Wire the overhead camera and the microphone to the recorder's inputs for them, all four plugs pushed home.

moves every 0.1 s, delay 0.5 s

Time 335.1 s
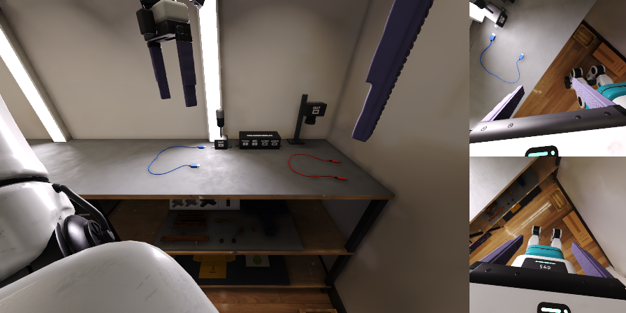C529 R542513271500600500569500428128e561470202 L465518354500600500570500428128e421481301 E546530

hold
B500500503
B500500512
B500500523
L499500500 B500500534
L499500500 B500500545
L499500500 B500500554
R499500501 L499500500 B500500562
L499500500 B500500568
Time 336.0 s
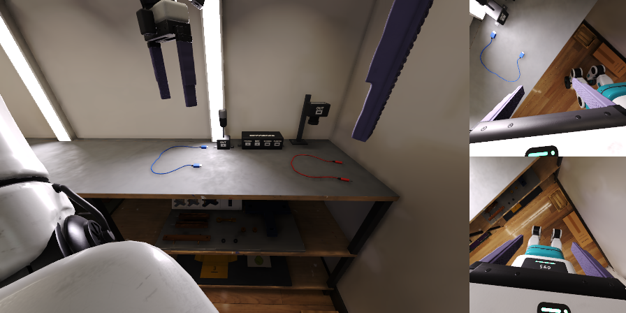C529 R542513271500600500569500428128e561470202 L465518354500600500570500428128e422481301 E546530

L499500500 B500500572
B500500575
B500500577
B500500577
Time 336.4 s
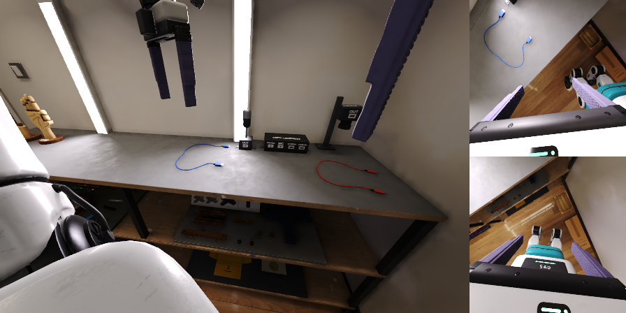C529 R542513271500600500569500428128e561470201 L464518354500600500570500428128e423481302 E546530

B500500574
B500500570
B500500565
B500500558
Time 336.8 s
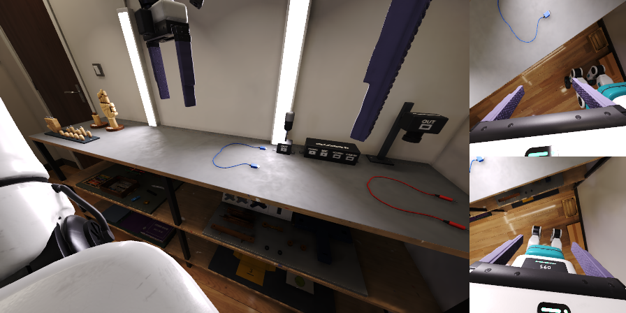C529 R542513271500600500569500428128e561470201 L464518354500600500570500428128e423481303 E546530

B500500549
B500500539
L501500500 B500500528
B500500517
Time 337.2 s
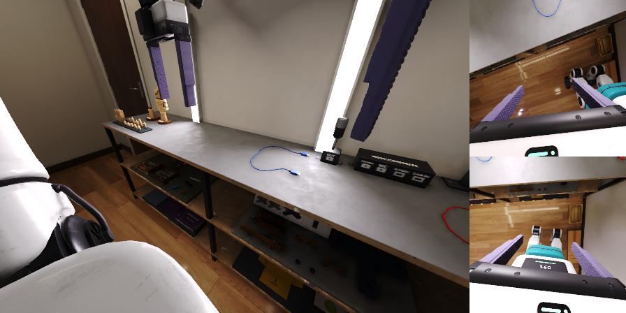C529 R542513271500600500569500428128e561470201 L464518354500600500570500428128e423481302 E546530

R501500499 L502500500 B501500506
B508500500
B520500499
B534500500
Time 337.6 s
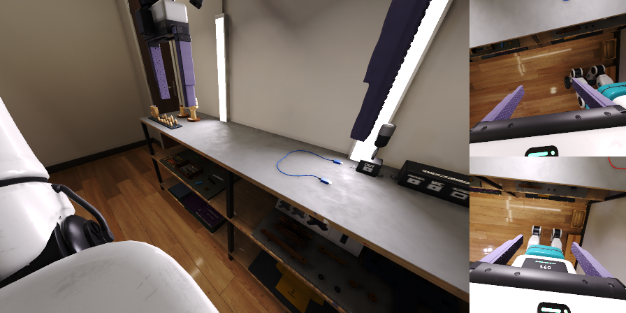C529 R542513271500600500569500428128e561470202 L464518354500600500570500428128e422481301 E546530

B545500500
B553500500
B558500500
B561500500
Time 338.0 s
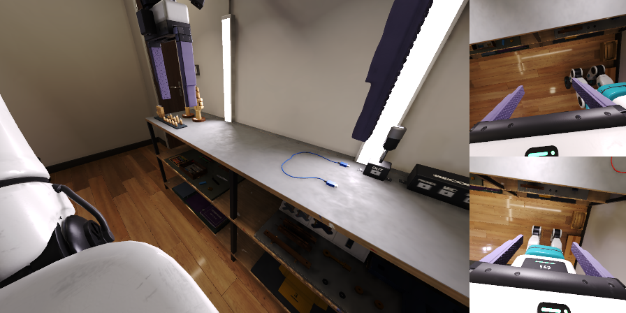C529 R542512271500600500569500428128e561470202 L465518354500600500570500428128e421481300 E546530

B560500500
B556500500
B549500500
B539500500
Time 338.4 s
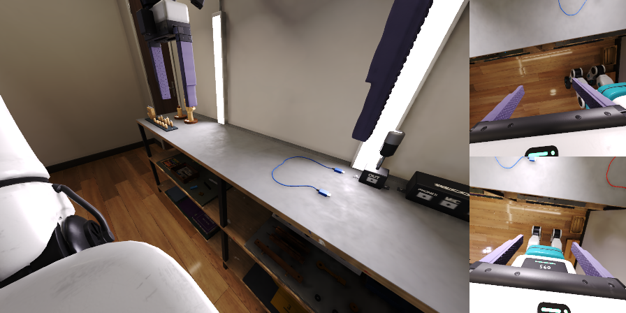C529 R542513271500600500569500428128e559470200 L465518354500600500570500428128e419481298 E546530

B527500500
B514500500
hold
hold
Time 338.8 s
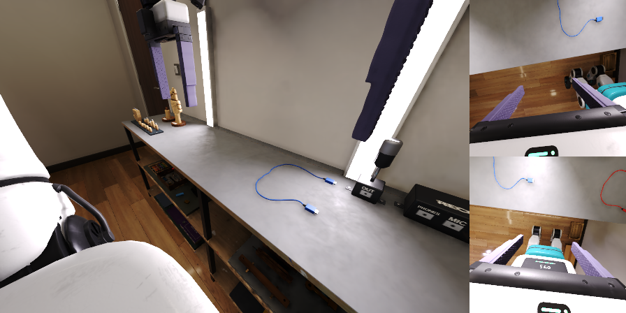C529 R542513271500600500569500428128e559470200 L465518354500600500570500428128e419481299 E546530

hold
hold
hold
hold
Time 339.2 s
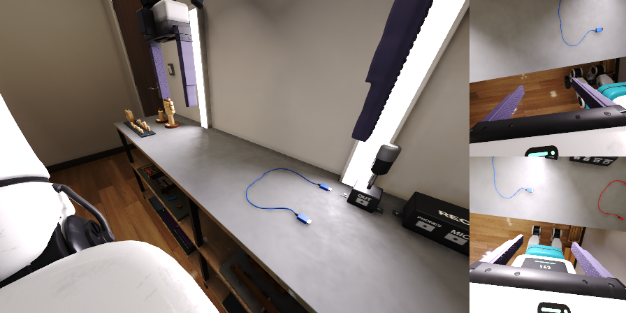C529 R542513271500600500569500428128e561470202 L465518354500600500570500428128e421481300 E546530

hold
E493500
E473500
E443500
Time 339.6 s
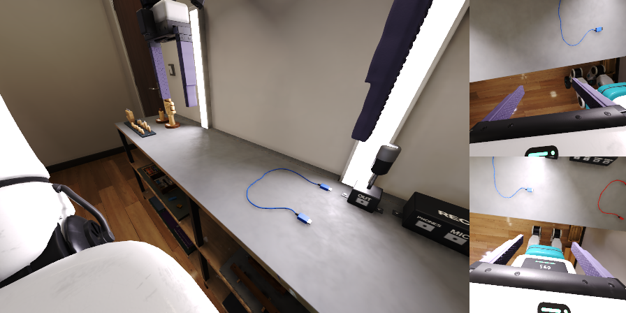C529 R542513271500600500569500428128e561470202 L465518354500600500570500428128e421481301 E546530

E411501
E382501
E362501
E351501
E351501
E363501
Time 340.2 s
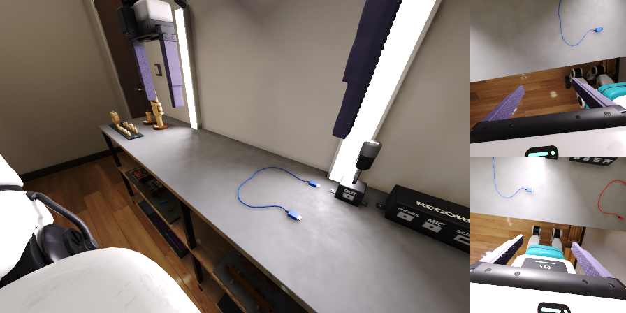C529 R538513274500600500576500435128e564470208 L452518350500600500576500436128e414481292 E541530

E384500
E415500
E449500
hold
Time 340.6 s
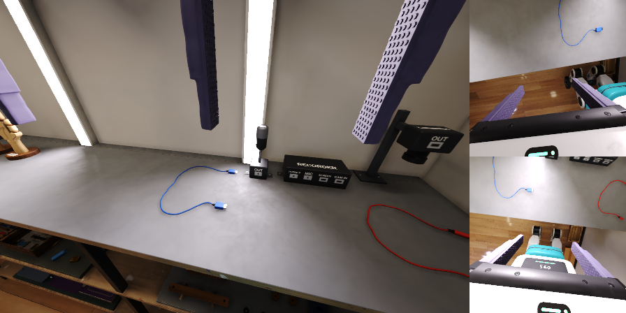C530 R507513286500600500599500485128e565470244 L395518305500600500599500486128e394481236 E509530

hold
hold
hold
hold
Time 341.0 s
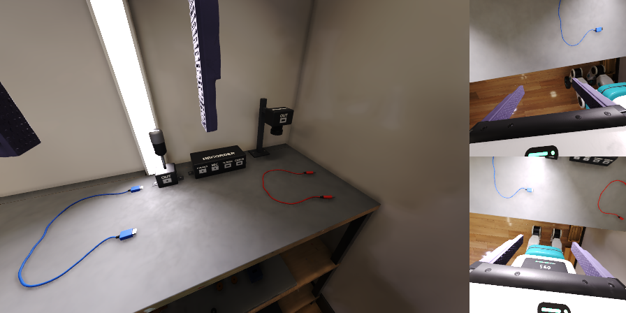C530 R477512281500600500592500538128e547470274 L370518240500600500592500539128e405481179 E478530

hold
R505504504501503500460
R511509510501507501460
R520516518502512501460
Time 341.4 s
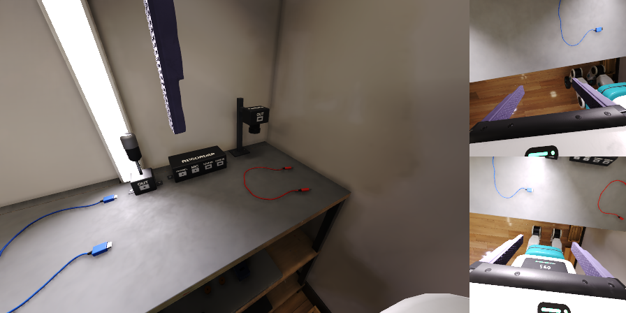C530 R472512279500600500589500546128e543470278 L370518228500600500589500546128e409481171 E473530

R528522525503517501500e534503515
R533526529503520501460e537508522
R535527531503521501460e537512524
R536528533504522500461e535515523
R536528532504522500500e533515518
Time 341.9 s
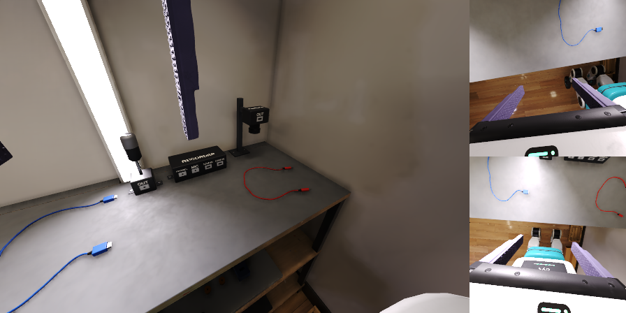C530 R476515282499600501592500539122e547470279 L370518228500600500589500546128e409481172 E473530

R536528532504522499500e531518518
R536528532504522499500e529519516
R536528532504522499500e528521516
R537527531504522498500e526520513
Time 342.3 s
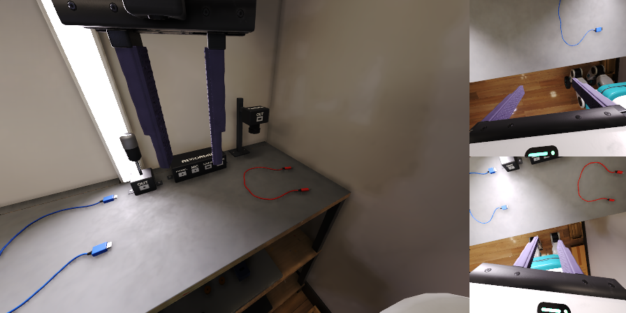C530 R490527295499600507600501510040e563473287 L370518228500600500589500546128e409481171 E473530

R537528531504522498500e524519509
R537528531504522497500e523523511
R537528531504522497500
R537528531504522497500
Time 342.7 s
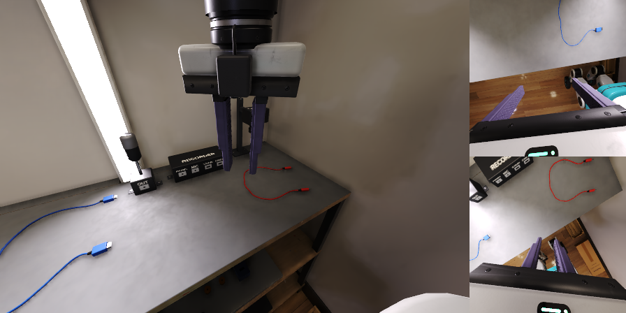C530 R506540309502599512597501476032e577481296 L370518228500600500589500546128e409481171 E473530

R537527531503521497500
R537527531503521497500e516524509
R537528530503522496500e514525509
R538528530503522496500e512520505
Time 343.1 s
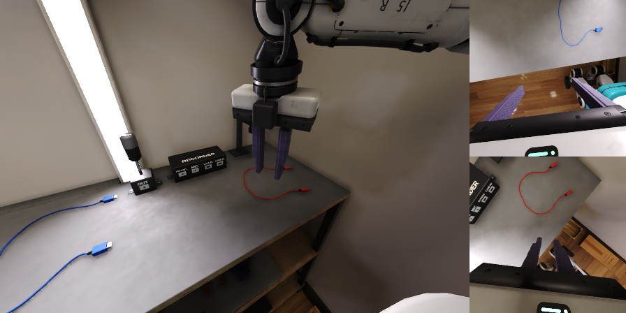C530 R522552323510598516583500445032e588491301 L370518228500600500589500546128e409480171 E473530

R537528530502522496500e509515503
R536527529502521496500e507519506
R534526528502520496500e506522508
R531523525502518497500
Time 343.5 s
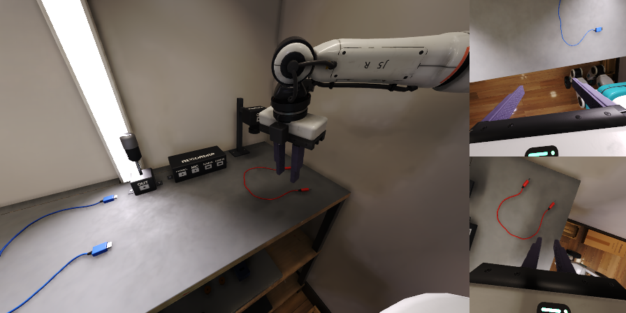C530 R539565337519597515561500420032e597501305 L370518228500600500589500546128e409481171 E473530

R522516518501513497500
R513509510501508498500
R506504506501504499500e502508502
R503503503e502509502
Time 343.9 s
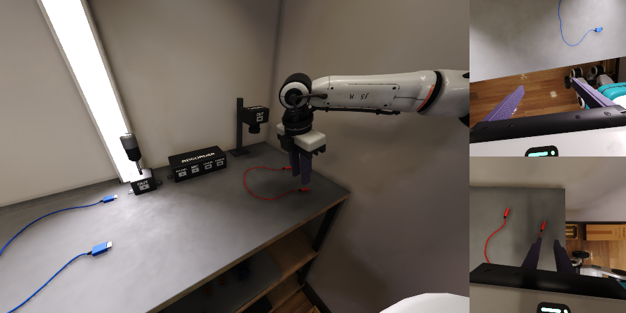C530 R555577350529595509531499405032e601510307 L370518228500600500589500546128e409481171 E473530

R502501502
R500500500500500500500
hold
hold
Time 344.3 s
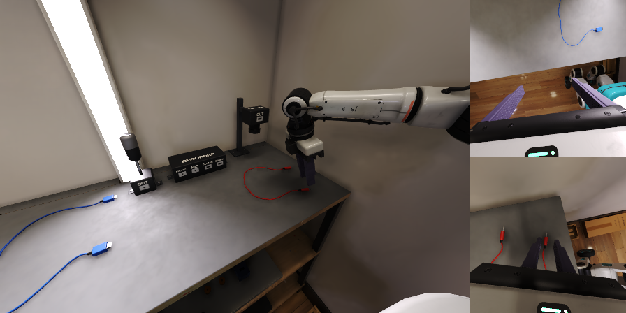C530 R564583356534594504514500401032e602515309 L370518228500600500589500546128e409481171 E473530

hold
R498506500500498500500
R497513500500497500500
R497520500500497500500
R498524501500497500500
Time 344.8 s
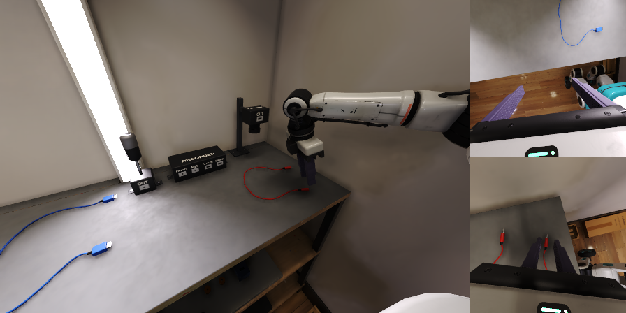C530 R564584357534594504513500401032e602517310 L370518228500600500589500546128e409480172 E473530

R499520500e502511503
R500513500e503511502
R500507500
hold
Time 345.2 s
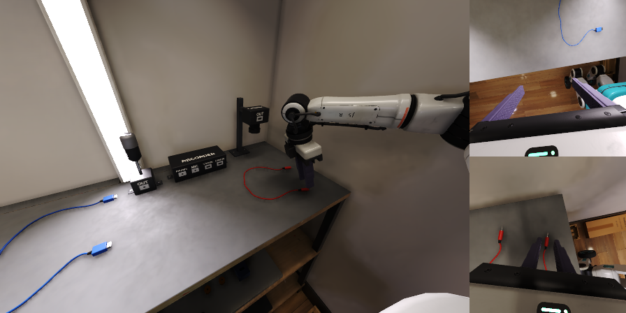C530 R563588357534594505516500401032e602518310 L370518228500600500589500546128e409480172 E473530

hold
R500499500500500500468
hold
hold
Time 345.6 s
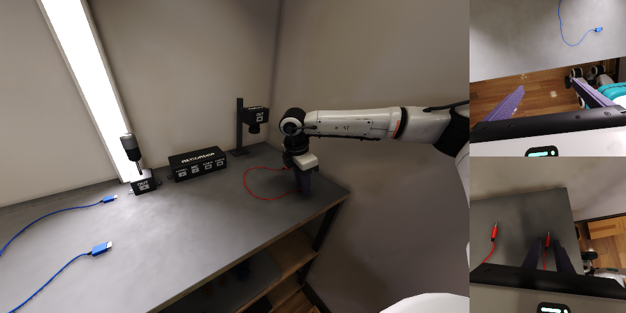C530 R563596357534594506518500402032e602522312 L370518228500600500589500546128e409480171 E473530

hold
hold
hold
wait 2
R500493500
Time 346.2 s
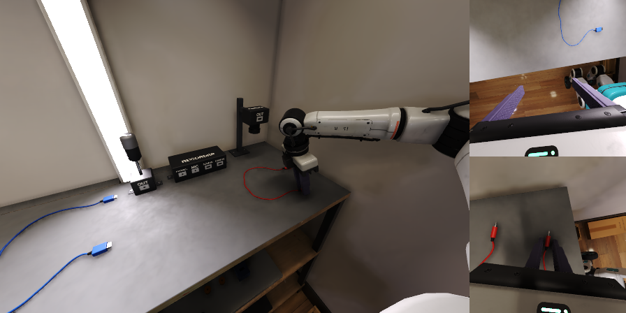C530 R563596357534594506518500402013e602522312 L370518228500600500589500546128e409481171 E473530

R499485500
R494481499500497500500
R487481498500494500500
R475488497500489500500
R464495496500483500500
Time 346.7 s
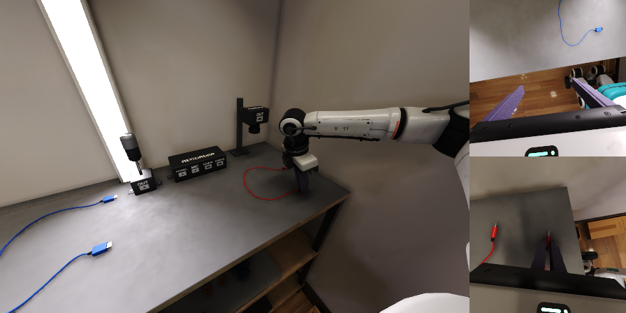C530 R563595357534594506518500402010e602522312 L370518228500600500589500546128e409481171 E473530

R454499495500479500500
R448500494500476500500e471486511
R446500493500475500500
R445499493500475501500
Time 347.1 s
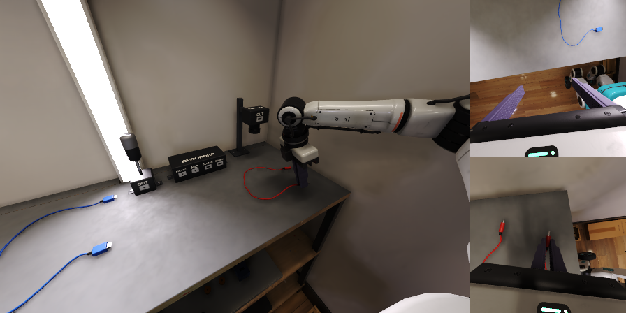C530 R559587357533594508524500403010e601520312 L370518228500600500589500546128e409481171 E473530

R445500493500475501500
R445501493500476501500
R445500493500476501500
R445500493500475500500e466494504
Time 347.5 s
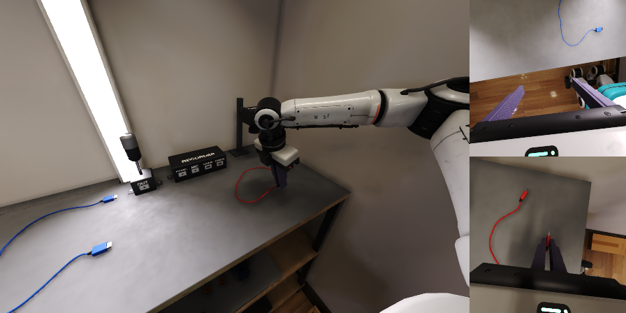C530 R538587354530594519555499416010e591515316 L370518228500600500589500546128e409480171 E473530

R445500492500475500500e465495503
R445499492500475501500e467498502
R445500492500475501500
R445501492500475501500
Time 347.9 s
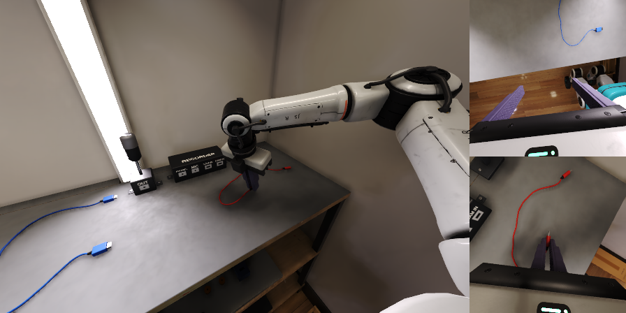C530 R514587351520594528582500442010e576512321 L370518228500600500589500546128e409480172 E473530

R444500492500475501500
R444499492500475501500
R445500491501475501500
R446500491501476501500
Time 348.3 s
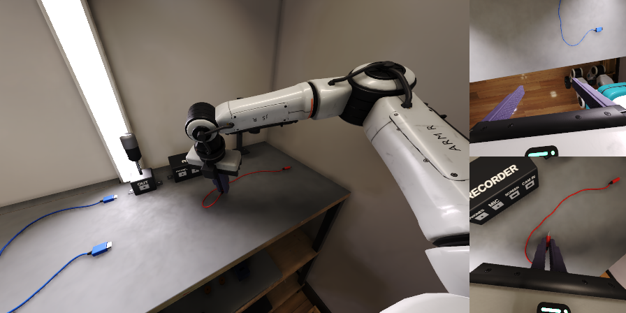C530 R489587347508594534597499477010e560510322 L370518228500600500589500546128e409480172 E473530

R448501493500479501500
R451502496500482500500e467508491
R458504500501488501500
R466505504501493501500
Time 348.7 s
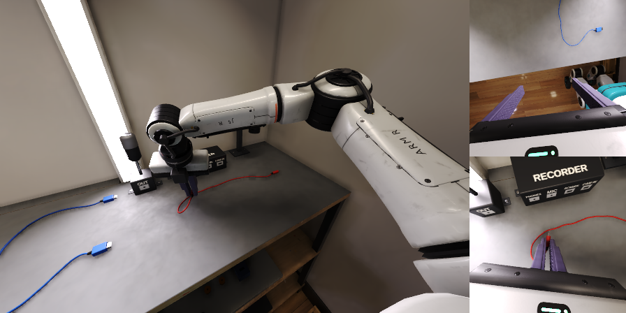C530 R465587343495594534599500515010e544512322 L370518228500600500589500546128e409480172 E473530

R476504506
R485503505
R491502503
R495501502
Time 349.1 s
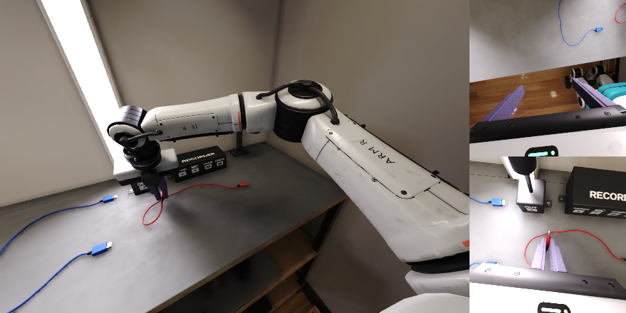C530 R442587341485594531590500544010e529516319 L370518228500600500589500546128e409481171 E473530

hold
hold
hold
hold
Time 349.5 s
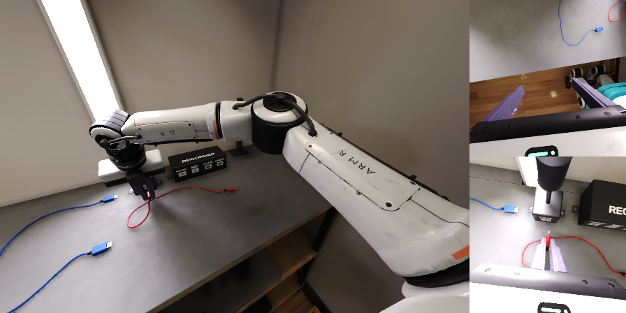C530 R433589343483594531588500547010e519520315 L370518228500600500589500546128e409480171 E473530

R500500500
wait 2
R496501501500499500500
R492501503
R491501504
R492501505
R495500506
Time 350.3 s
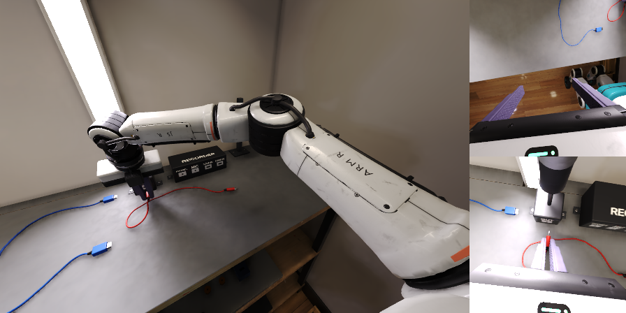C530 R432589343483594531588500547010e518521315 L370518228500600500589500546128e409481171 E473530

R496500506
R497500506
R497500506
R496500507
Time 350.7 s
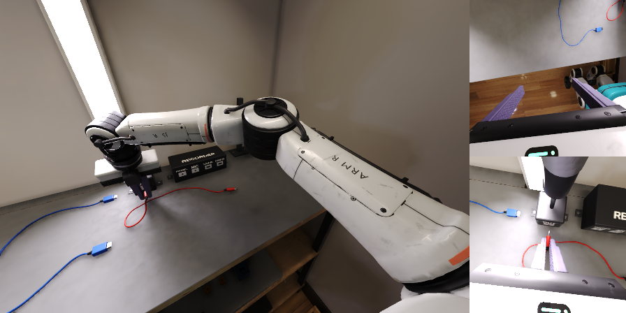C530 R429590344483594531588500548010e515522313 L370518228500600500589500546128e409481171 E473530

R495500507
R496499509502500501500
R495499510
R495498511503500502500
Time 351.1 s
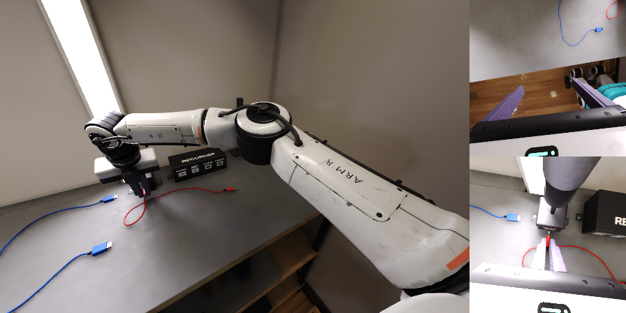C530 R427590347483594531588500548010e513524312 L370518228500600500589500546128e409481171 E473530

R494498511504500502500
R495498510
hold
hold
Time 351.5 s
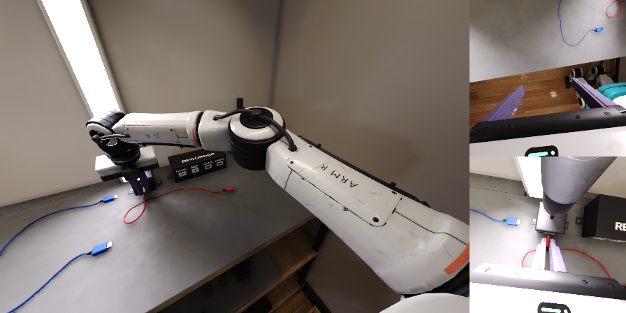C530 R426590349483594531588500548010e510525311 L370518228500600500589500546128e409481172 E473530

R497499507
R498499504502500502500
R499499501500500501500
R500500499
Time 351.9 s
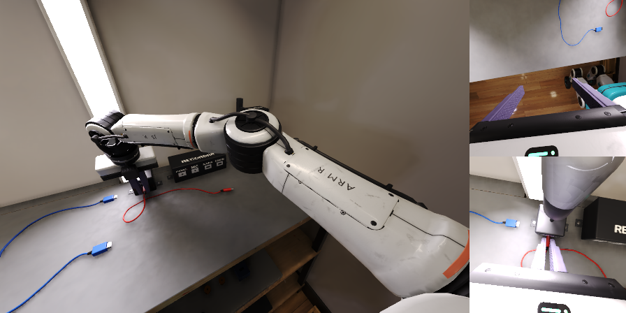C530 R425590351483594531587499548010e508526310 L370518228500600500589500546128e409481172 E473530

R500500498
R500500498499500500500
hold
hold
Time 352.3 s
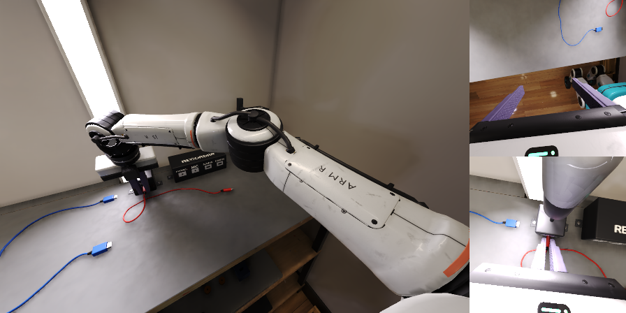C530 R425590350483593532588499548010e509526310 L370518228500600500589500546128e409481172 E473530

R500500498500500500522
hold
hold
hold
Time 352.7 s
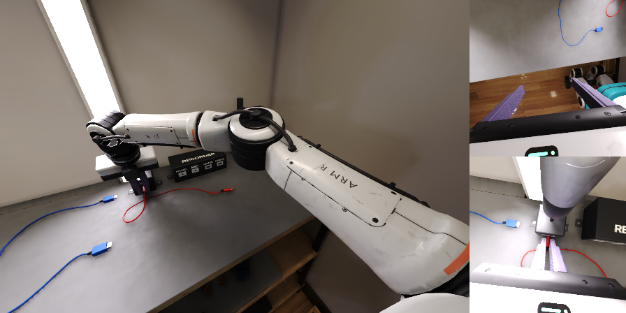C530 R425590350483593532588500548010e510526311 L370518228500600500589500546128e409481171 E473530

R501499499
R502493497
R504486493
R509482486500501500500
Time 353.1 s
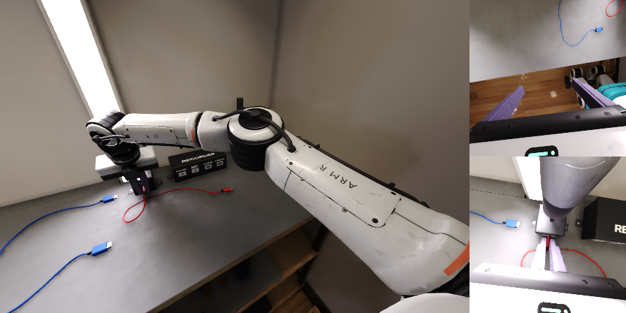C530 R425590350483593532588500548016e510526310 L370518228500600500589500546128e409481171 E473530

R515483481500503500500
R520488486499508500500
R524494495499515499500
R529499504499522499500
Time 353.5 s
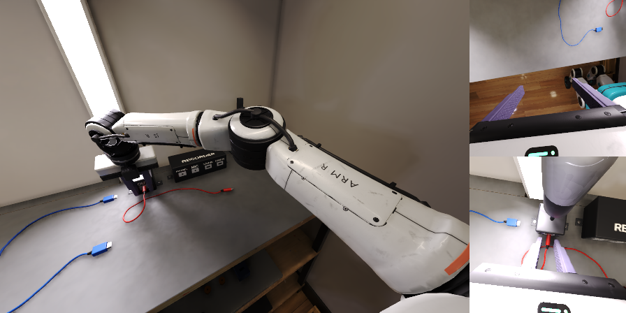C530 R426589349483593531588500548032e511525311 L370518228500600500589500546128e409480171 E473530

R534501509500527500500
R538502511500530500500
R538502511499531500500
R538502509499531500500
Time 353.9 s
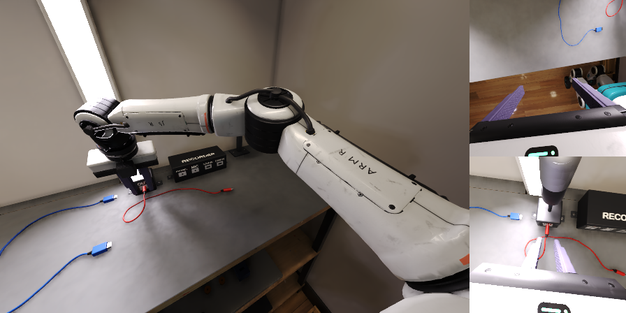C530 R432582343484593532590500543032e517518313 L370518228500600500589500546128e409481172 E473530

R538502509499531499500e509495502
R538502509499531499500
R538502509500532500500
R538502509500531500500
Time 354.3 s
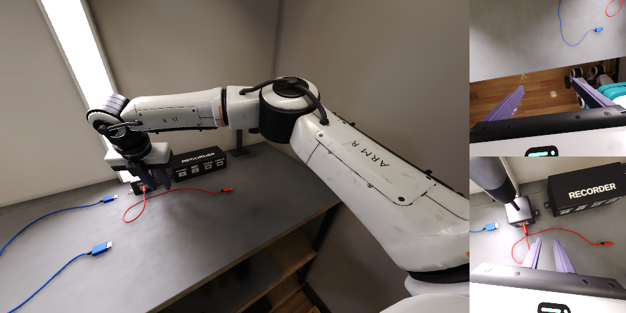C530 R446582346498593536600500505032e522515315 L370518228500600500589500546128e409481171 E473530

R537502508500531500500
R536502508500531500500
R536502508499531500500
R534502507499529500500
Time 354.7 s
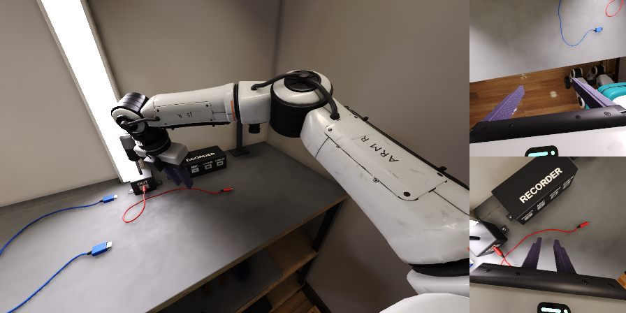C530 R463583350514594532591500459032e527513317 L370518228500600500589500546128e409481172 E473530

R531502506500526499500
R522501504500519499500
R512501503500511500500
R506500502500505500500
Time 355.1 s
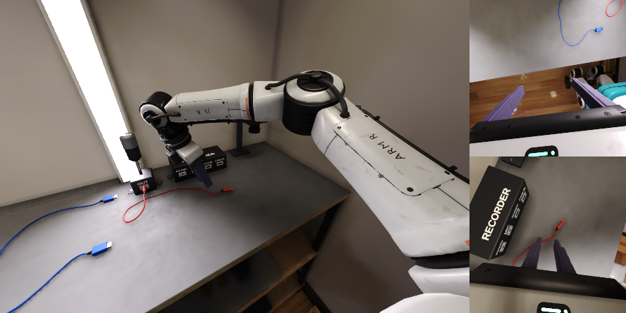C530 R479584354527594522562501421032e534513320 L370518228500600500589500546128e409480172 E473530

R503500500500503500500
R502500500
hold
hold
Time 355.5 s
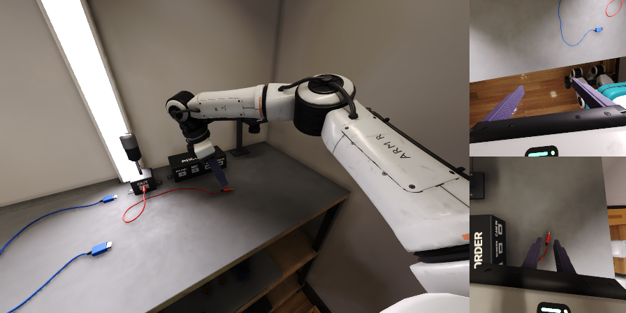C530 R492584356533594509528500404032e539515322 L370518228500600500589500546128e409480172 E473530

hold
hold
R499506500
R500513499
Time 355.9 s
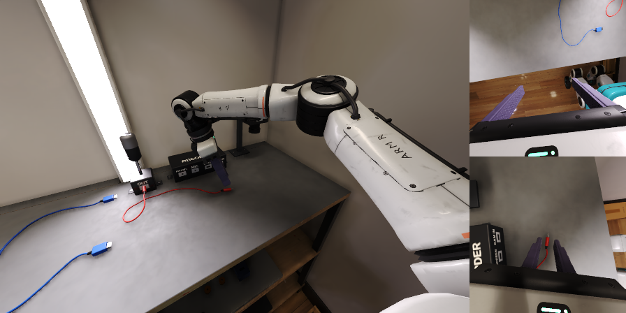C530 R494584357533594507522500402032e541515322 L370518228500600500589500546128e409480172 E473530

R500521499
R500524500e499507502
R501519500
R500512500
R500506500
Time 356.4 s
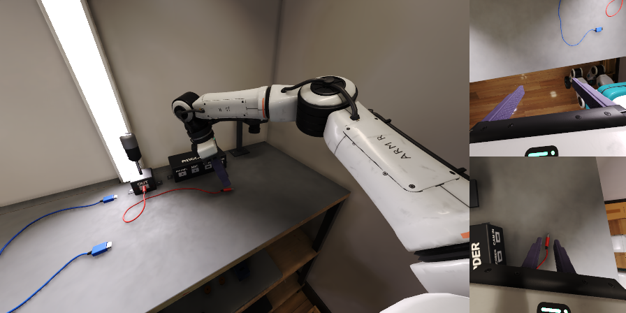C530 R494586357533594508522500402032e541515322 L370518228500600500589500546128e409480172 E473530

hold
hold
R500500500500500500468
hold
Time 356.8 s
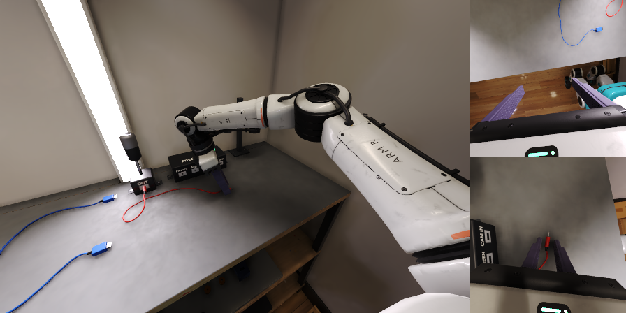C530 R494595356533594508522500402032e540518323 L370518228500600500589500546128e409480172 E473530

hold
hold
hold
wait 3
R500493501
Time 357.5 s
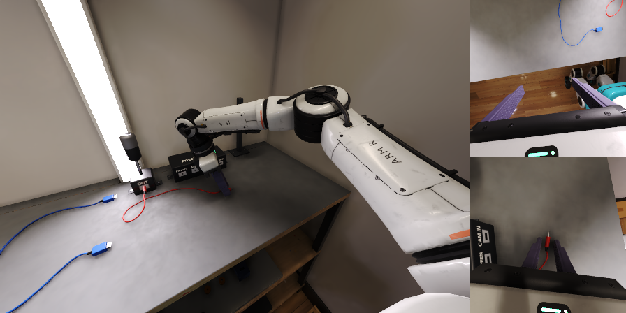C530 R494596357533594508522500402032e540519324 L370518228500600500589500546128e409480172 E473530

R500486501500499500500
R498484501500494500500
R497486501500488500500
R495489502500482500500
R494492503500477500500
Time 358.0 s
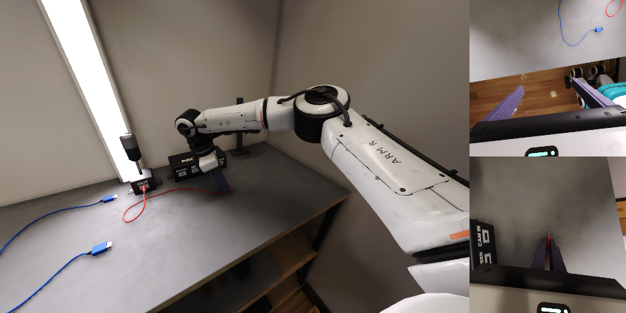C530 R494596356533594508522500402009e540519324 L370518228500600500589500546128e409480172 E473530

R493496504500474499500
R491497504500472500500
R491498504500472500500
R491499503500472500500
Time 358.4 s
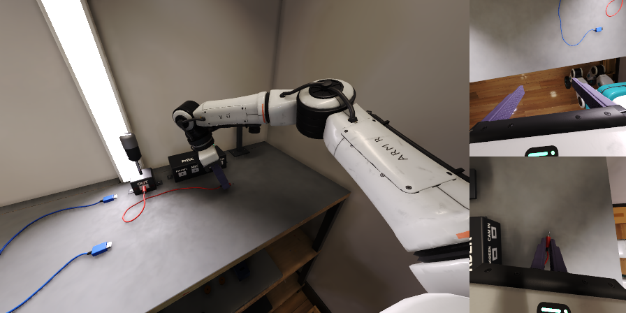C530 R494590357532594511531500405011e541516323 L370518228500600500589500546128e409480172 E473530

R491501503500472500500
R491500503500472500500
R490500503500473500500e512498501
R490500503500474500500e511497500
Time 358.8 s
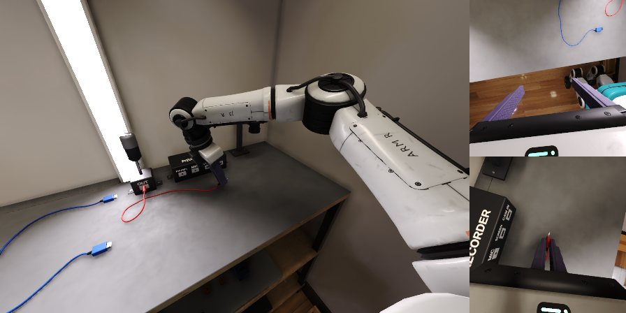C530 R490587359526594522565500424010e544514323 L370518228500600500589500546128e409480172 E473530

R490501503500474500500e511501501
R490500503500475500500
R489500503500476500500
R489500503500477500500
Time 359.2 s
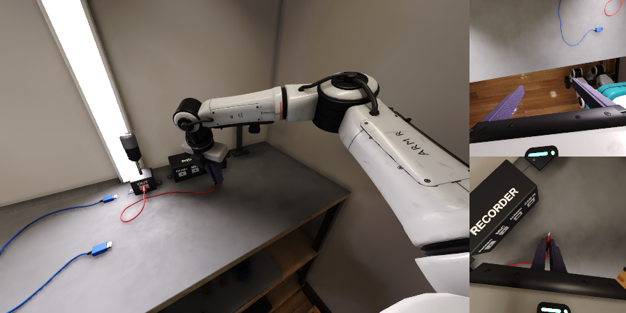C530 R486587360515594531591500458010e549514323 L370518228500600500589500546128e409480172 E473530

R489501503500478500500
R488501504500479501500
R487501505500481501500
R487501506500484500500
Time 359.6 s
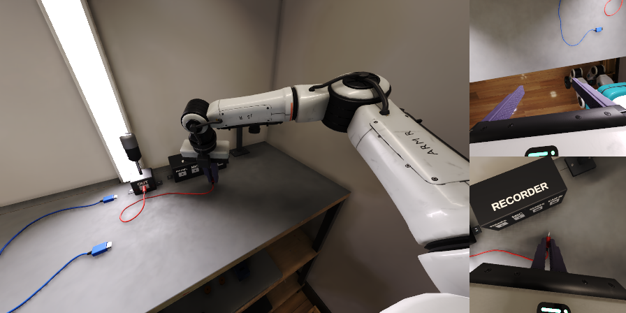C530 R482587361501594535600500497010e554514324 L370518228500600500589500546128e409480171 E473530

R489502506500489500500
R490502505501494500500
R493501504501497500500
R496500503500498500500
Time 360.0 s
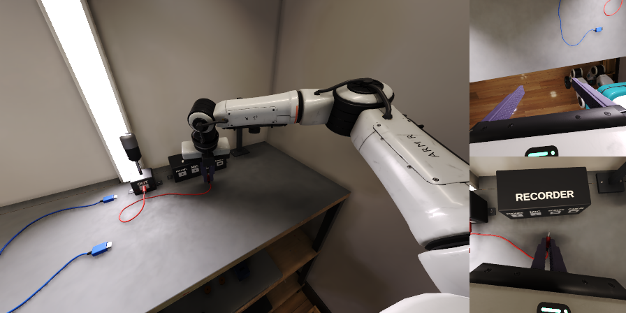C530 R477587363489594533595500530010e557517325 L370518228500600500589500546128e409480172 E473530

hold
hold
hold
R500500500
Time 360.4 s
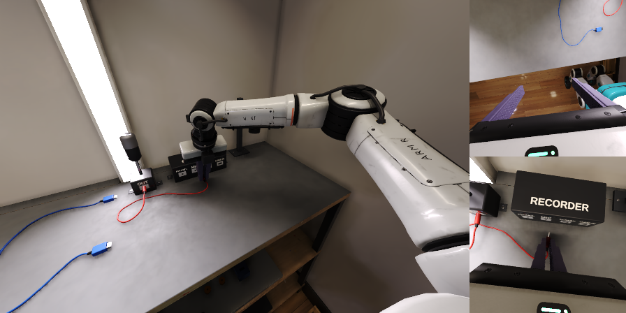C530 R472588365484594531588500547010e555519326 L370518228500600500589500546128e409480171 E473530

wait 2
R495501502
R491502504
R492502505
R494500507
R495500507
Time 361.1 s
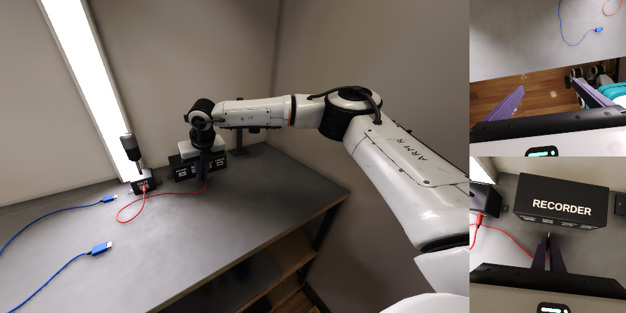C530 R471588366483594531588500548010e554519326 L370518228500600500589500546128e409480172 E473530

R496500507
R496500508
R496500508
R495500508501500500500
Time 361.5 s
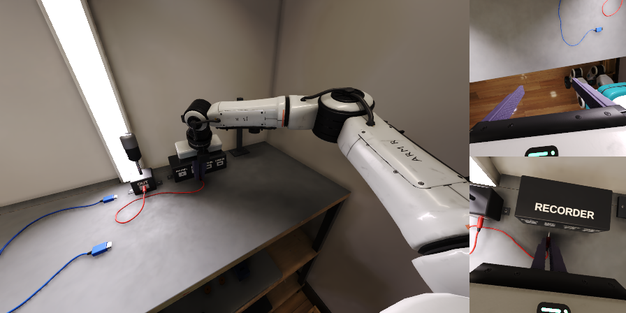C530 R468589367483594530588500548010e551520326 L370518228500600500589500546128e409480172 E473530

R493498512503500502500
R492498516504500503500
R490497519506500504500
R490495519
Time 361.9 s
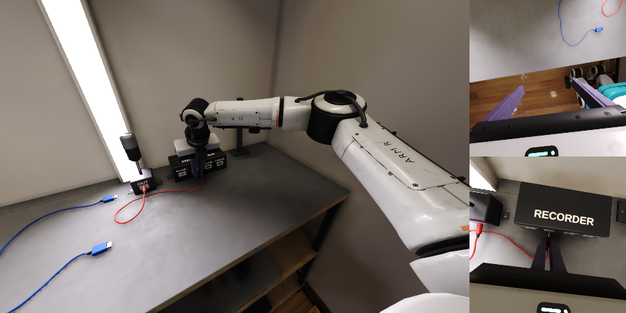C530 R466589371483594530588500548010e548521326 L370518228500600500589500546128e409480172 E473530

hold
hold
R496495509
hold
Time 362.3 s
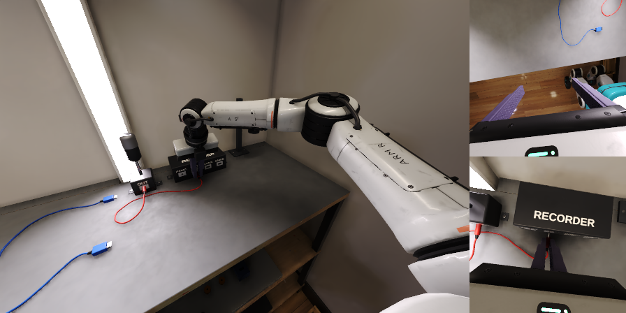C530 R465589372484594529588500548010e546522326 L370518228500600500589500546128e409481172 E473530

R497496508
R499496503
R503497496502500501500
R507500488500500500500
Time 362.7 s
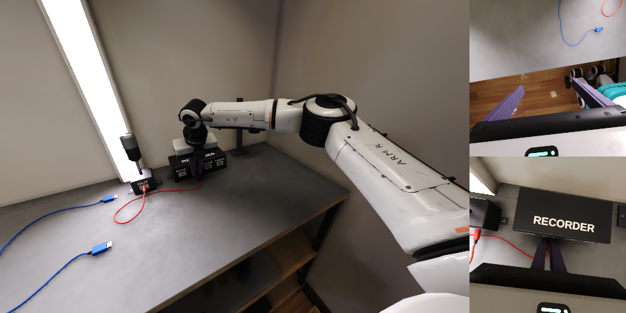C530 R464589374483594531588500548010e545522326 L370518228500600500589500546128e409481172 E473530

R510503481498500499500e512492499
R511500475e514491499
R512498471498500499500e515492499
R511495470498500499500
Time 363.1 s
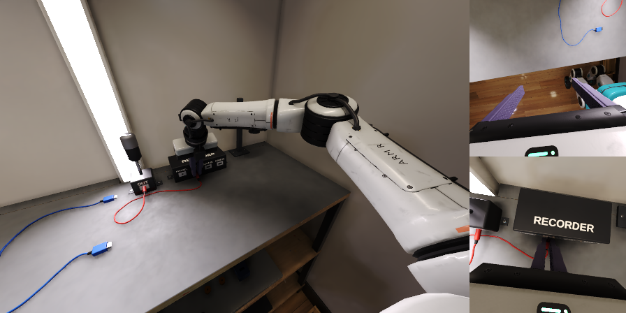C530 R464589374482593533588500548010e546522326 L370518228500600500589500546128e409480172 E473530

R509495470498500499500
R507499475
R506506481
R503513488
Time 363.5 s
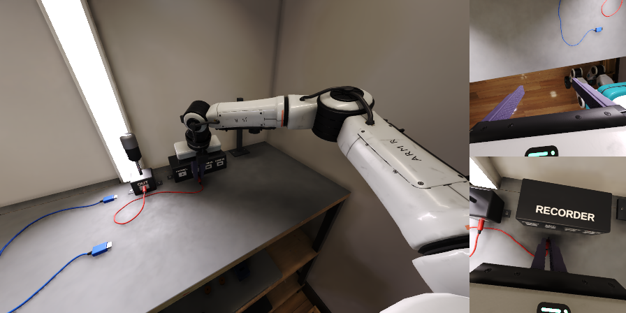C530 R468589366482593532588500548010e552519325 L370518228500600500589500546128e409481171 E473530

R501517494
R501517497
R502516498
R501511498
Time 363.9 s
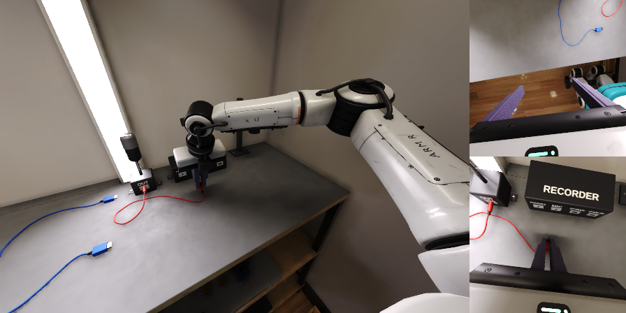C530 R472588354483594531588500548010e558516325 L370518228500600500589500546128e409481171 E473530

R502509497498500499521
hold
hold
hold
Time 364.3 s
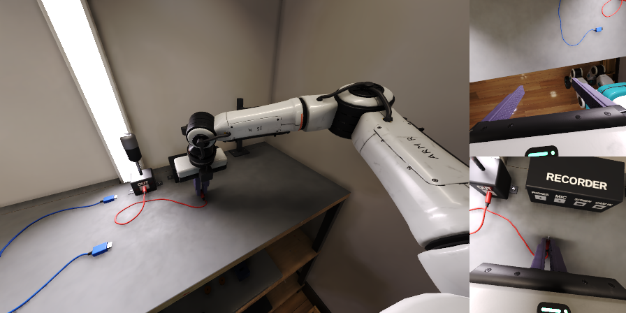C530 R473593351483593531588500548010e558518325 L370519228500600500589500546128e409481171 E473530

hold
hold
R499499501
R499495501
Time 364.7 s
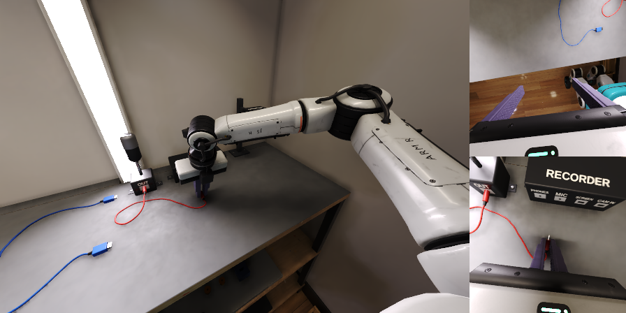C530 R473595350483594530588500548023e558519326 L370519228500600500589500546128e409481171 E473530

R500489500
R500482500
R500478500
R500481500
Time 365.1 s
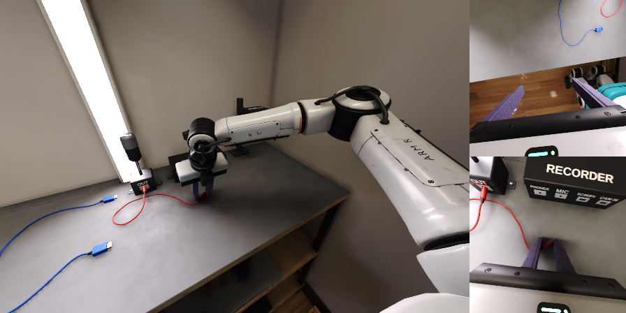C530 R473596350483594530588500548031e558519326 L370518228500600500589500546128e409481171 E473530

R500486500
R500493500
R500498500
hold
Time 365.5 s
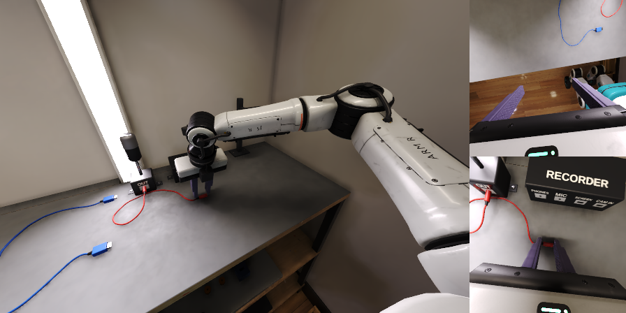C530 R473591350483594530588500548031e558517325 L370518228500600500589500546128e409481171 E473530

hold
hold
R500500500500504500500
R500500500499509499500
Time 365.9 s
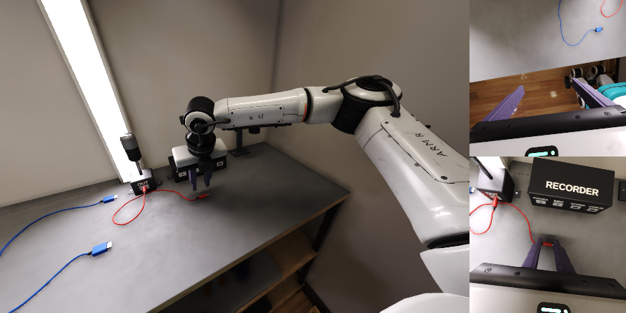C530 R473585350483594530588500548031e559515324 L370518228500600500589500546128e409481171 E473530

R501501501499515499500e487493497
R501501501499521499500
R501500500498525500500
R501500500497527500500
R501500500497528500500
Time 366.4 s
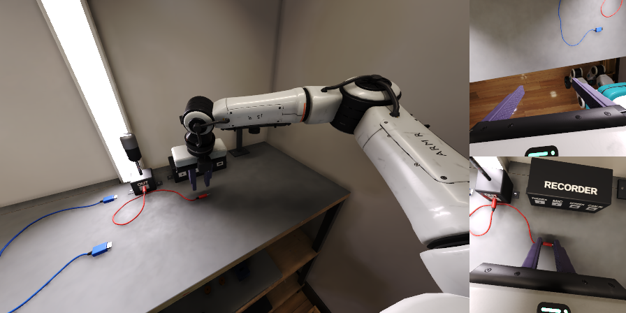C530 R473585350485594530590500544031e558515324 L370518228500600500589500546128e409481171 E473530

R501500499498529500500
R501500499498529500500
R500501499498529501500
R500501499498528501500
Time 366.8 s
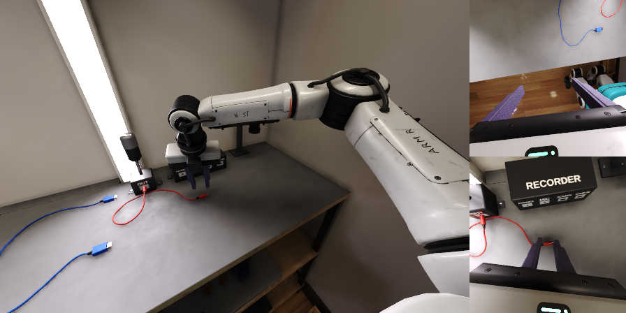C530 R473585350496595531599500512031e552512323 L370518228500600500589500546128e409481171 E473530

R500500499498528501500
R500500498498529501500e486501496
R500501498498528502500
R499500499499526502500
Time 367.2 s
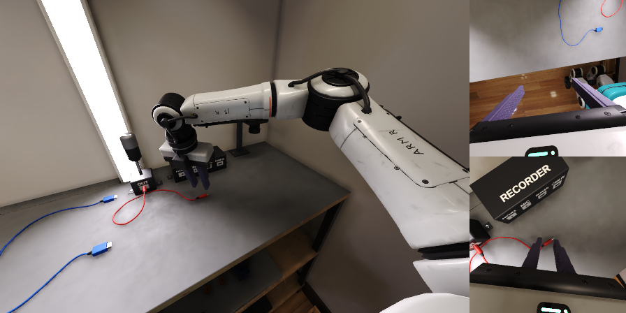C530 R474585350509596526595500469031e543512322 L370518228500600500589500546128e409481171 E473530

R499500499499523502500
R499500499499516501500
R499500499499509501500
R499500499500505501500
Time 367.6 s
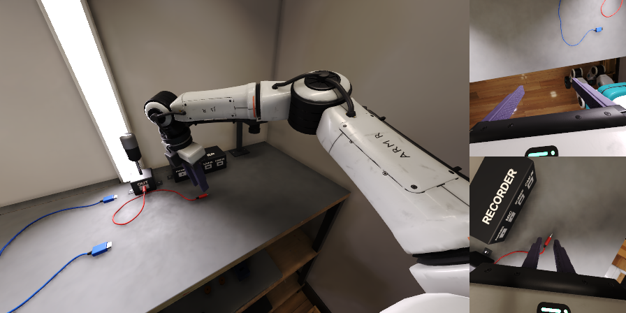C530 R474585349517597517572500431031e536513320 L370518228500600500589500546128e409480171 E473530

R500500500500503500500
hold
hold
hold
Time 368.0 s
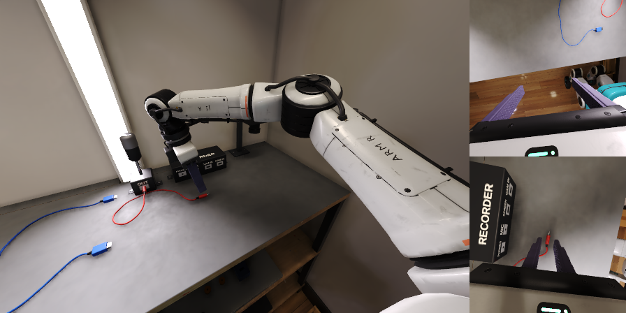C530 R473585349519598510549500413031e533514320 L370518228500600500589500546128e409481171 E473530

hold
hold
R500506500
R501513500
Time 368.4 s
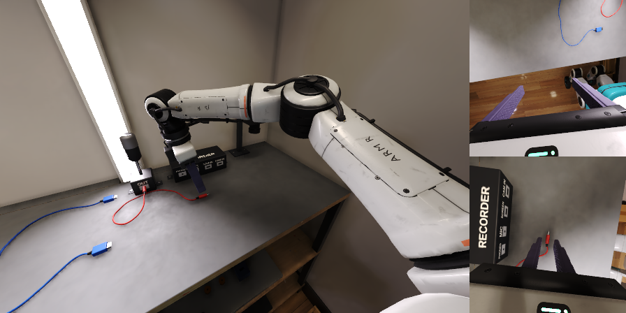C530 R473585349519598509545500411031e532515320 L370518228500600500589500546128e409480171 E473530

R501520500
R501523500
R500520499
R500513500
R500506500
hold
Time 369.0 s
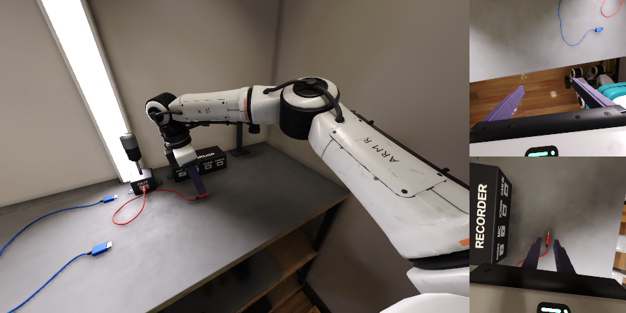C530 R473588349519598509545500411031e532516320 L370518228500600500589500546128e409481172 E473530

hold
R500500500500500500468
hold
hold
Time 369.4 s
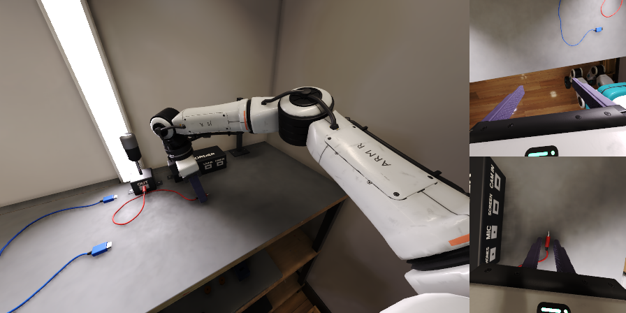C530 R474596349519598509545500411031e532520321 L370518228500600500589500546128e409481171 E473530

hold
hold
hold
hold
hold
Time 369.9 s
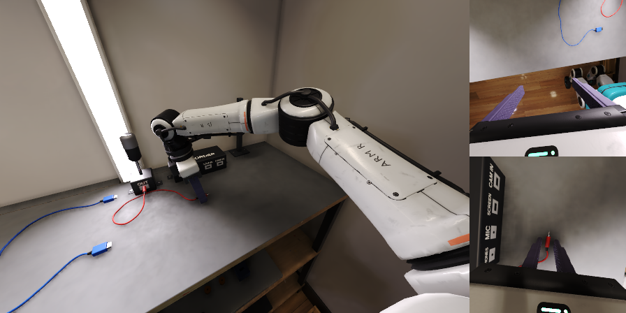C530 R474596349519598509545500411028e533520322 L370518228500600500589500546128e409481171 E473530

R500493500
R500485500500498500500
R500482502500493500500
R500485504500486500500e504490498
R500490506500479500500e506491499
R500493507500474500500
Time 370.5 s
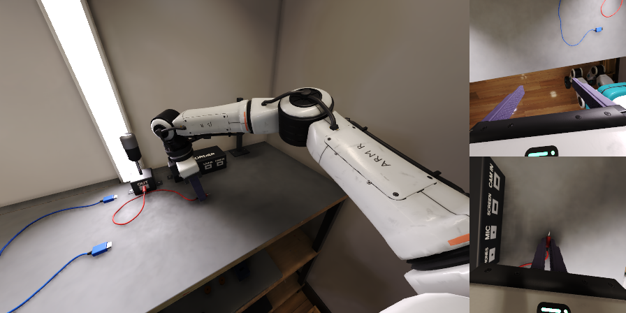C530 R474596349519598509545500411010e532520321 L370518228500600500589500546128e409481171 E473530

R499496508500472500500
R499498508500470500500
R499500508501470500500
R499500507500470500500
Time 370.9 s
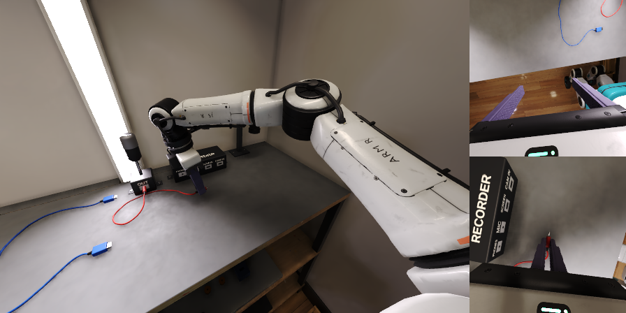C530 R474589350517598512559500419010e534516321 L370518228500600500589500546128e409481171 E473530

R499500507500471500500
R499500508500472500500
R498500508500473500500
R498500508500474500500
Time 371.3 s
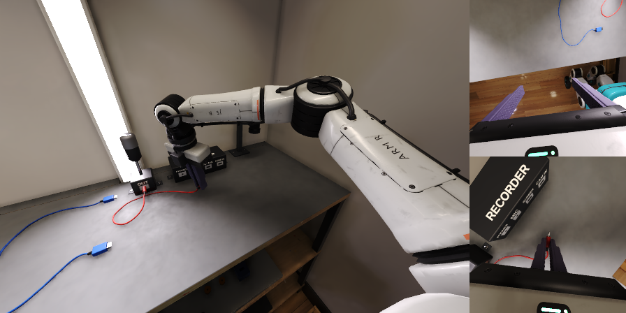C530 R473588353510598518588500452010e538515322 L370518228500600500589500546128e409481171 E473530

R498501508500475500500
R498501509501476500500
R498501511501478500500
R498501512500481500500
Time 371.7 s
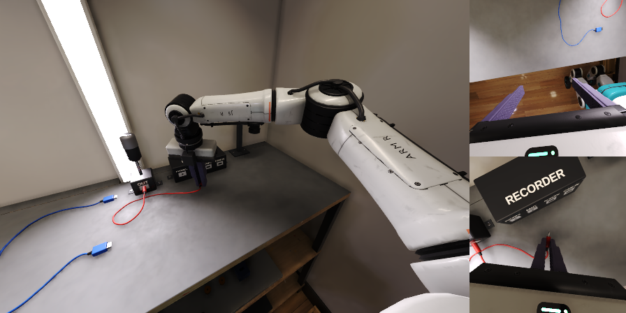C530 R473588357501598521600500494010e544516324 L370518228500600500589500546128e409481171 E473530

R498502511500487500500
R498502510500493500500
R498501507501496500500
R499501504
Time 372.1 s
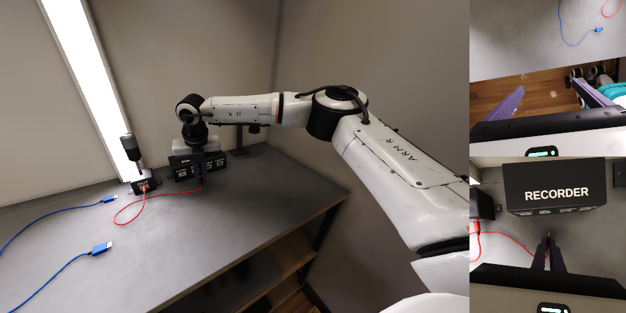C530 R472588360493598521595500531010e548519325 L370518228500600500589500546128e409481171 E473530

R500500502500499500500
hold
hold
hold
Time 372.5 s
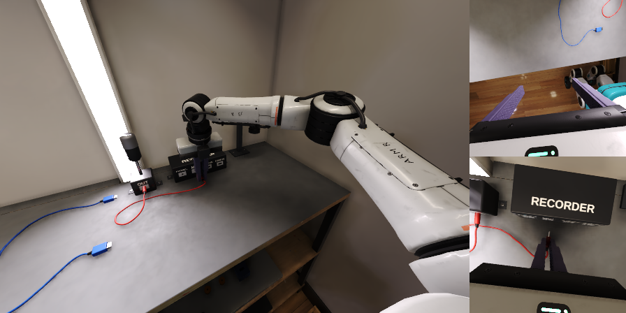C530 R471589365490598519588500547010e548521326 L370518228500600500589500546128e409481171 E473530

hold
R496501502
R491502504
R491502505
R494501506
R496499508
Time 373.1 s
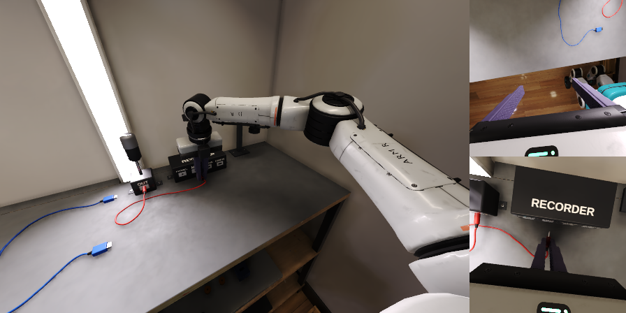C530 R471589366489598519588500548010e548522326 L370518228500600500589500546128e409481171 E473530

R496499507
R495500507
R495500508
R495500509501500501500
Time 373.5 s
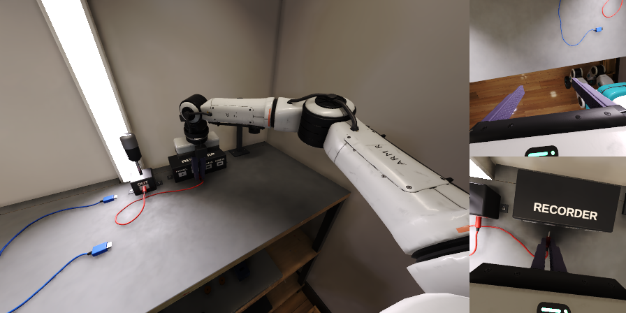C530 R468589367490598519588500548010e544523325 L370518228500600500589500546128e409481171 E473530

R495500510503500501500
R495499511503500501500
R494499513504500502500
R495498511
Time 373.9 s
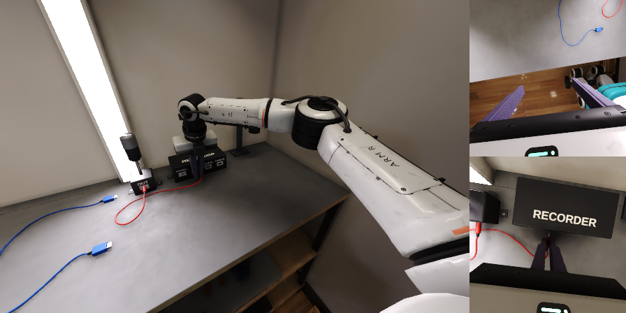C530 R466589371490598519588500548010e541524325 L370518228500600500589500546128e409481171 E473530

hold
hold
R497499507503501502500
R499499504502501501500
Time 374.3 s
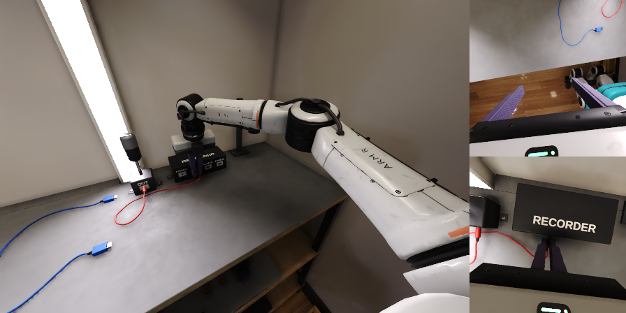C530 R464589373489598519587500549010e537525325 L370518228500600500589500546128e409481172 E473530

R500500501501500501500
R501500499500500501500
R501500498
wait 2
R500500500500500500500
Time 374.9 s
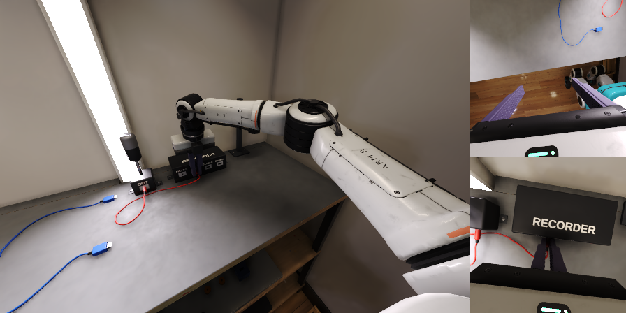C530 R464589374490597520588500548010e537525325 L370518228500600500589500546128e409481172 E473530

hold
hold
hold
R501500499500500500532
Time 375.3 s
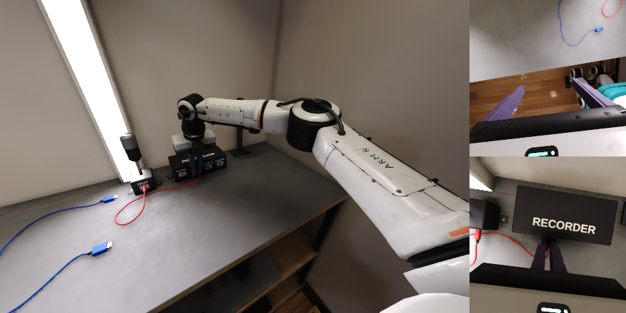C530 R464589373488597520588500548010e539525325 L370518228500600500589500546128e409481171 E473530

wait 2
R500499500
hold
R502495497499500499500
R504488492
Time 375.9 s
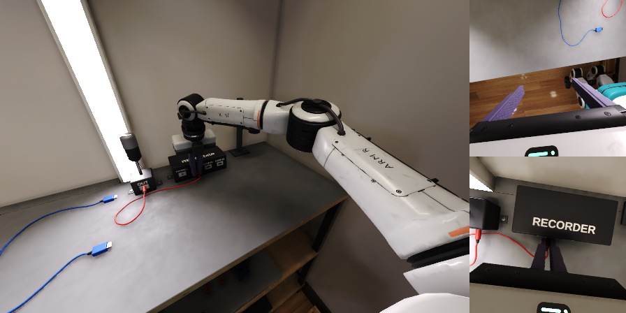C530 R464589373488597520588501548010e539525325 L370518228500600500589500546128e409481171 E473530

R508482484
R514480476
R518477467
R521476461
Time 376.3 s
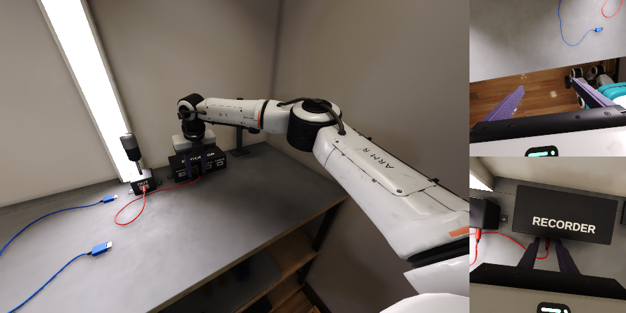C530 R464589373488597520588501548042e539525325 L370518228500600500589500546128e409481171 E473530

R522477460
R521479462
R516484470
R510490480
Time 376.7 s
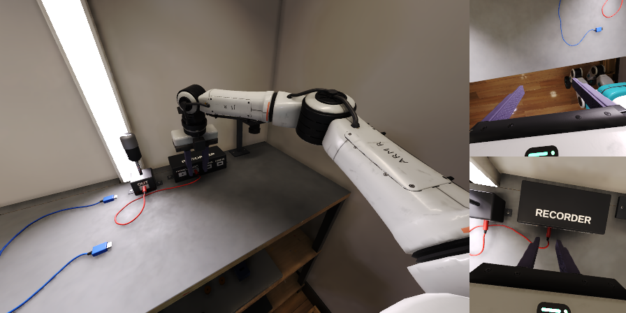C530 R468582367489597520588500548042e545520325 L370518228500600500589500546128e409481171 E473530

R505495490
R502498497e501495498
hold
hold
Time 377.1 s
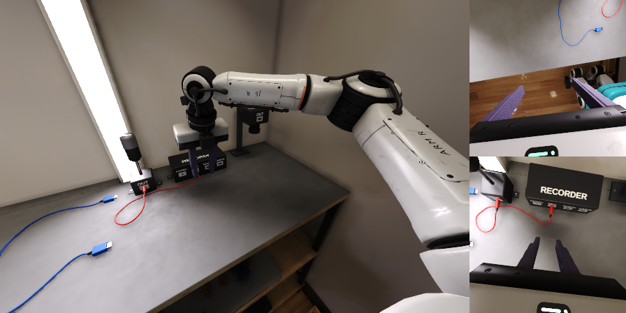C530 R477572350489597520588500548042e559513324 L370518228500600500589500546128e409481171 E473530

hold
hold
R500499500 L500499500
R500496500e500496500 L500495500e500496500
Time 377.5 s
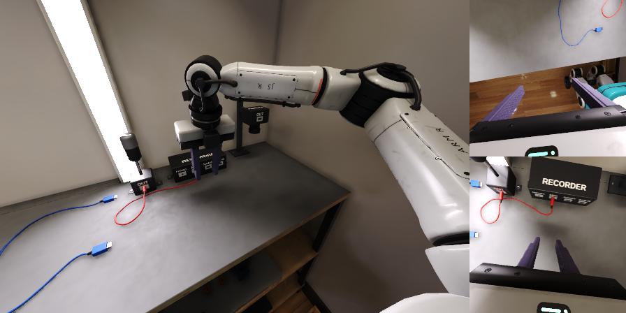C530 R480569344489597520588500548042e562511322 L370518228500600500589500546128e409481171 E473530

R500490500e500489500 L500490500e500489500
R500484500e500483500 L500484500e500483500
R500479500e500480500 L500479500e500480500
R500474500e499478499 L500475500e501478502
R500475500e499478499 L500475500e501478502
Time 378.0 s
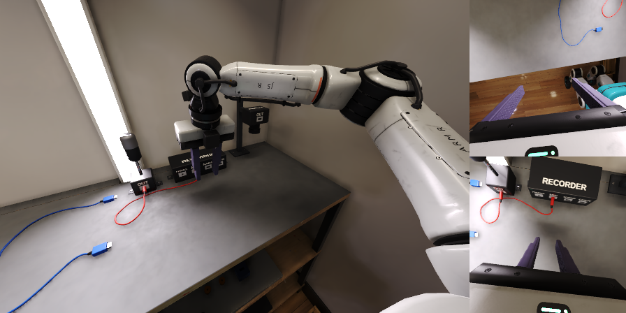C530 R480569344489598519588500548042e562511322 L370518228500600500589500546128e409481171 E473530

R500479500e500479500 L500478500e500479501
R500479500e500479500 L500479500e500479500
R500479500e500479500 L500479500e500479500
R500479500e500479500 L500479500e500479500
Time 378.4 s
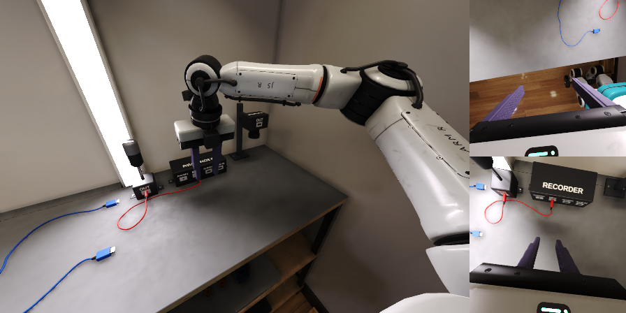C530 R480569344489598519588500548042e562510322 L370518228500600500589500546128e409480172 E473530

R500479500e500479500 L500480500e500480500
R500481500e500481500 L500482500e500481499
R500482500e500481500 L500482500e500481499
R500482500e500481500 L500481500e499481499
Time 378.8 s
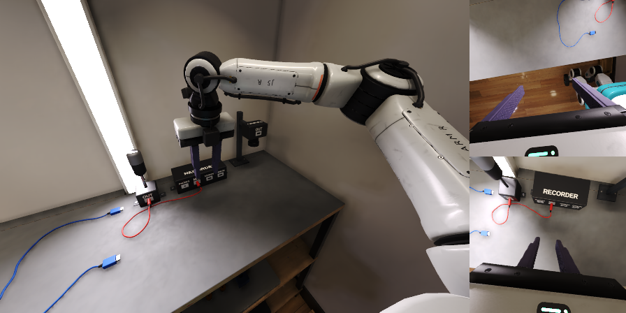C530 R480568344489598519588500548042e562510322 L370516228500600500589500546128e409480172 E473530

R500480500e500480500 L500480500e500480500
R500480500e500480500 L500481500e500480500
R500480500e500480500 L500480500e500480500
R500481500e500480500 L500480500e500480500
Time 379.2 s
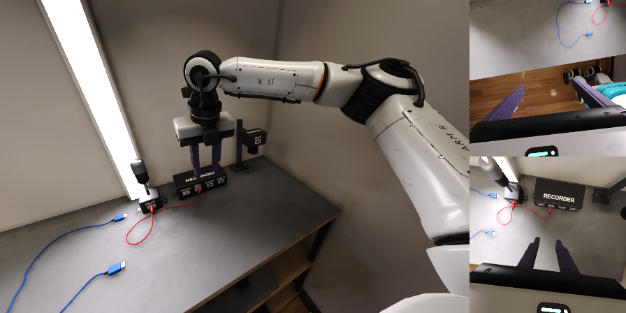C530 R480568344489598519588500548042e562510322 L370516228500600500589500546128e409480172 E473530

R500484500e500482501 L500483500e499481498
R500489500e501485501 L500490500e499485497
R500495500 L500496500e500492498
hold
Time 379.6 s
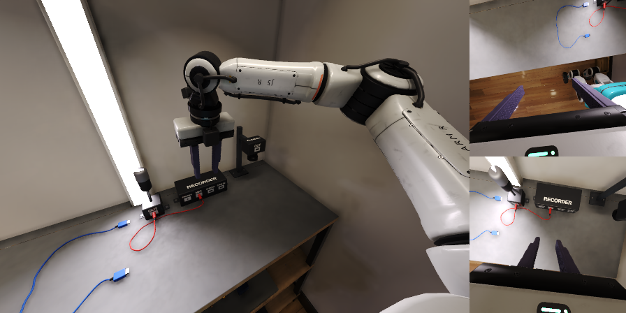C530 R480568344489598519588500548042e562510322 L370517228500600500589500546128e409480172 E473530

hold
hold
hold
B500500498
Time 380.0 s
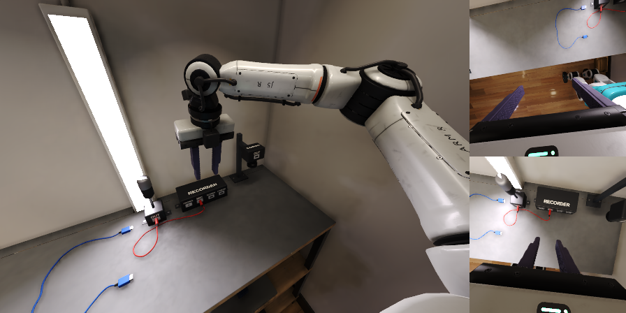C530 R480569344489598519588500548042e562510322 L370518228500600500589500546128e409481172 E473530

B500500492
B500500483
B500500473
R501500501 L500499501 B500500464
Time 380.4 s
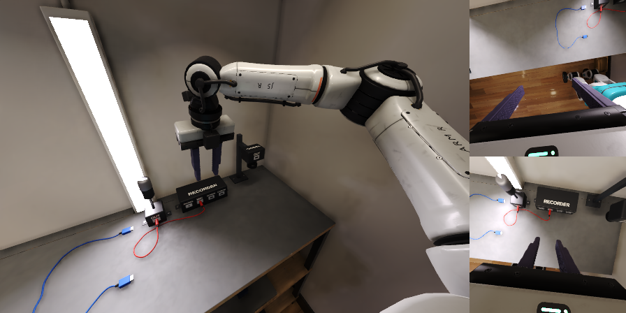C530 R480570344489598519588500548042e562510322 L370518228500600500589500546128e409480171 E473530

B500500455
R501500500 L501500501 B500500447
R501500500 L501500501 B500500440
B500500434
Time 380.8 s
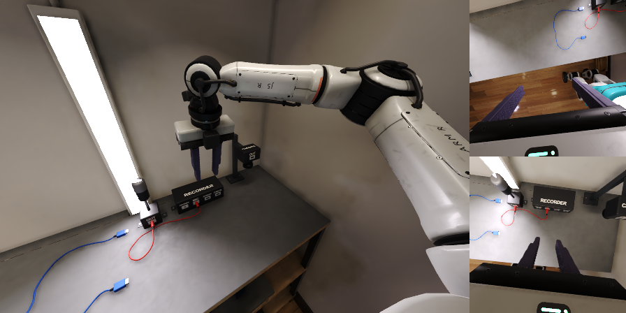C530 R480569344489598519588500548042e561510323 L370518228500600500589500546128e410480170 E473530

B500500429
R501500500 B500500426
L500500501 B500500423
B500500421
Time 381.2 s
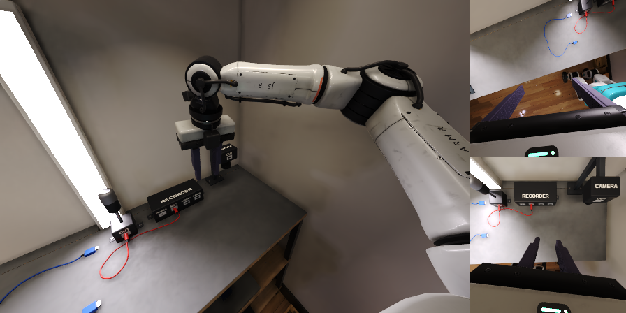C530 R481570344489598519588500548042e560510324 L370518229500600500589500546128e410480169 E473530

B500500421
B500500422
B500500424
B500500427
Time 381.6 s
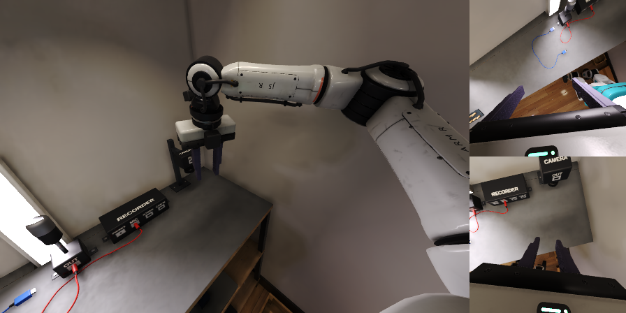C530 R481570344489598519588500548042e559511324 L370518229500600500589500546128e410480169 E473530

B500500431
L500500499 B500500437
B500500444
B500500451
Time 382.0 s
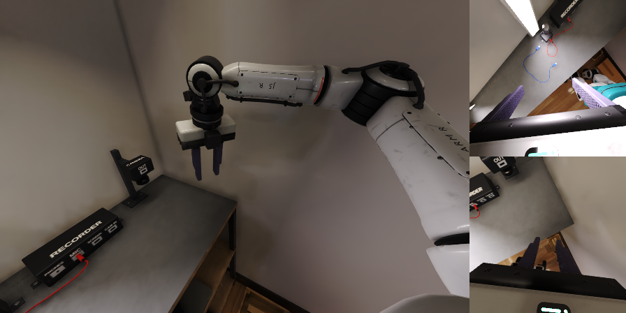C530 R481570344489598519588500548042e559511324 L370518229500600500589500546128e410480169 E473530

R499500500 B500500459
L500500499 B500500468
R499500499 B500500477
B500500486
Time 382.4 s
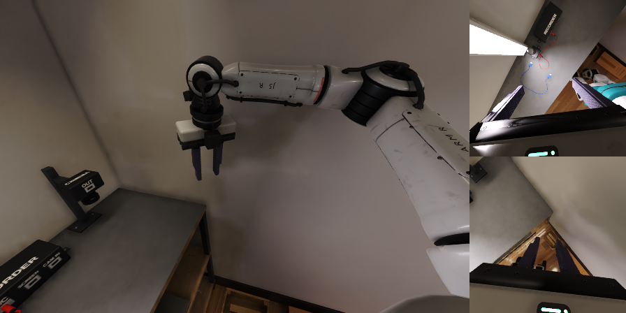C530 R481570344489598519588500548042e560511323 L370518229500600500589500546128e410480170 E473530

R499500499 L499500499
hold
R499499500
hold
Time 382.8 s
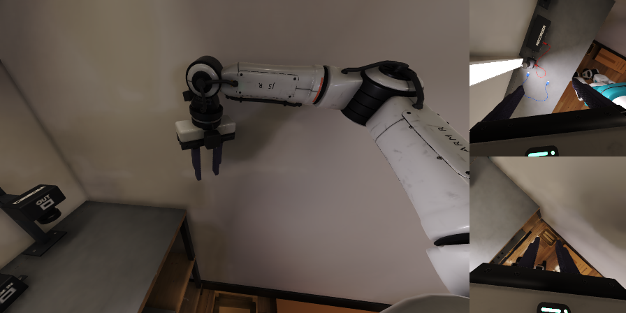C530 R481570344489598519588500548042e561511323 L370518229500600500589500546128e409480171 E473530

hold
hold
E509501
E529502
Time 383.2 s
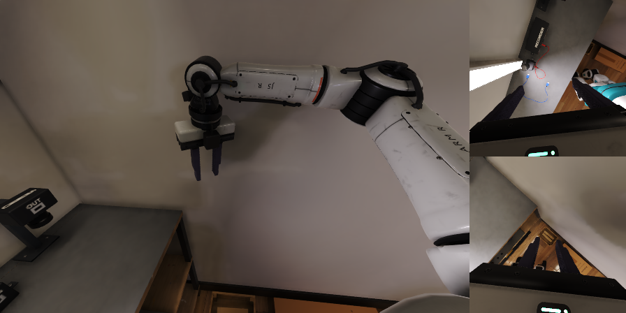C530 R480570344489598519588500548042e562510322 L370518228500600500589500546128e409480172 E473530

E557504
E587505
E614507
E636509
E652510
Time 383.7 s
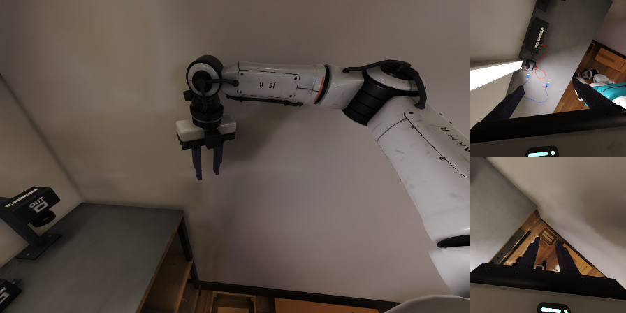C530 R483569345490598519589500546042e564510321 L370518231500600500589500545128e408480173 E474530

E660511
E659510
E650510
E633509
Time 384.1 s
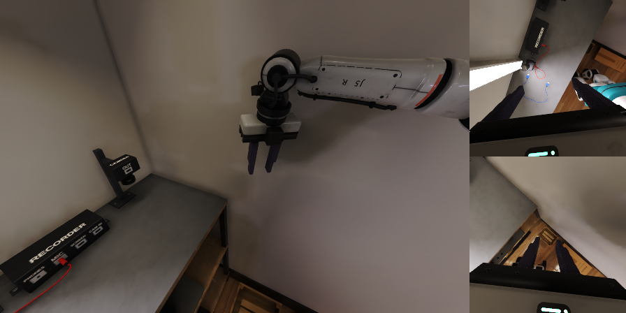C531 R528569343498598522600500510042e594510291 L381518281500600500600500508128e394480213 E496532

E610507
E581505
E548503
hold
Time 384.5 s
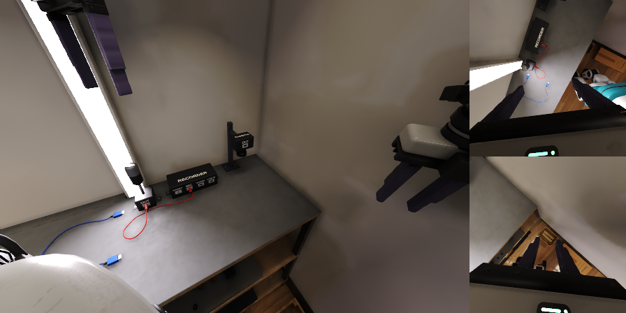C534 R595568301512598518583500444042e613509218 L442517346500600500582500442128e409479285 E536534

hold
hold
hold
hold
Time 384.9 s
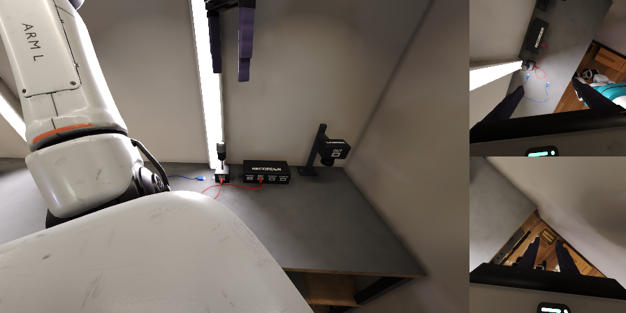C536 R618567251519598511549500413042e597508169 L501516361500600500547500412128e445478321 E562536

hold
L498507502500501500460e494507506
L495515505500502499460
L491526509500504498460
L487536513501505498500
L484543515501506498500
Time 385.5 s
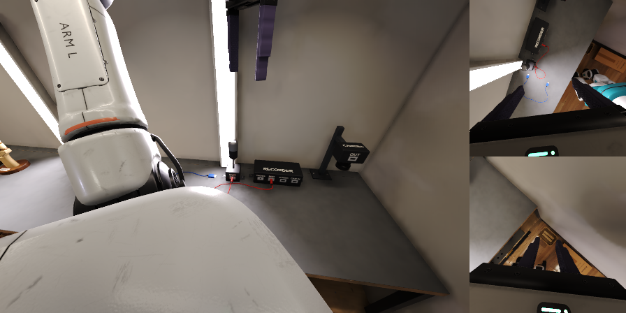C536 R619567245520598510544500410042e593508165 L508516361500600500543500410128e449478324 E565536

L483546515501506498460
L484548516501507498460e475533512
L484548516501507498470e477532508
L484547515501507498500e479531505
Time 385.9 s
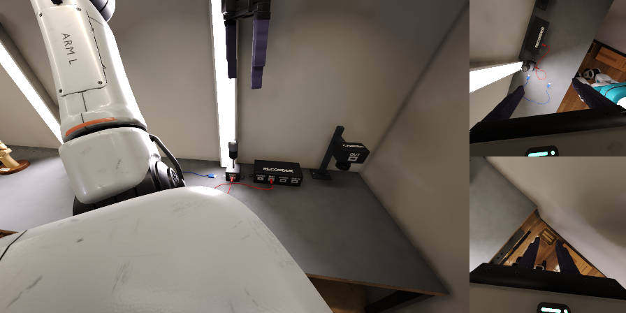C536 R619567245520598510544500410042e593508165 L506523363502600500540500408128e444483327 E565536

L484547515501507498500e480526501
L483547515501506498500e483519497
L483547515501506498500e486514495
L483547516501507498500
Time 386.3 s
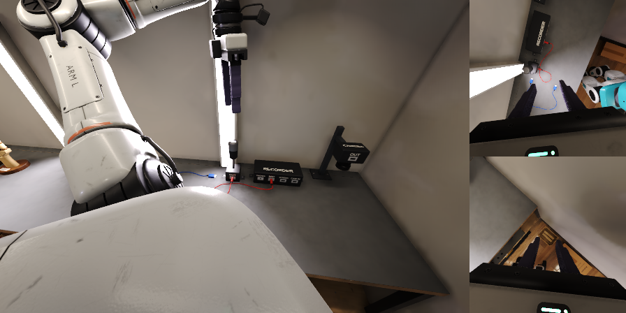C536 R619567245520598510544500410042e594508164 L499543369505600501531500405050e432497333 E565536

L483547516500507498500
L482548515500506498500
L483548515501506498500
L483547516501506498500
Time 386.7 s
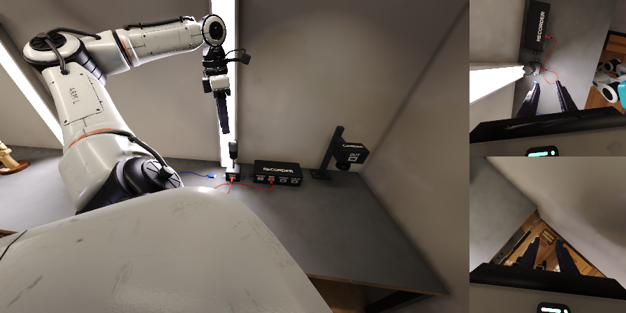C536 R619567245520598510544500410042e593508164 L492564376509600502520500402041e423509334 E565536

L483547515501506498500
L483547515501507497500
L484547515500507497500
L485544515500506498500
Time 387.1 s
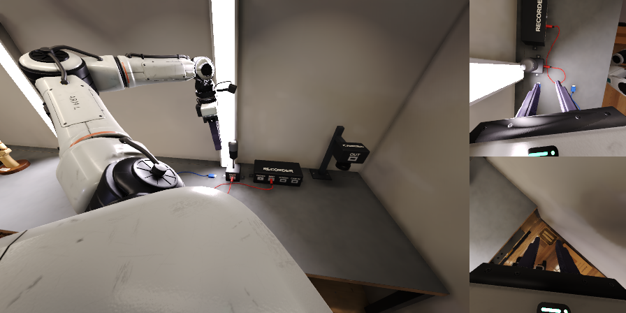C536 R619567245520598510544500410042e593508165 L484585383513599500510499400041e419514333 E565536

L486539513501505499500
L490527509501504499500
L494515505
L497508502500501500500
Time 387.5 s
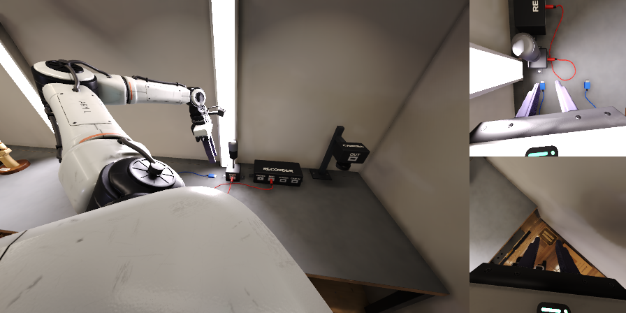C536 R619567245520598510544500410042e593508165 L477606390518598500500500400041e419519334 E565536

L498504501
L499502501
hold
hold
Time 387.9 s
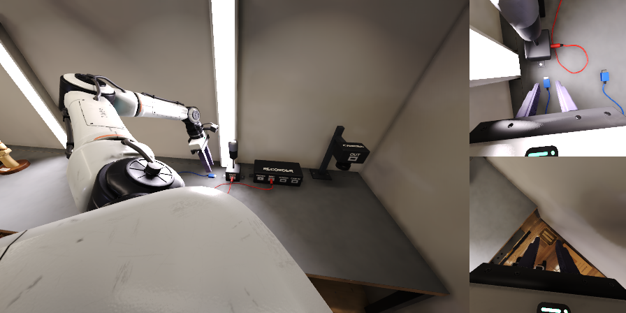C536 R619567245520598510544500410042e593508164 L471623395520598498491500400041e421525339 E565536

hold
hold
L501506500
L502513500500501500500
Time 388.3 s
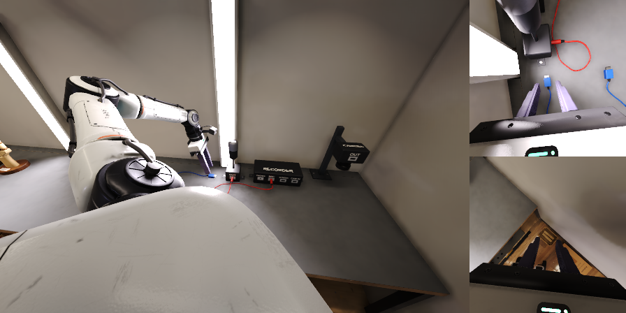C536 R619567245520598510544500410042e593508165 L470625396520598498490500400041e422526339 E565536

L502520500
L501522501
L500519500
L500512500
L500506500
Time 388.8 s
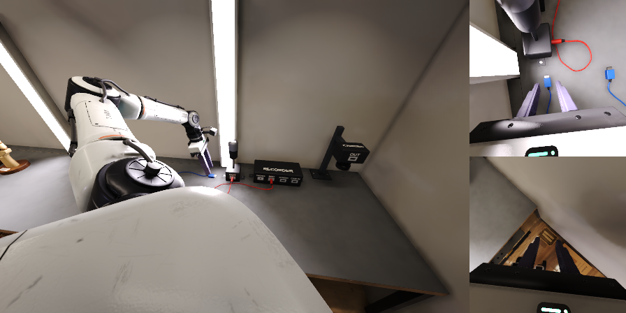C536 R619567245520598510544500410042e593508165 L470627396520598498490500400041e422526340 E565536

hold
hold
L500500500500500500460
hold
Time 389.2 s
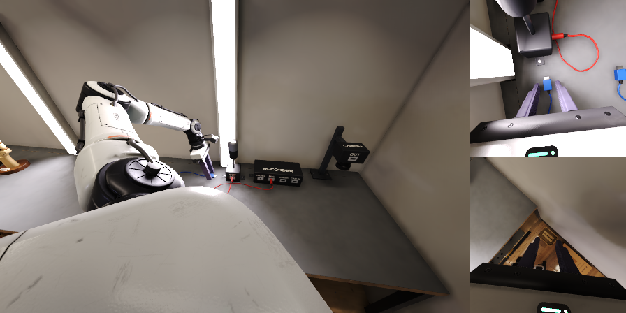C536 R619567245520598510544500410042e593508165 L471636396520598497490500401041e425529342 E565536

hold
hold
hold
hold
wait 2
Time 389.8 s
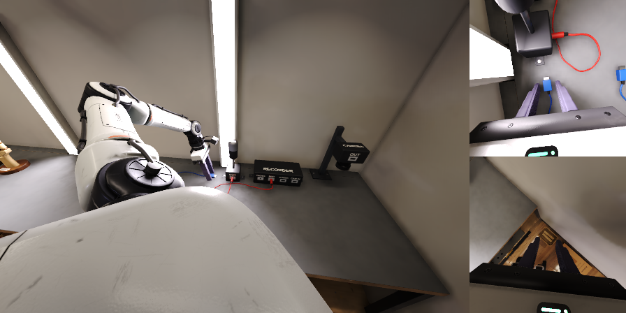C536 R619567245520598510544500410042e593508165 L471636396520598498490500401041e425529343 E565536

L500493500
L500484500
L500475499
L503470497500499500500
L508475491500496500500
L514484484500492500500
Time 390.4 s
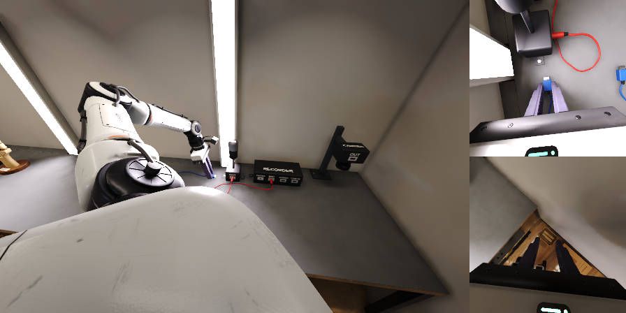C536 R619567245520598510544500410042e593508165 L471636396520598498490500401019e426529343 E565536

L522491474500488499500
L530494467500484499500
L533496462499482500500
L534496461499480500500
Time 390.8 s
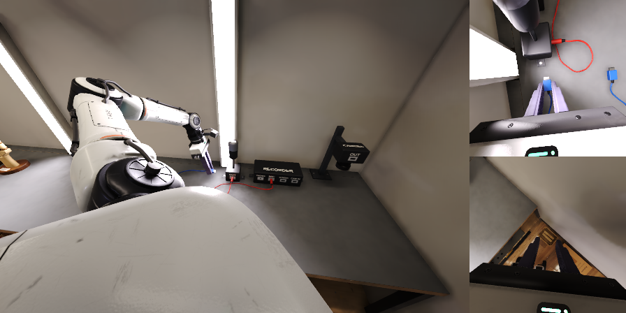C536 R619567245520598510544500410042e593508165 L471627395520598498490500400019e422526340 E565536

L537496463499479499500
L538497465499479499500
L539498469499479499500e514511515
L540499475500478499500e515521519
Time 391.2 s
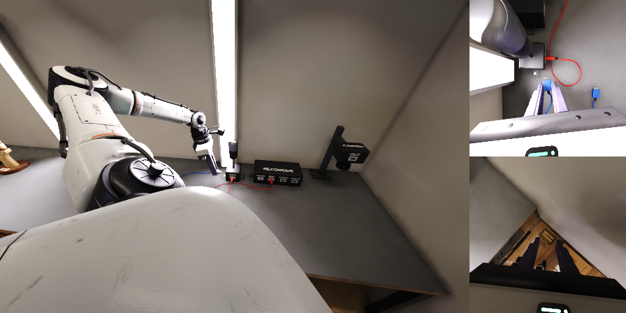C536 R619567245520598510544500410042e594508165 L481621385521598502508501400019e420520336 E565536

L541500480499478499500
L543500484499477500500
L546501489499476500500
L548502493500475499500
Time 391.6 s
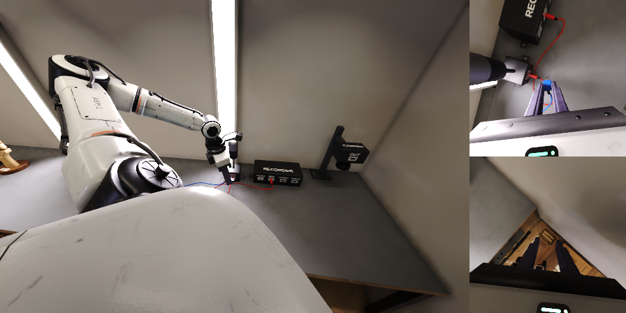C536 R619567245520598510544500410042e593508165 L496620369519598508537501407019e423517338 E565536

L549503498500475499500
L550504503500475500500
L550505507500475500500
L550505509501477500500e560532500
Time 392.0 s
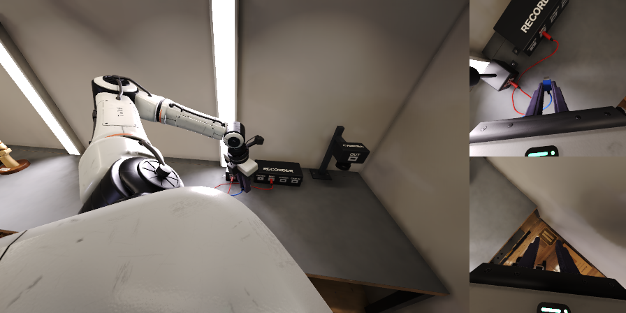C536 R619567245520598510544500410042e593508165 L515619359516598513565500424019e433529348 E565536

L546507510501481500500e554522496
L542510510501486499500
L535513509501491499500
L529513508501495499500
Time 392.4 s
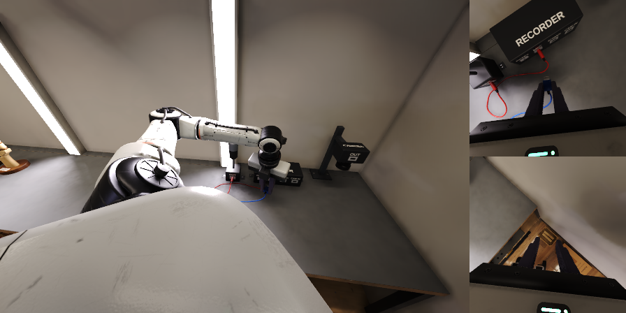C536 R619567245520598510544500410042e593508165 L536621358510598518589500454019e455551356 E565536

L521510506
L513507504
L508504503
L505503502
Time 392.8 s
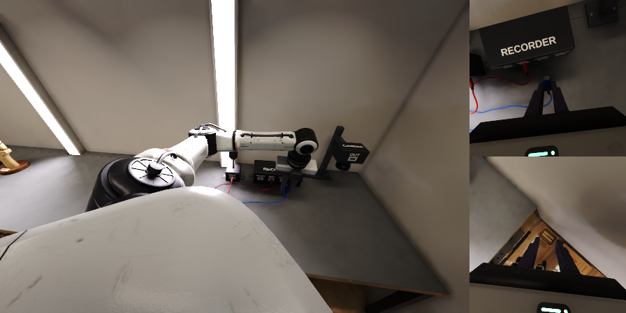C536 R619567245520598510544500410042e593508165 L557624363503598520598500483019e480563355 E565536

hold
hold
hold
hold
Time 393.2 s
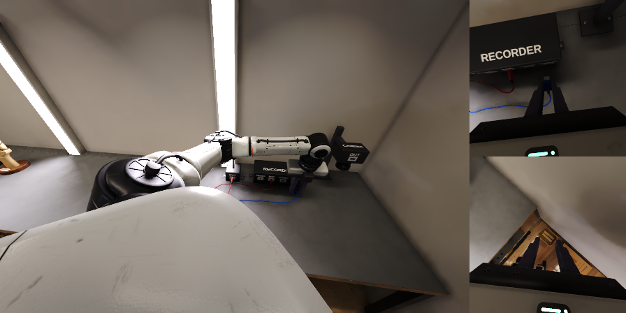C536 R619567245520598510544500410042e593508165 L566628365503598521599500487019e489566352 E565536

hold
L501501504
L503501509
L504501510
L503501509
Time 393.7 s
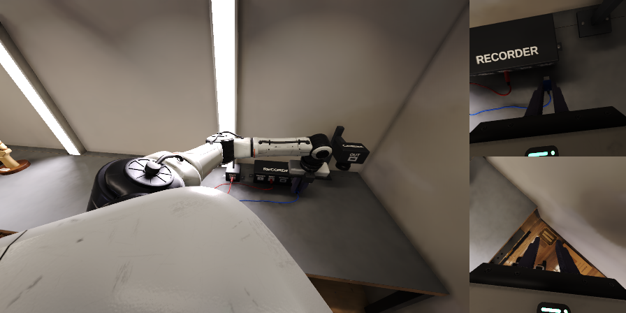C536 R619567245520598510544500410042e594508165 L568629366503598521599500487019e490566352 E565536

L502500508
L501500508
L501500508
L501500509
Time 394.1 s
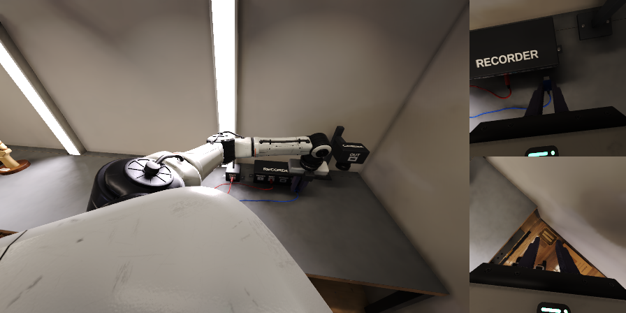C536 R619567245520598510544500410042e593508165 L568629368503598521599500487019e491566352 E565536

L501499509501499500500
L501499510502499500500
L501499513504500500500
L502498516505500499500
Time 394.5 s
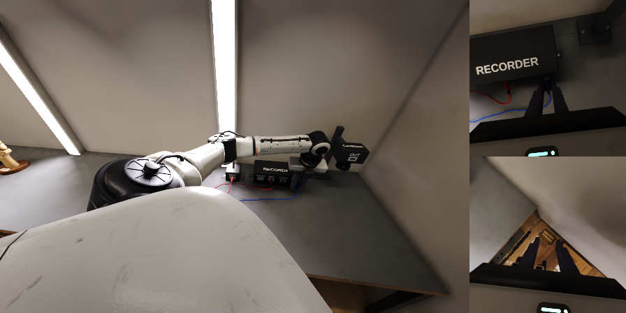C536 R619567245520598510544500410042e593508165 L569630372503598521599500487019e492566351 E565536

L502498515
hold
hold
L501498511
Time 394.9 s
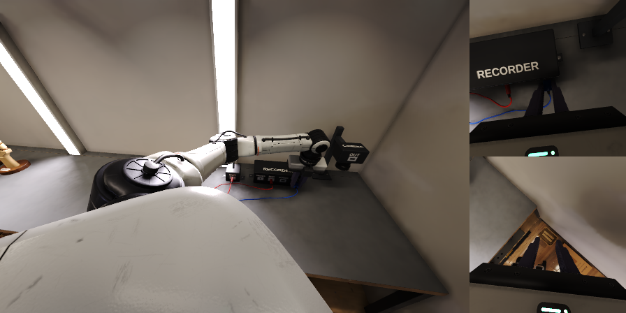C536 R619567245520598510544500410042e594508165 L569630374502598521599500487019e493565352 E565536

hold
L501498508
L500499505502499499500
L500499501501500499500
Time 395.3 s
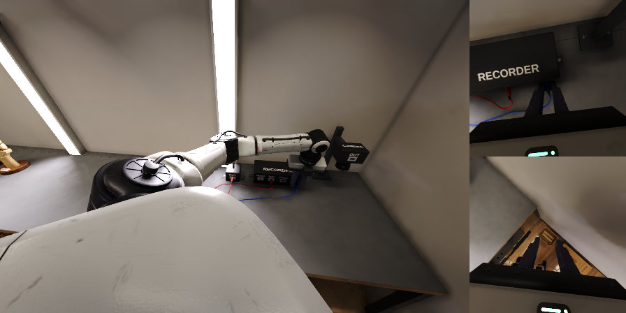C536 R619567245520598510544500410042e594508165 L570630376502598522599501487019e494565351 E565536

L500500499500500499500
L500500498
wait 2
L500500498499500501521
hold
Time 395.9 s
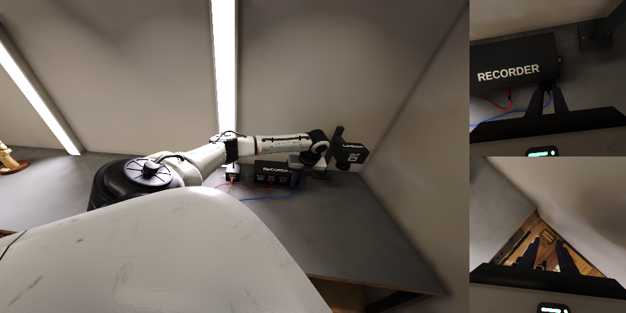C536 R619567245520598510544500410042e593508165 L569630375503597522599500487019e493565351 E565536

hold
hold
hold
L499500499500500500500
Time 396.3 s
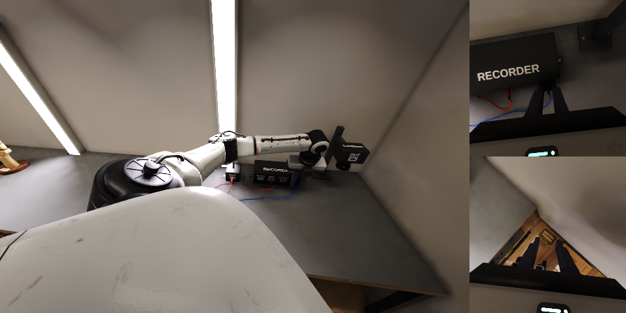C536 R619567245520598510544500410042e593508164 L570630375503597522599499487019e493566351 E565536

L499496498
L499489495
L498484488
L496482478500502500500e494494504
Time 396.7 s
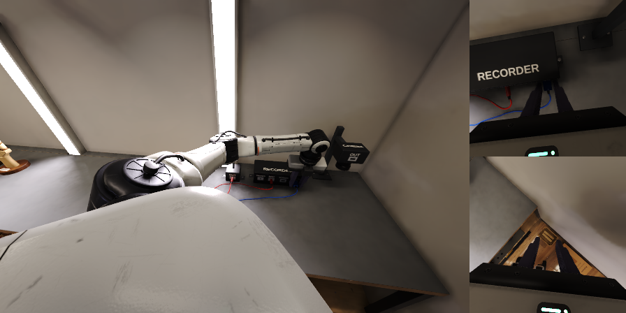C536 R619567245520598510544500410042e593508165 L570630375503598522599500487040e493566351 E565536

L491484475500506500500e487493506
L484491478501513500500
L477497482501521500500
L472501485500527500500
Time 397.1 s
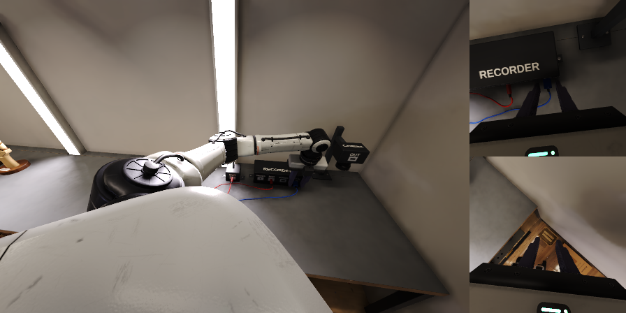C536 R619567245520598510544500410042e593508165 L569628373503598522599500487040e493565351 E565536

L470502485500530500500
L469502485501531500500
L468502484501531500500
L468502484500531499500
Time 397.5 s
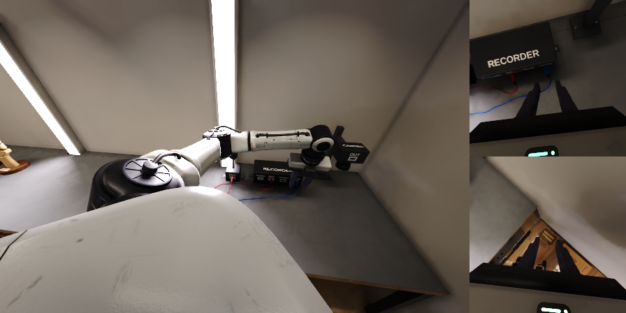C536 R619567245520598510544500410042e593508165 L565621364506597523597500477040e487562354 E565536

L468502484500531499500
L468501484500531499500
L468502484500531499500
L468502483500531499500
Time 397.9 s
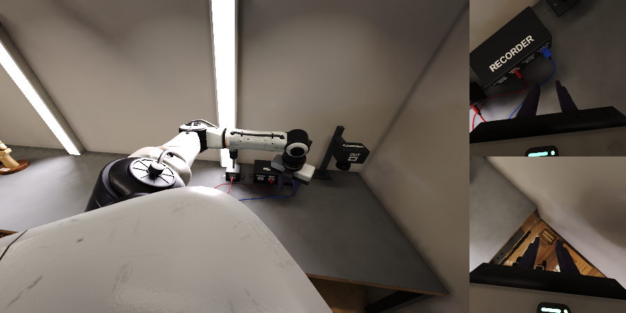C536 R619567245520598510544500410042e593508165 L552621357516597520578500437040e468558357 E565536

L467502483500531499500
L467502483500531499500
L467502483500531499500e478472484
L467502483499531499500e481476484
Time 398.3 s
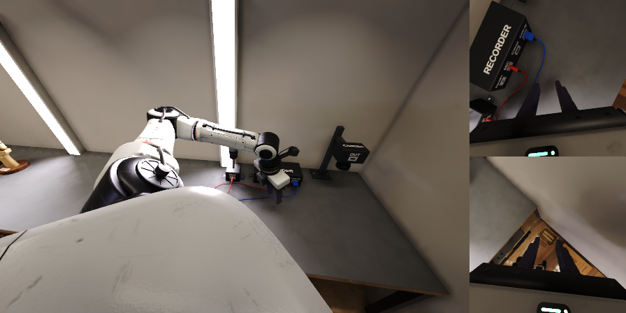C536 R619567245520598510544500410042e593508165 L538622350525596511540500409040e448545355 E565536

L467501483499532498500e482478483
L465502483499532499500
L465502483500532499500
L465502483499532499500
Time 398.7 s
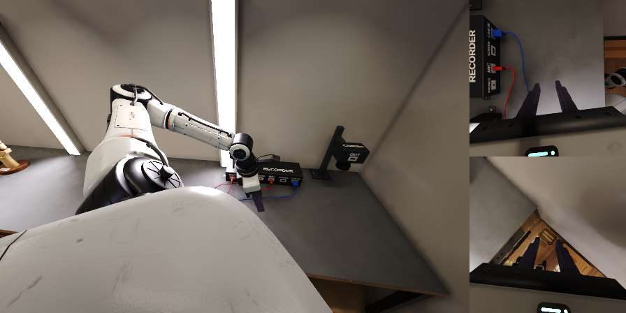C536 R619567245520598510544500410042e593508165 L524623342529596499494500400040e435530349 E565536

L466502484499531499500
L468502485499529499500
L474501488499523500500
L483501492499515500500
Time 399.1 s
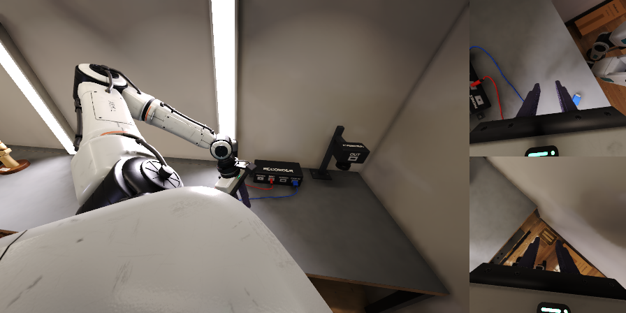C536 R619567245520598510544500410042e593508165 L509624335527595484449500414040e427520342 E565536

L490501495500509500500
L495500498500505500500
L497500499
L499500500500501501500
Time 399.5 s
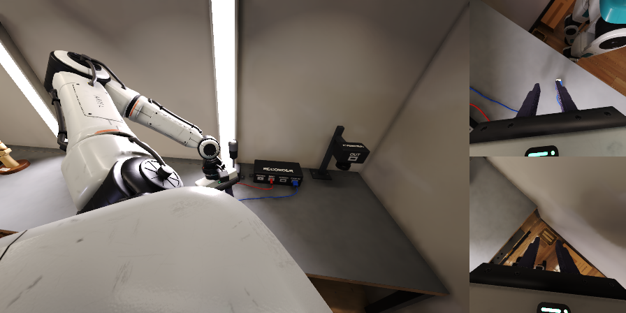C536 R619567245520598510544500410042e593508165 L494624327519594472416500445040e423515336 E565536

hold
L500500500500500500500
hold
hold
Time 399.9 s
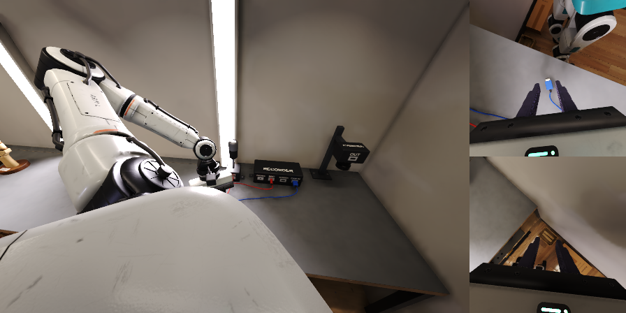C536 R619567245520598510544500410042e593508165 L489625325514594469409500459040e422514335 E565536

L500506500500497500500
L500512500500493500500
L500519500500491500500
L499523500500492500500
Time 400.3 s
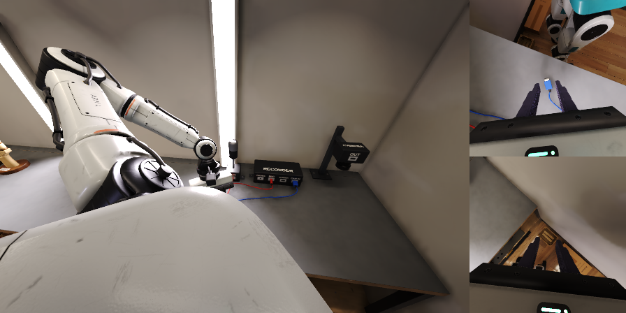C536 R619567245520598510544500410042e593508165 L488625325513594469408500460040e422514335 E565536

L499520500500495500500
L500514500
L500507500
hold
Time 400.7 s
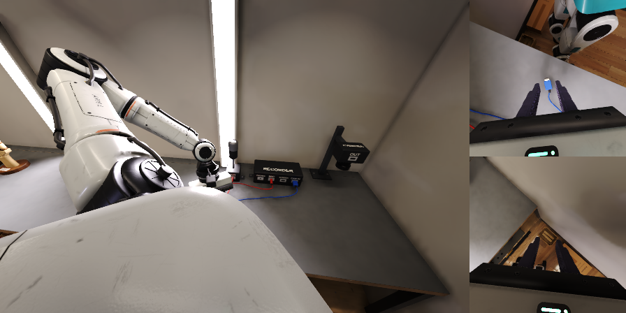C536 R619567245520598510544500410042e593508165 L488627325515594469410500455040e422514336 E565536

hold
hold
L500500500500500500460
hold
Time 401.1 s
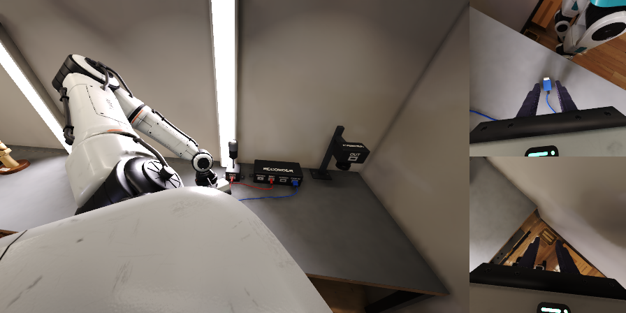C536 R619567245520598510544500410042e593508165 L488636325518594471414500448040e425517339 E565536

hold
hold
hold
hold
hold
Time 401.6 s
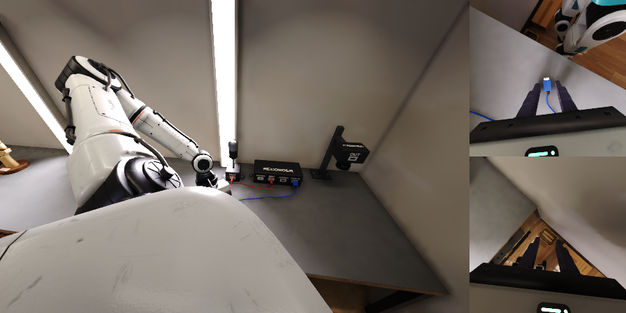C536 R619567245520598510544500410042e593508165 L488636325518594471414500448040e425518340 E565536

hold
L500492501
L501484501500499500500
L508478501500495500500
L516476502500491500500
L528478504500483500500
L539481506500475500500
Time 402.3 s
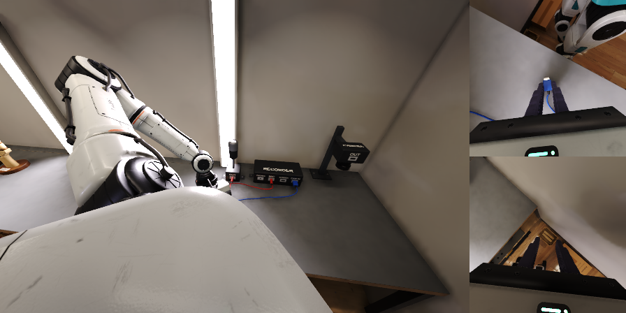C536 R619567245520598510544500410042e593508165 L488636325518594471414500448019e425518340 E565536

L546482506499471499500e506511510
L549482508499469499500
L550482508500469499500
L549483508500468500500
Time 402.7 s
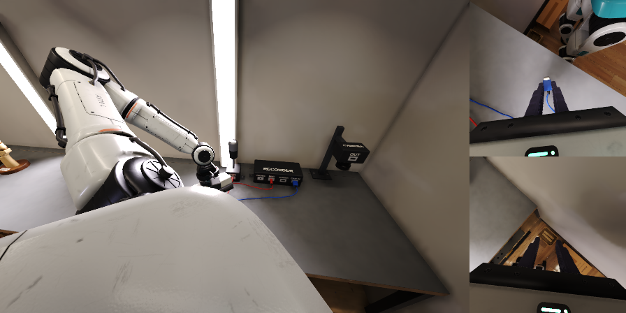C536 R619567245520598510544500410042e593508165 L492627326519594472418500442019e423514336 E565536

L548483509500468500500
L548482509500468499500
L548481509500468499500
L547482509500468499500
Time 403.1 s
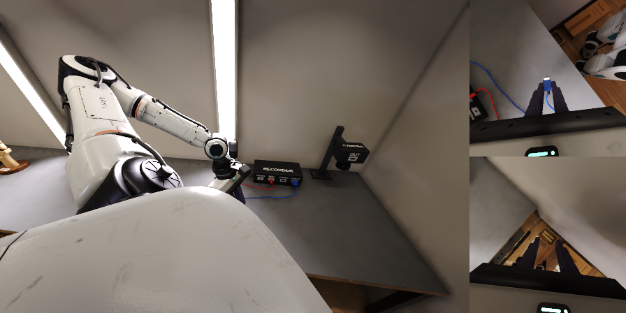C536 R619567245520598510544500410042e593508165 L511619329529594482449500414019e426518340 E565536

L547482510500468500500e564551514
L547482509500468500500e572542507
L546483508500468500500e574530500
L545483508500468500500
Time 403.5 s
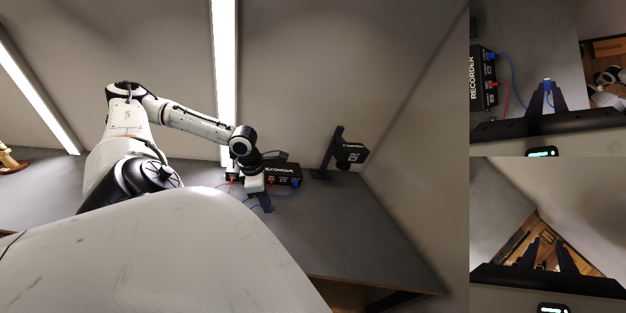C536 R619567245520598510544500410042e593508165 L532611332534594498493500400019e437533351 E565536

L545482507500469500500e569505490
L545482506501469499500e564487488
L545482506501469499500e559473486
L544482507501469499500e553467483
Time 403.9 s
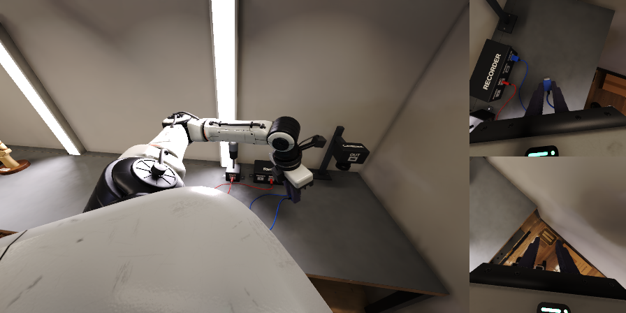C536 R619567245520598510544500410042e594508165 L553603337531594514541500409019e464555357 E565536

L543483508500472499500e549463479
L542484510500476499500e542468476
L537486513500482499500e536478475
L531489515500490499500
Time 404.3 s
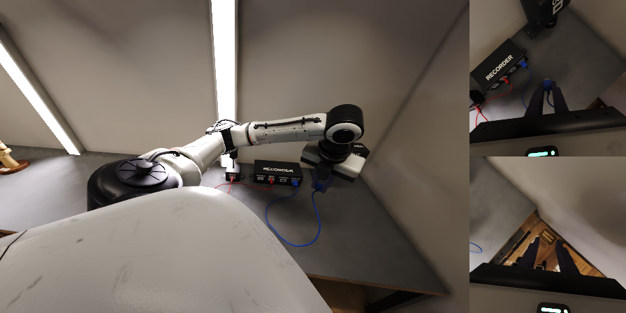C536 R619567245520598510544500410042e593508165 L573595340521594527579500438019e495557353 E565536

L522493513500496499500
L514496509
L508499506501500499500
L505500504
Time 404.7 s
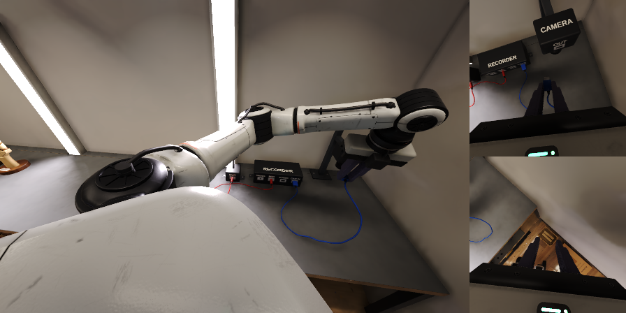C536 R619567245520598510544500410042e593508165 L592587344507594534597501477020e518542344 E565536

hold
L501500501
hold
hold
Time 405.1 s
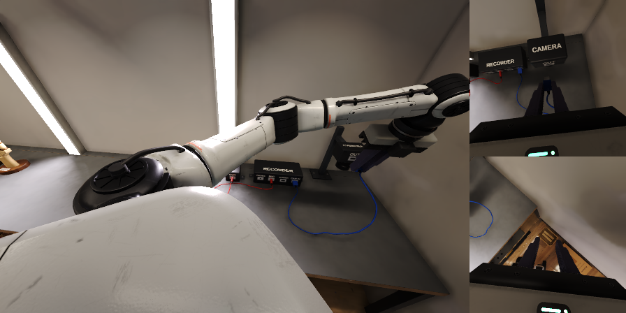C536 R619567245520598510544500410042e593508165 L602583349504594534599501487020e527537336 E565536

hold
hold
L502501504
L504502508
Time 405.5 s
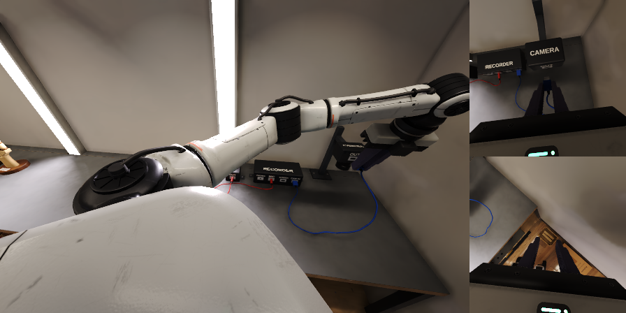C536 R619567245520598510544500410042e593508165 L603583350504594535599500487020e528537335 E565536

L504502508
L503501508
L502500508
L501499507
L501499508
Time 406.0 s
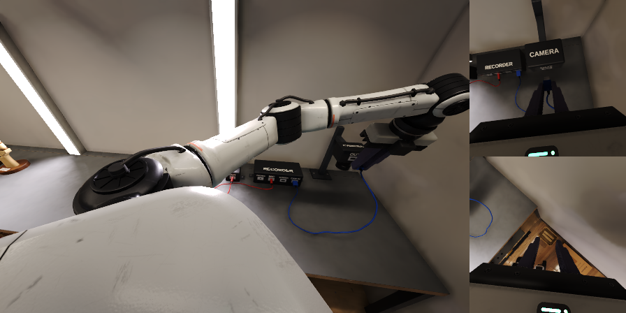C536 R619567245520598510544500410042e593508165 L604583351504594535599500488020e528537335 E565536

L501500508
L501500509501500500500
L502499511502500500500
L502499514504499499500
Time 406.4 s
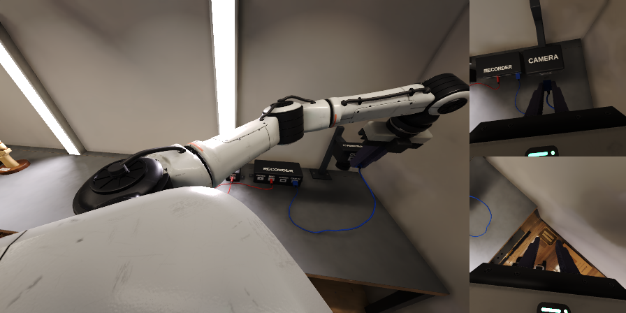C536 R619567245520598510544500410042e593508165 L605583355504594535599500487020e529536334 E565536

L502499516
L502498516
hold
L501498512504500499500
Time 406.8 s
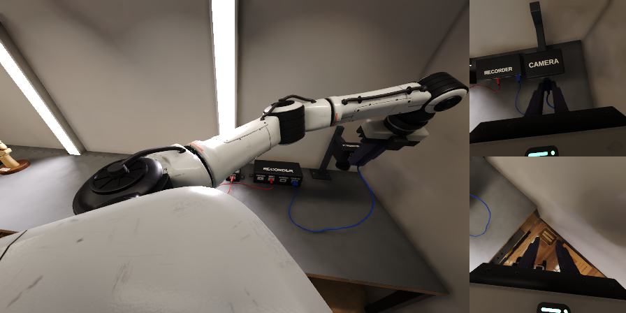C536 R619567245520598510544500410042e594508165 L606583357504594534599500487020e529536334 E565536

hold
L501499511
L501499508
L501499505502500499500
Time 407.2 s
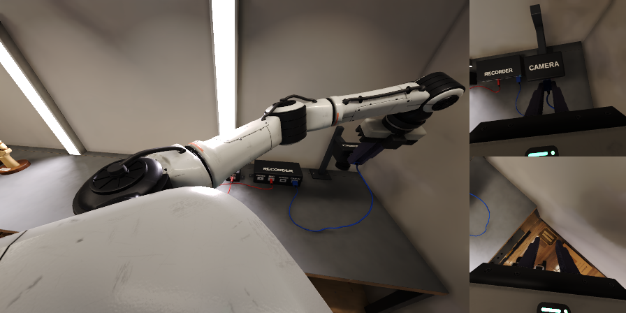C536 R619567245520598510544500410042e594508165 L606583359504594535599501488019e530536333 E565536

L500500501500500499500
L500500499500500499500
L500500498500500500500
hold
hold
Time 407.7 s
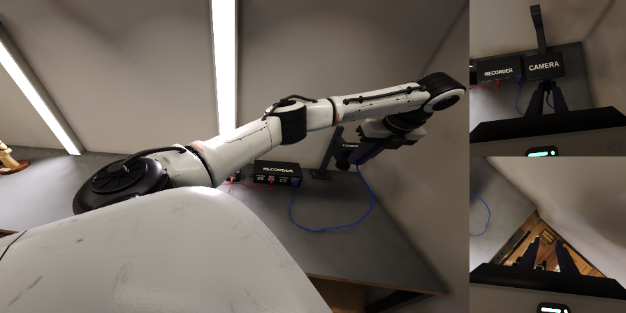C536 R619567245520598510544500410042e593508165 L606583359504593535599501488019e530536333 E565536

L500500498499500500519
hold
hold
hold
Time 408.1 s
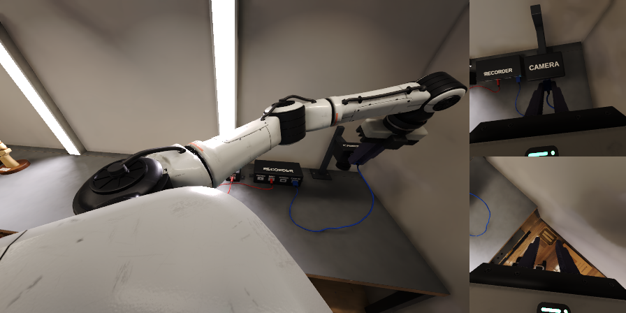C536 R619567245520598510544500410042e593508165 L606583358504594535599500488019e529536333 E565536

hold
hold
L500499500
L499494497
L499487491
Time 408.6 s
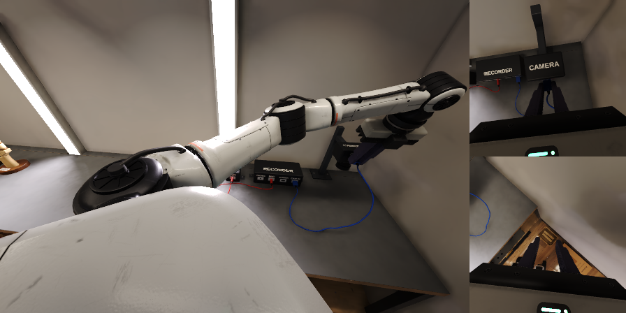C536 R619567245520598510544500410042e593508165 L606583358504594535599500488028e529536333 E565536

L498481481
L496479471
L495477461e502488496
L494476455500500500540e504484494
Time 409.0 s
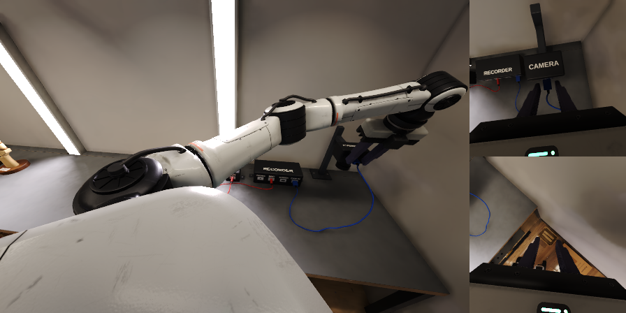C536 R619567245520598510544500410042e593508165 L606583358504594534599500488038e529536333 E565536

L494477455500500500540e504478492
L494480460500500501540e503474490
L496486470500500501540e501477491
L497491480499500500540e501484494
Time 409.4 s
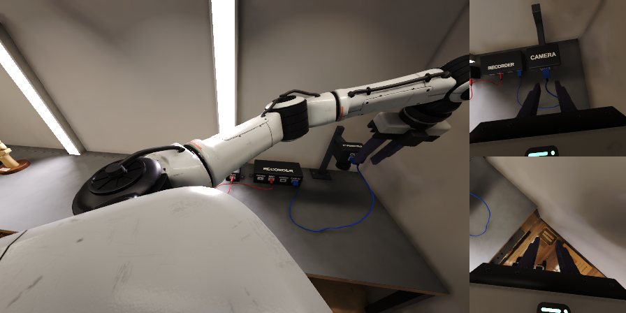C536 R619567245520598510544500410042e593508165 L605574348505594534599500488038e530533332 E565536

L498496491499500500540e500491497
L500499498499500500540
L501500500499500500540
L500500500500500500532
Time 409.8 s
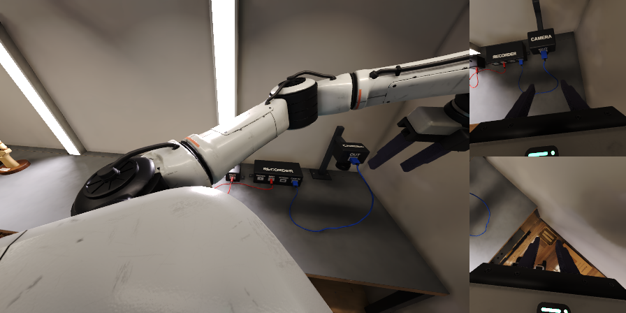C536 R619567245520598510544500410042e593508165 L602565329505593535599500487078e531524329 E565536

hold
hold
hold
hold
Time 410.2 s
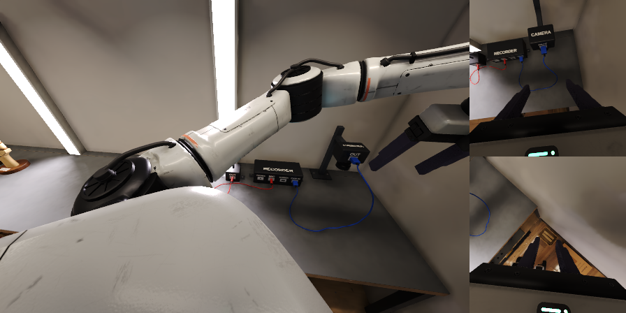C536 R619567245520598510544500410042e593508165 L602563326505594534599500487106e531519328 E565536

hold
hold
hold
hold
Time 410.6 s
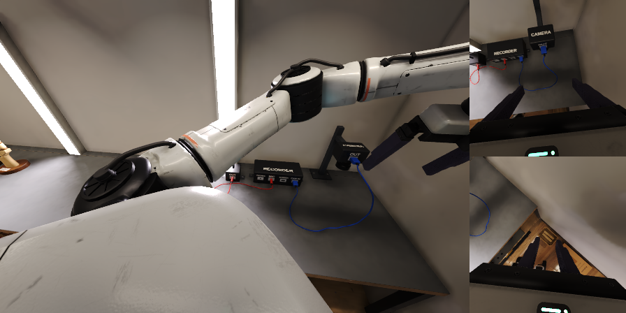C536 R619567245520598510544500410042e593508165 L602563326505594535599500487127e531520328 E565536

hold
hold
hold
hold
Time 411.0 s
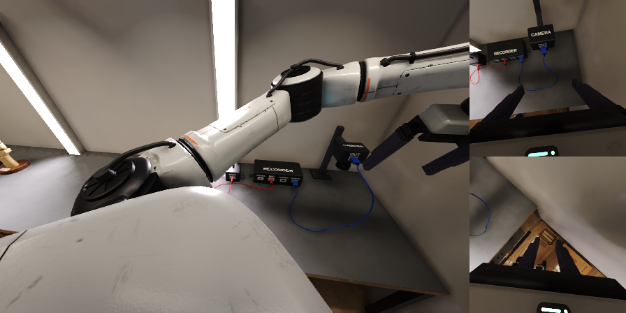C536 R619567245520598510544500410042e593508165 L602563326505594535599500487127e531520328 E565536

hold
hold
hold
hold
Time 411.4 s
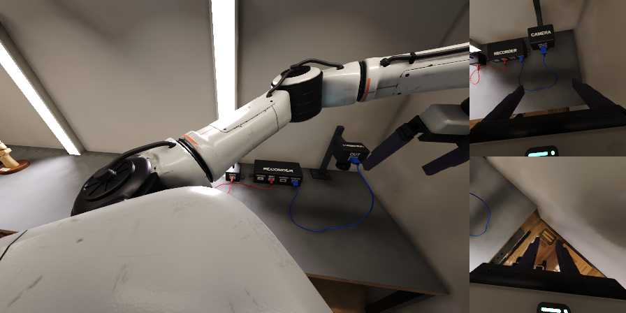C536 R619567245520598510544500410042e593508165 L602563326505594535599500487127e531520328 E565536

done
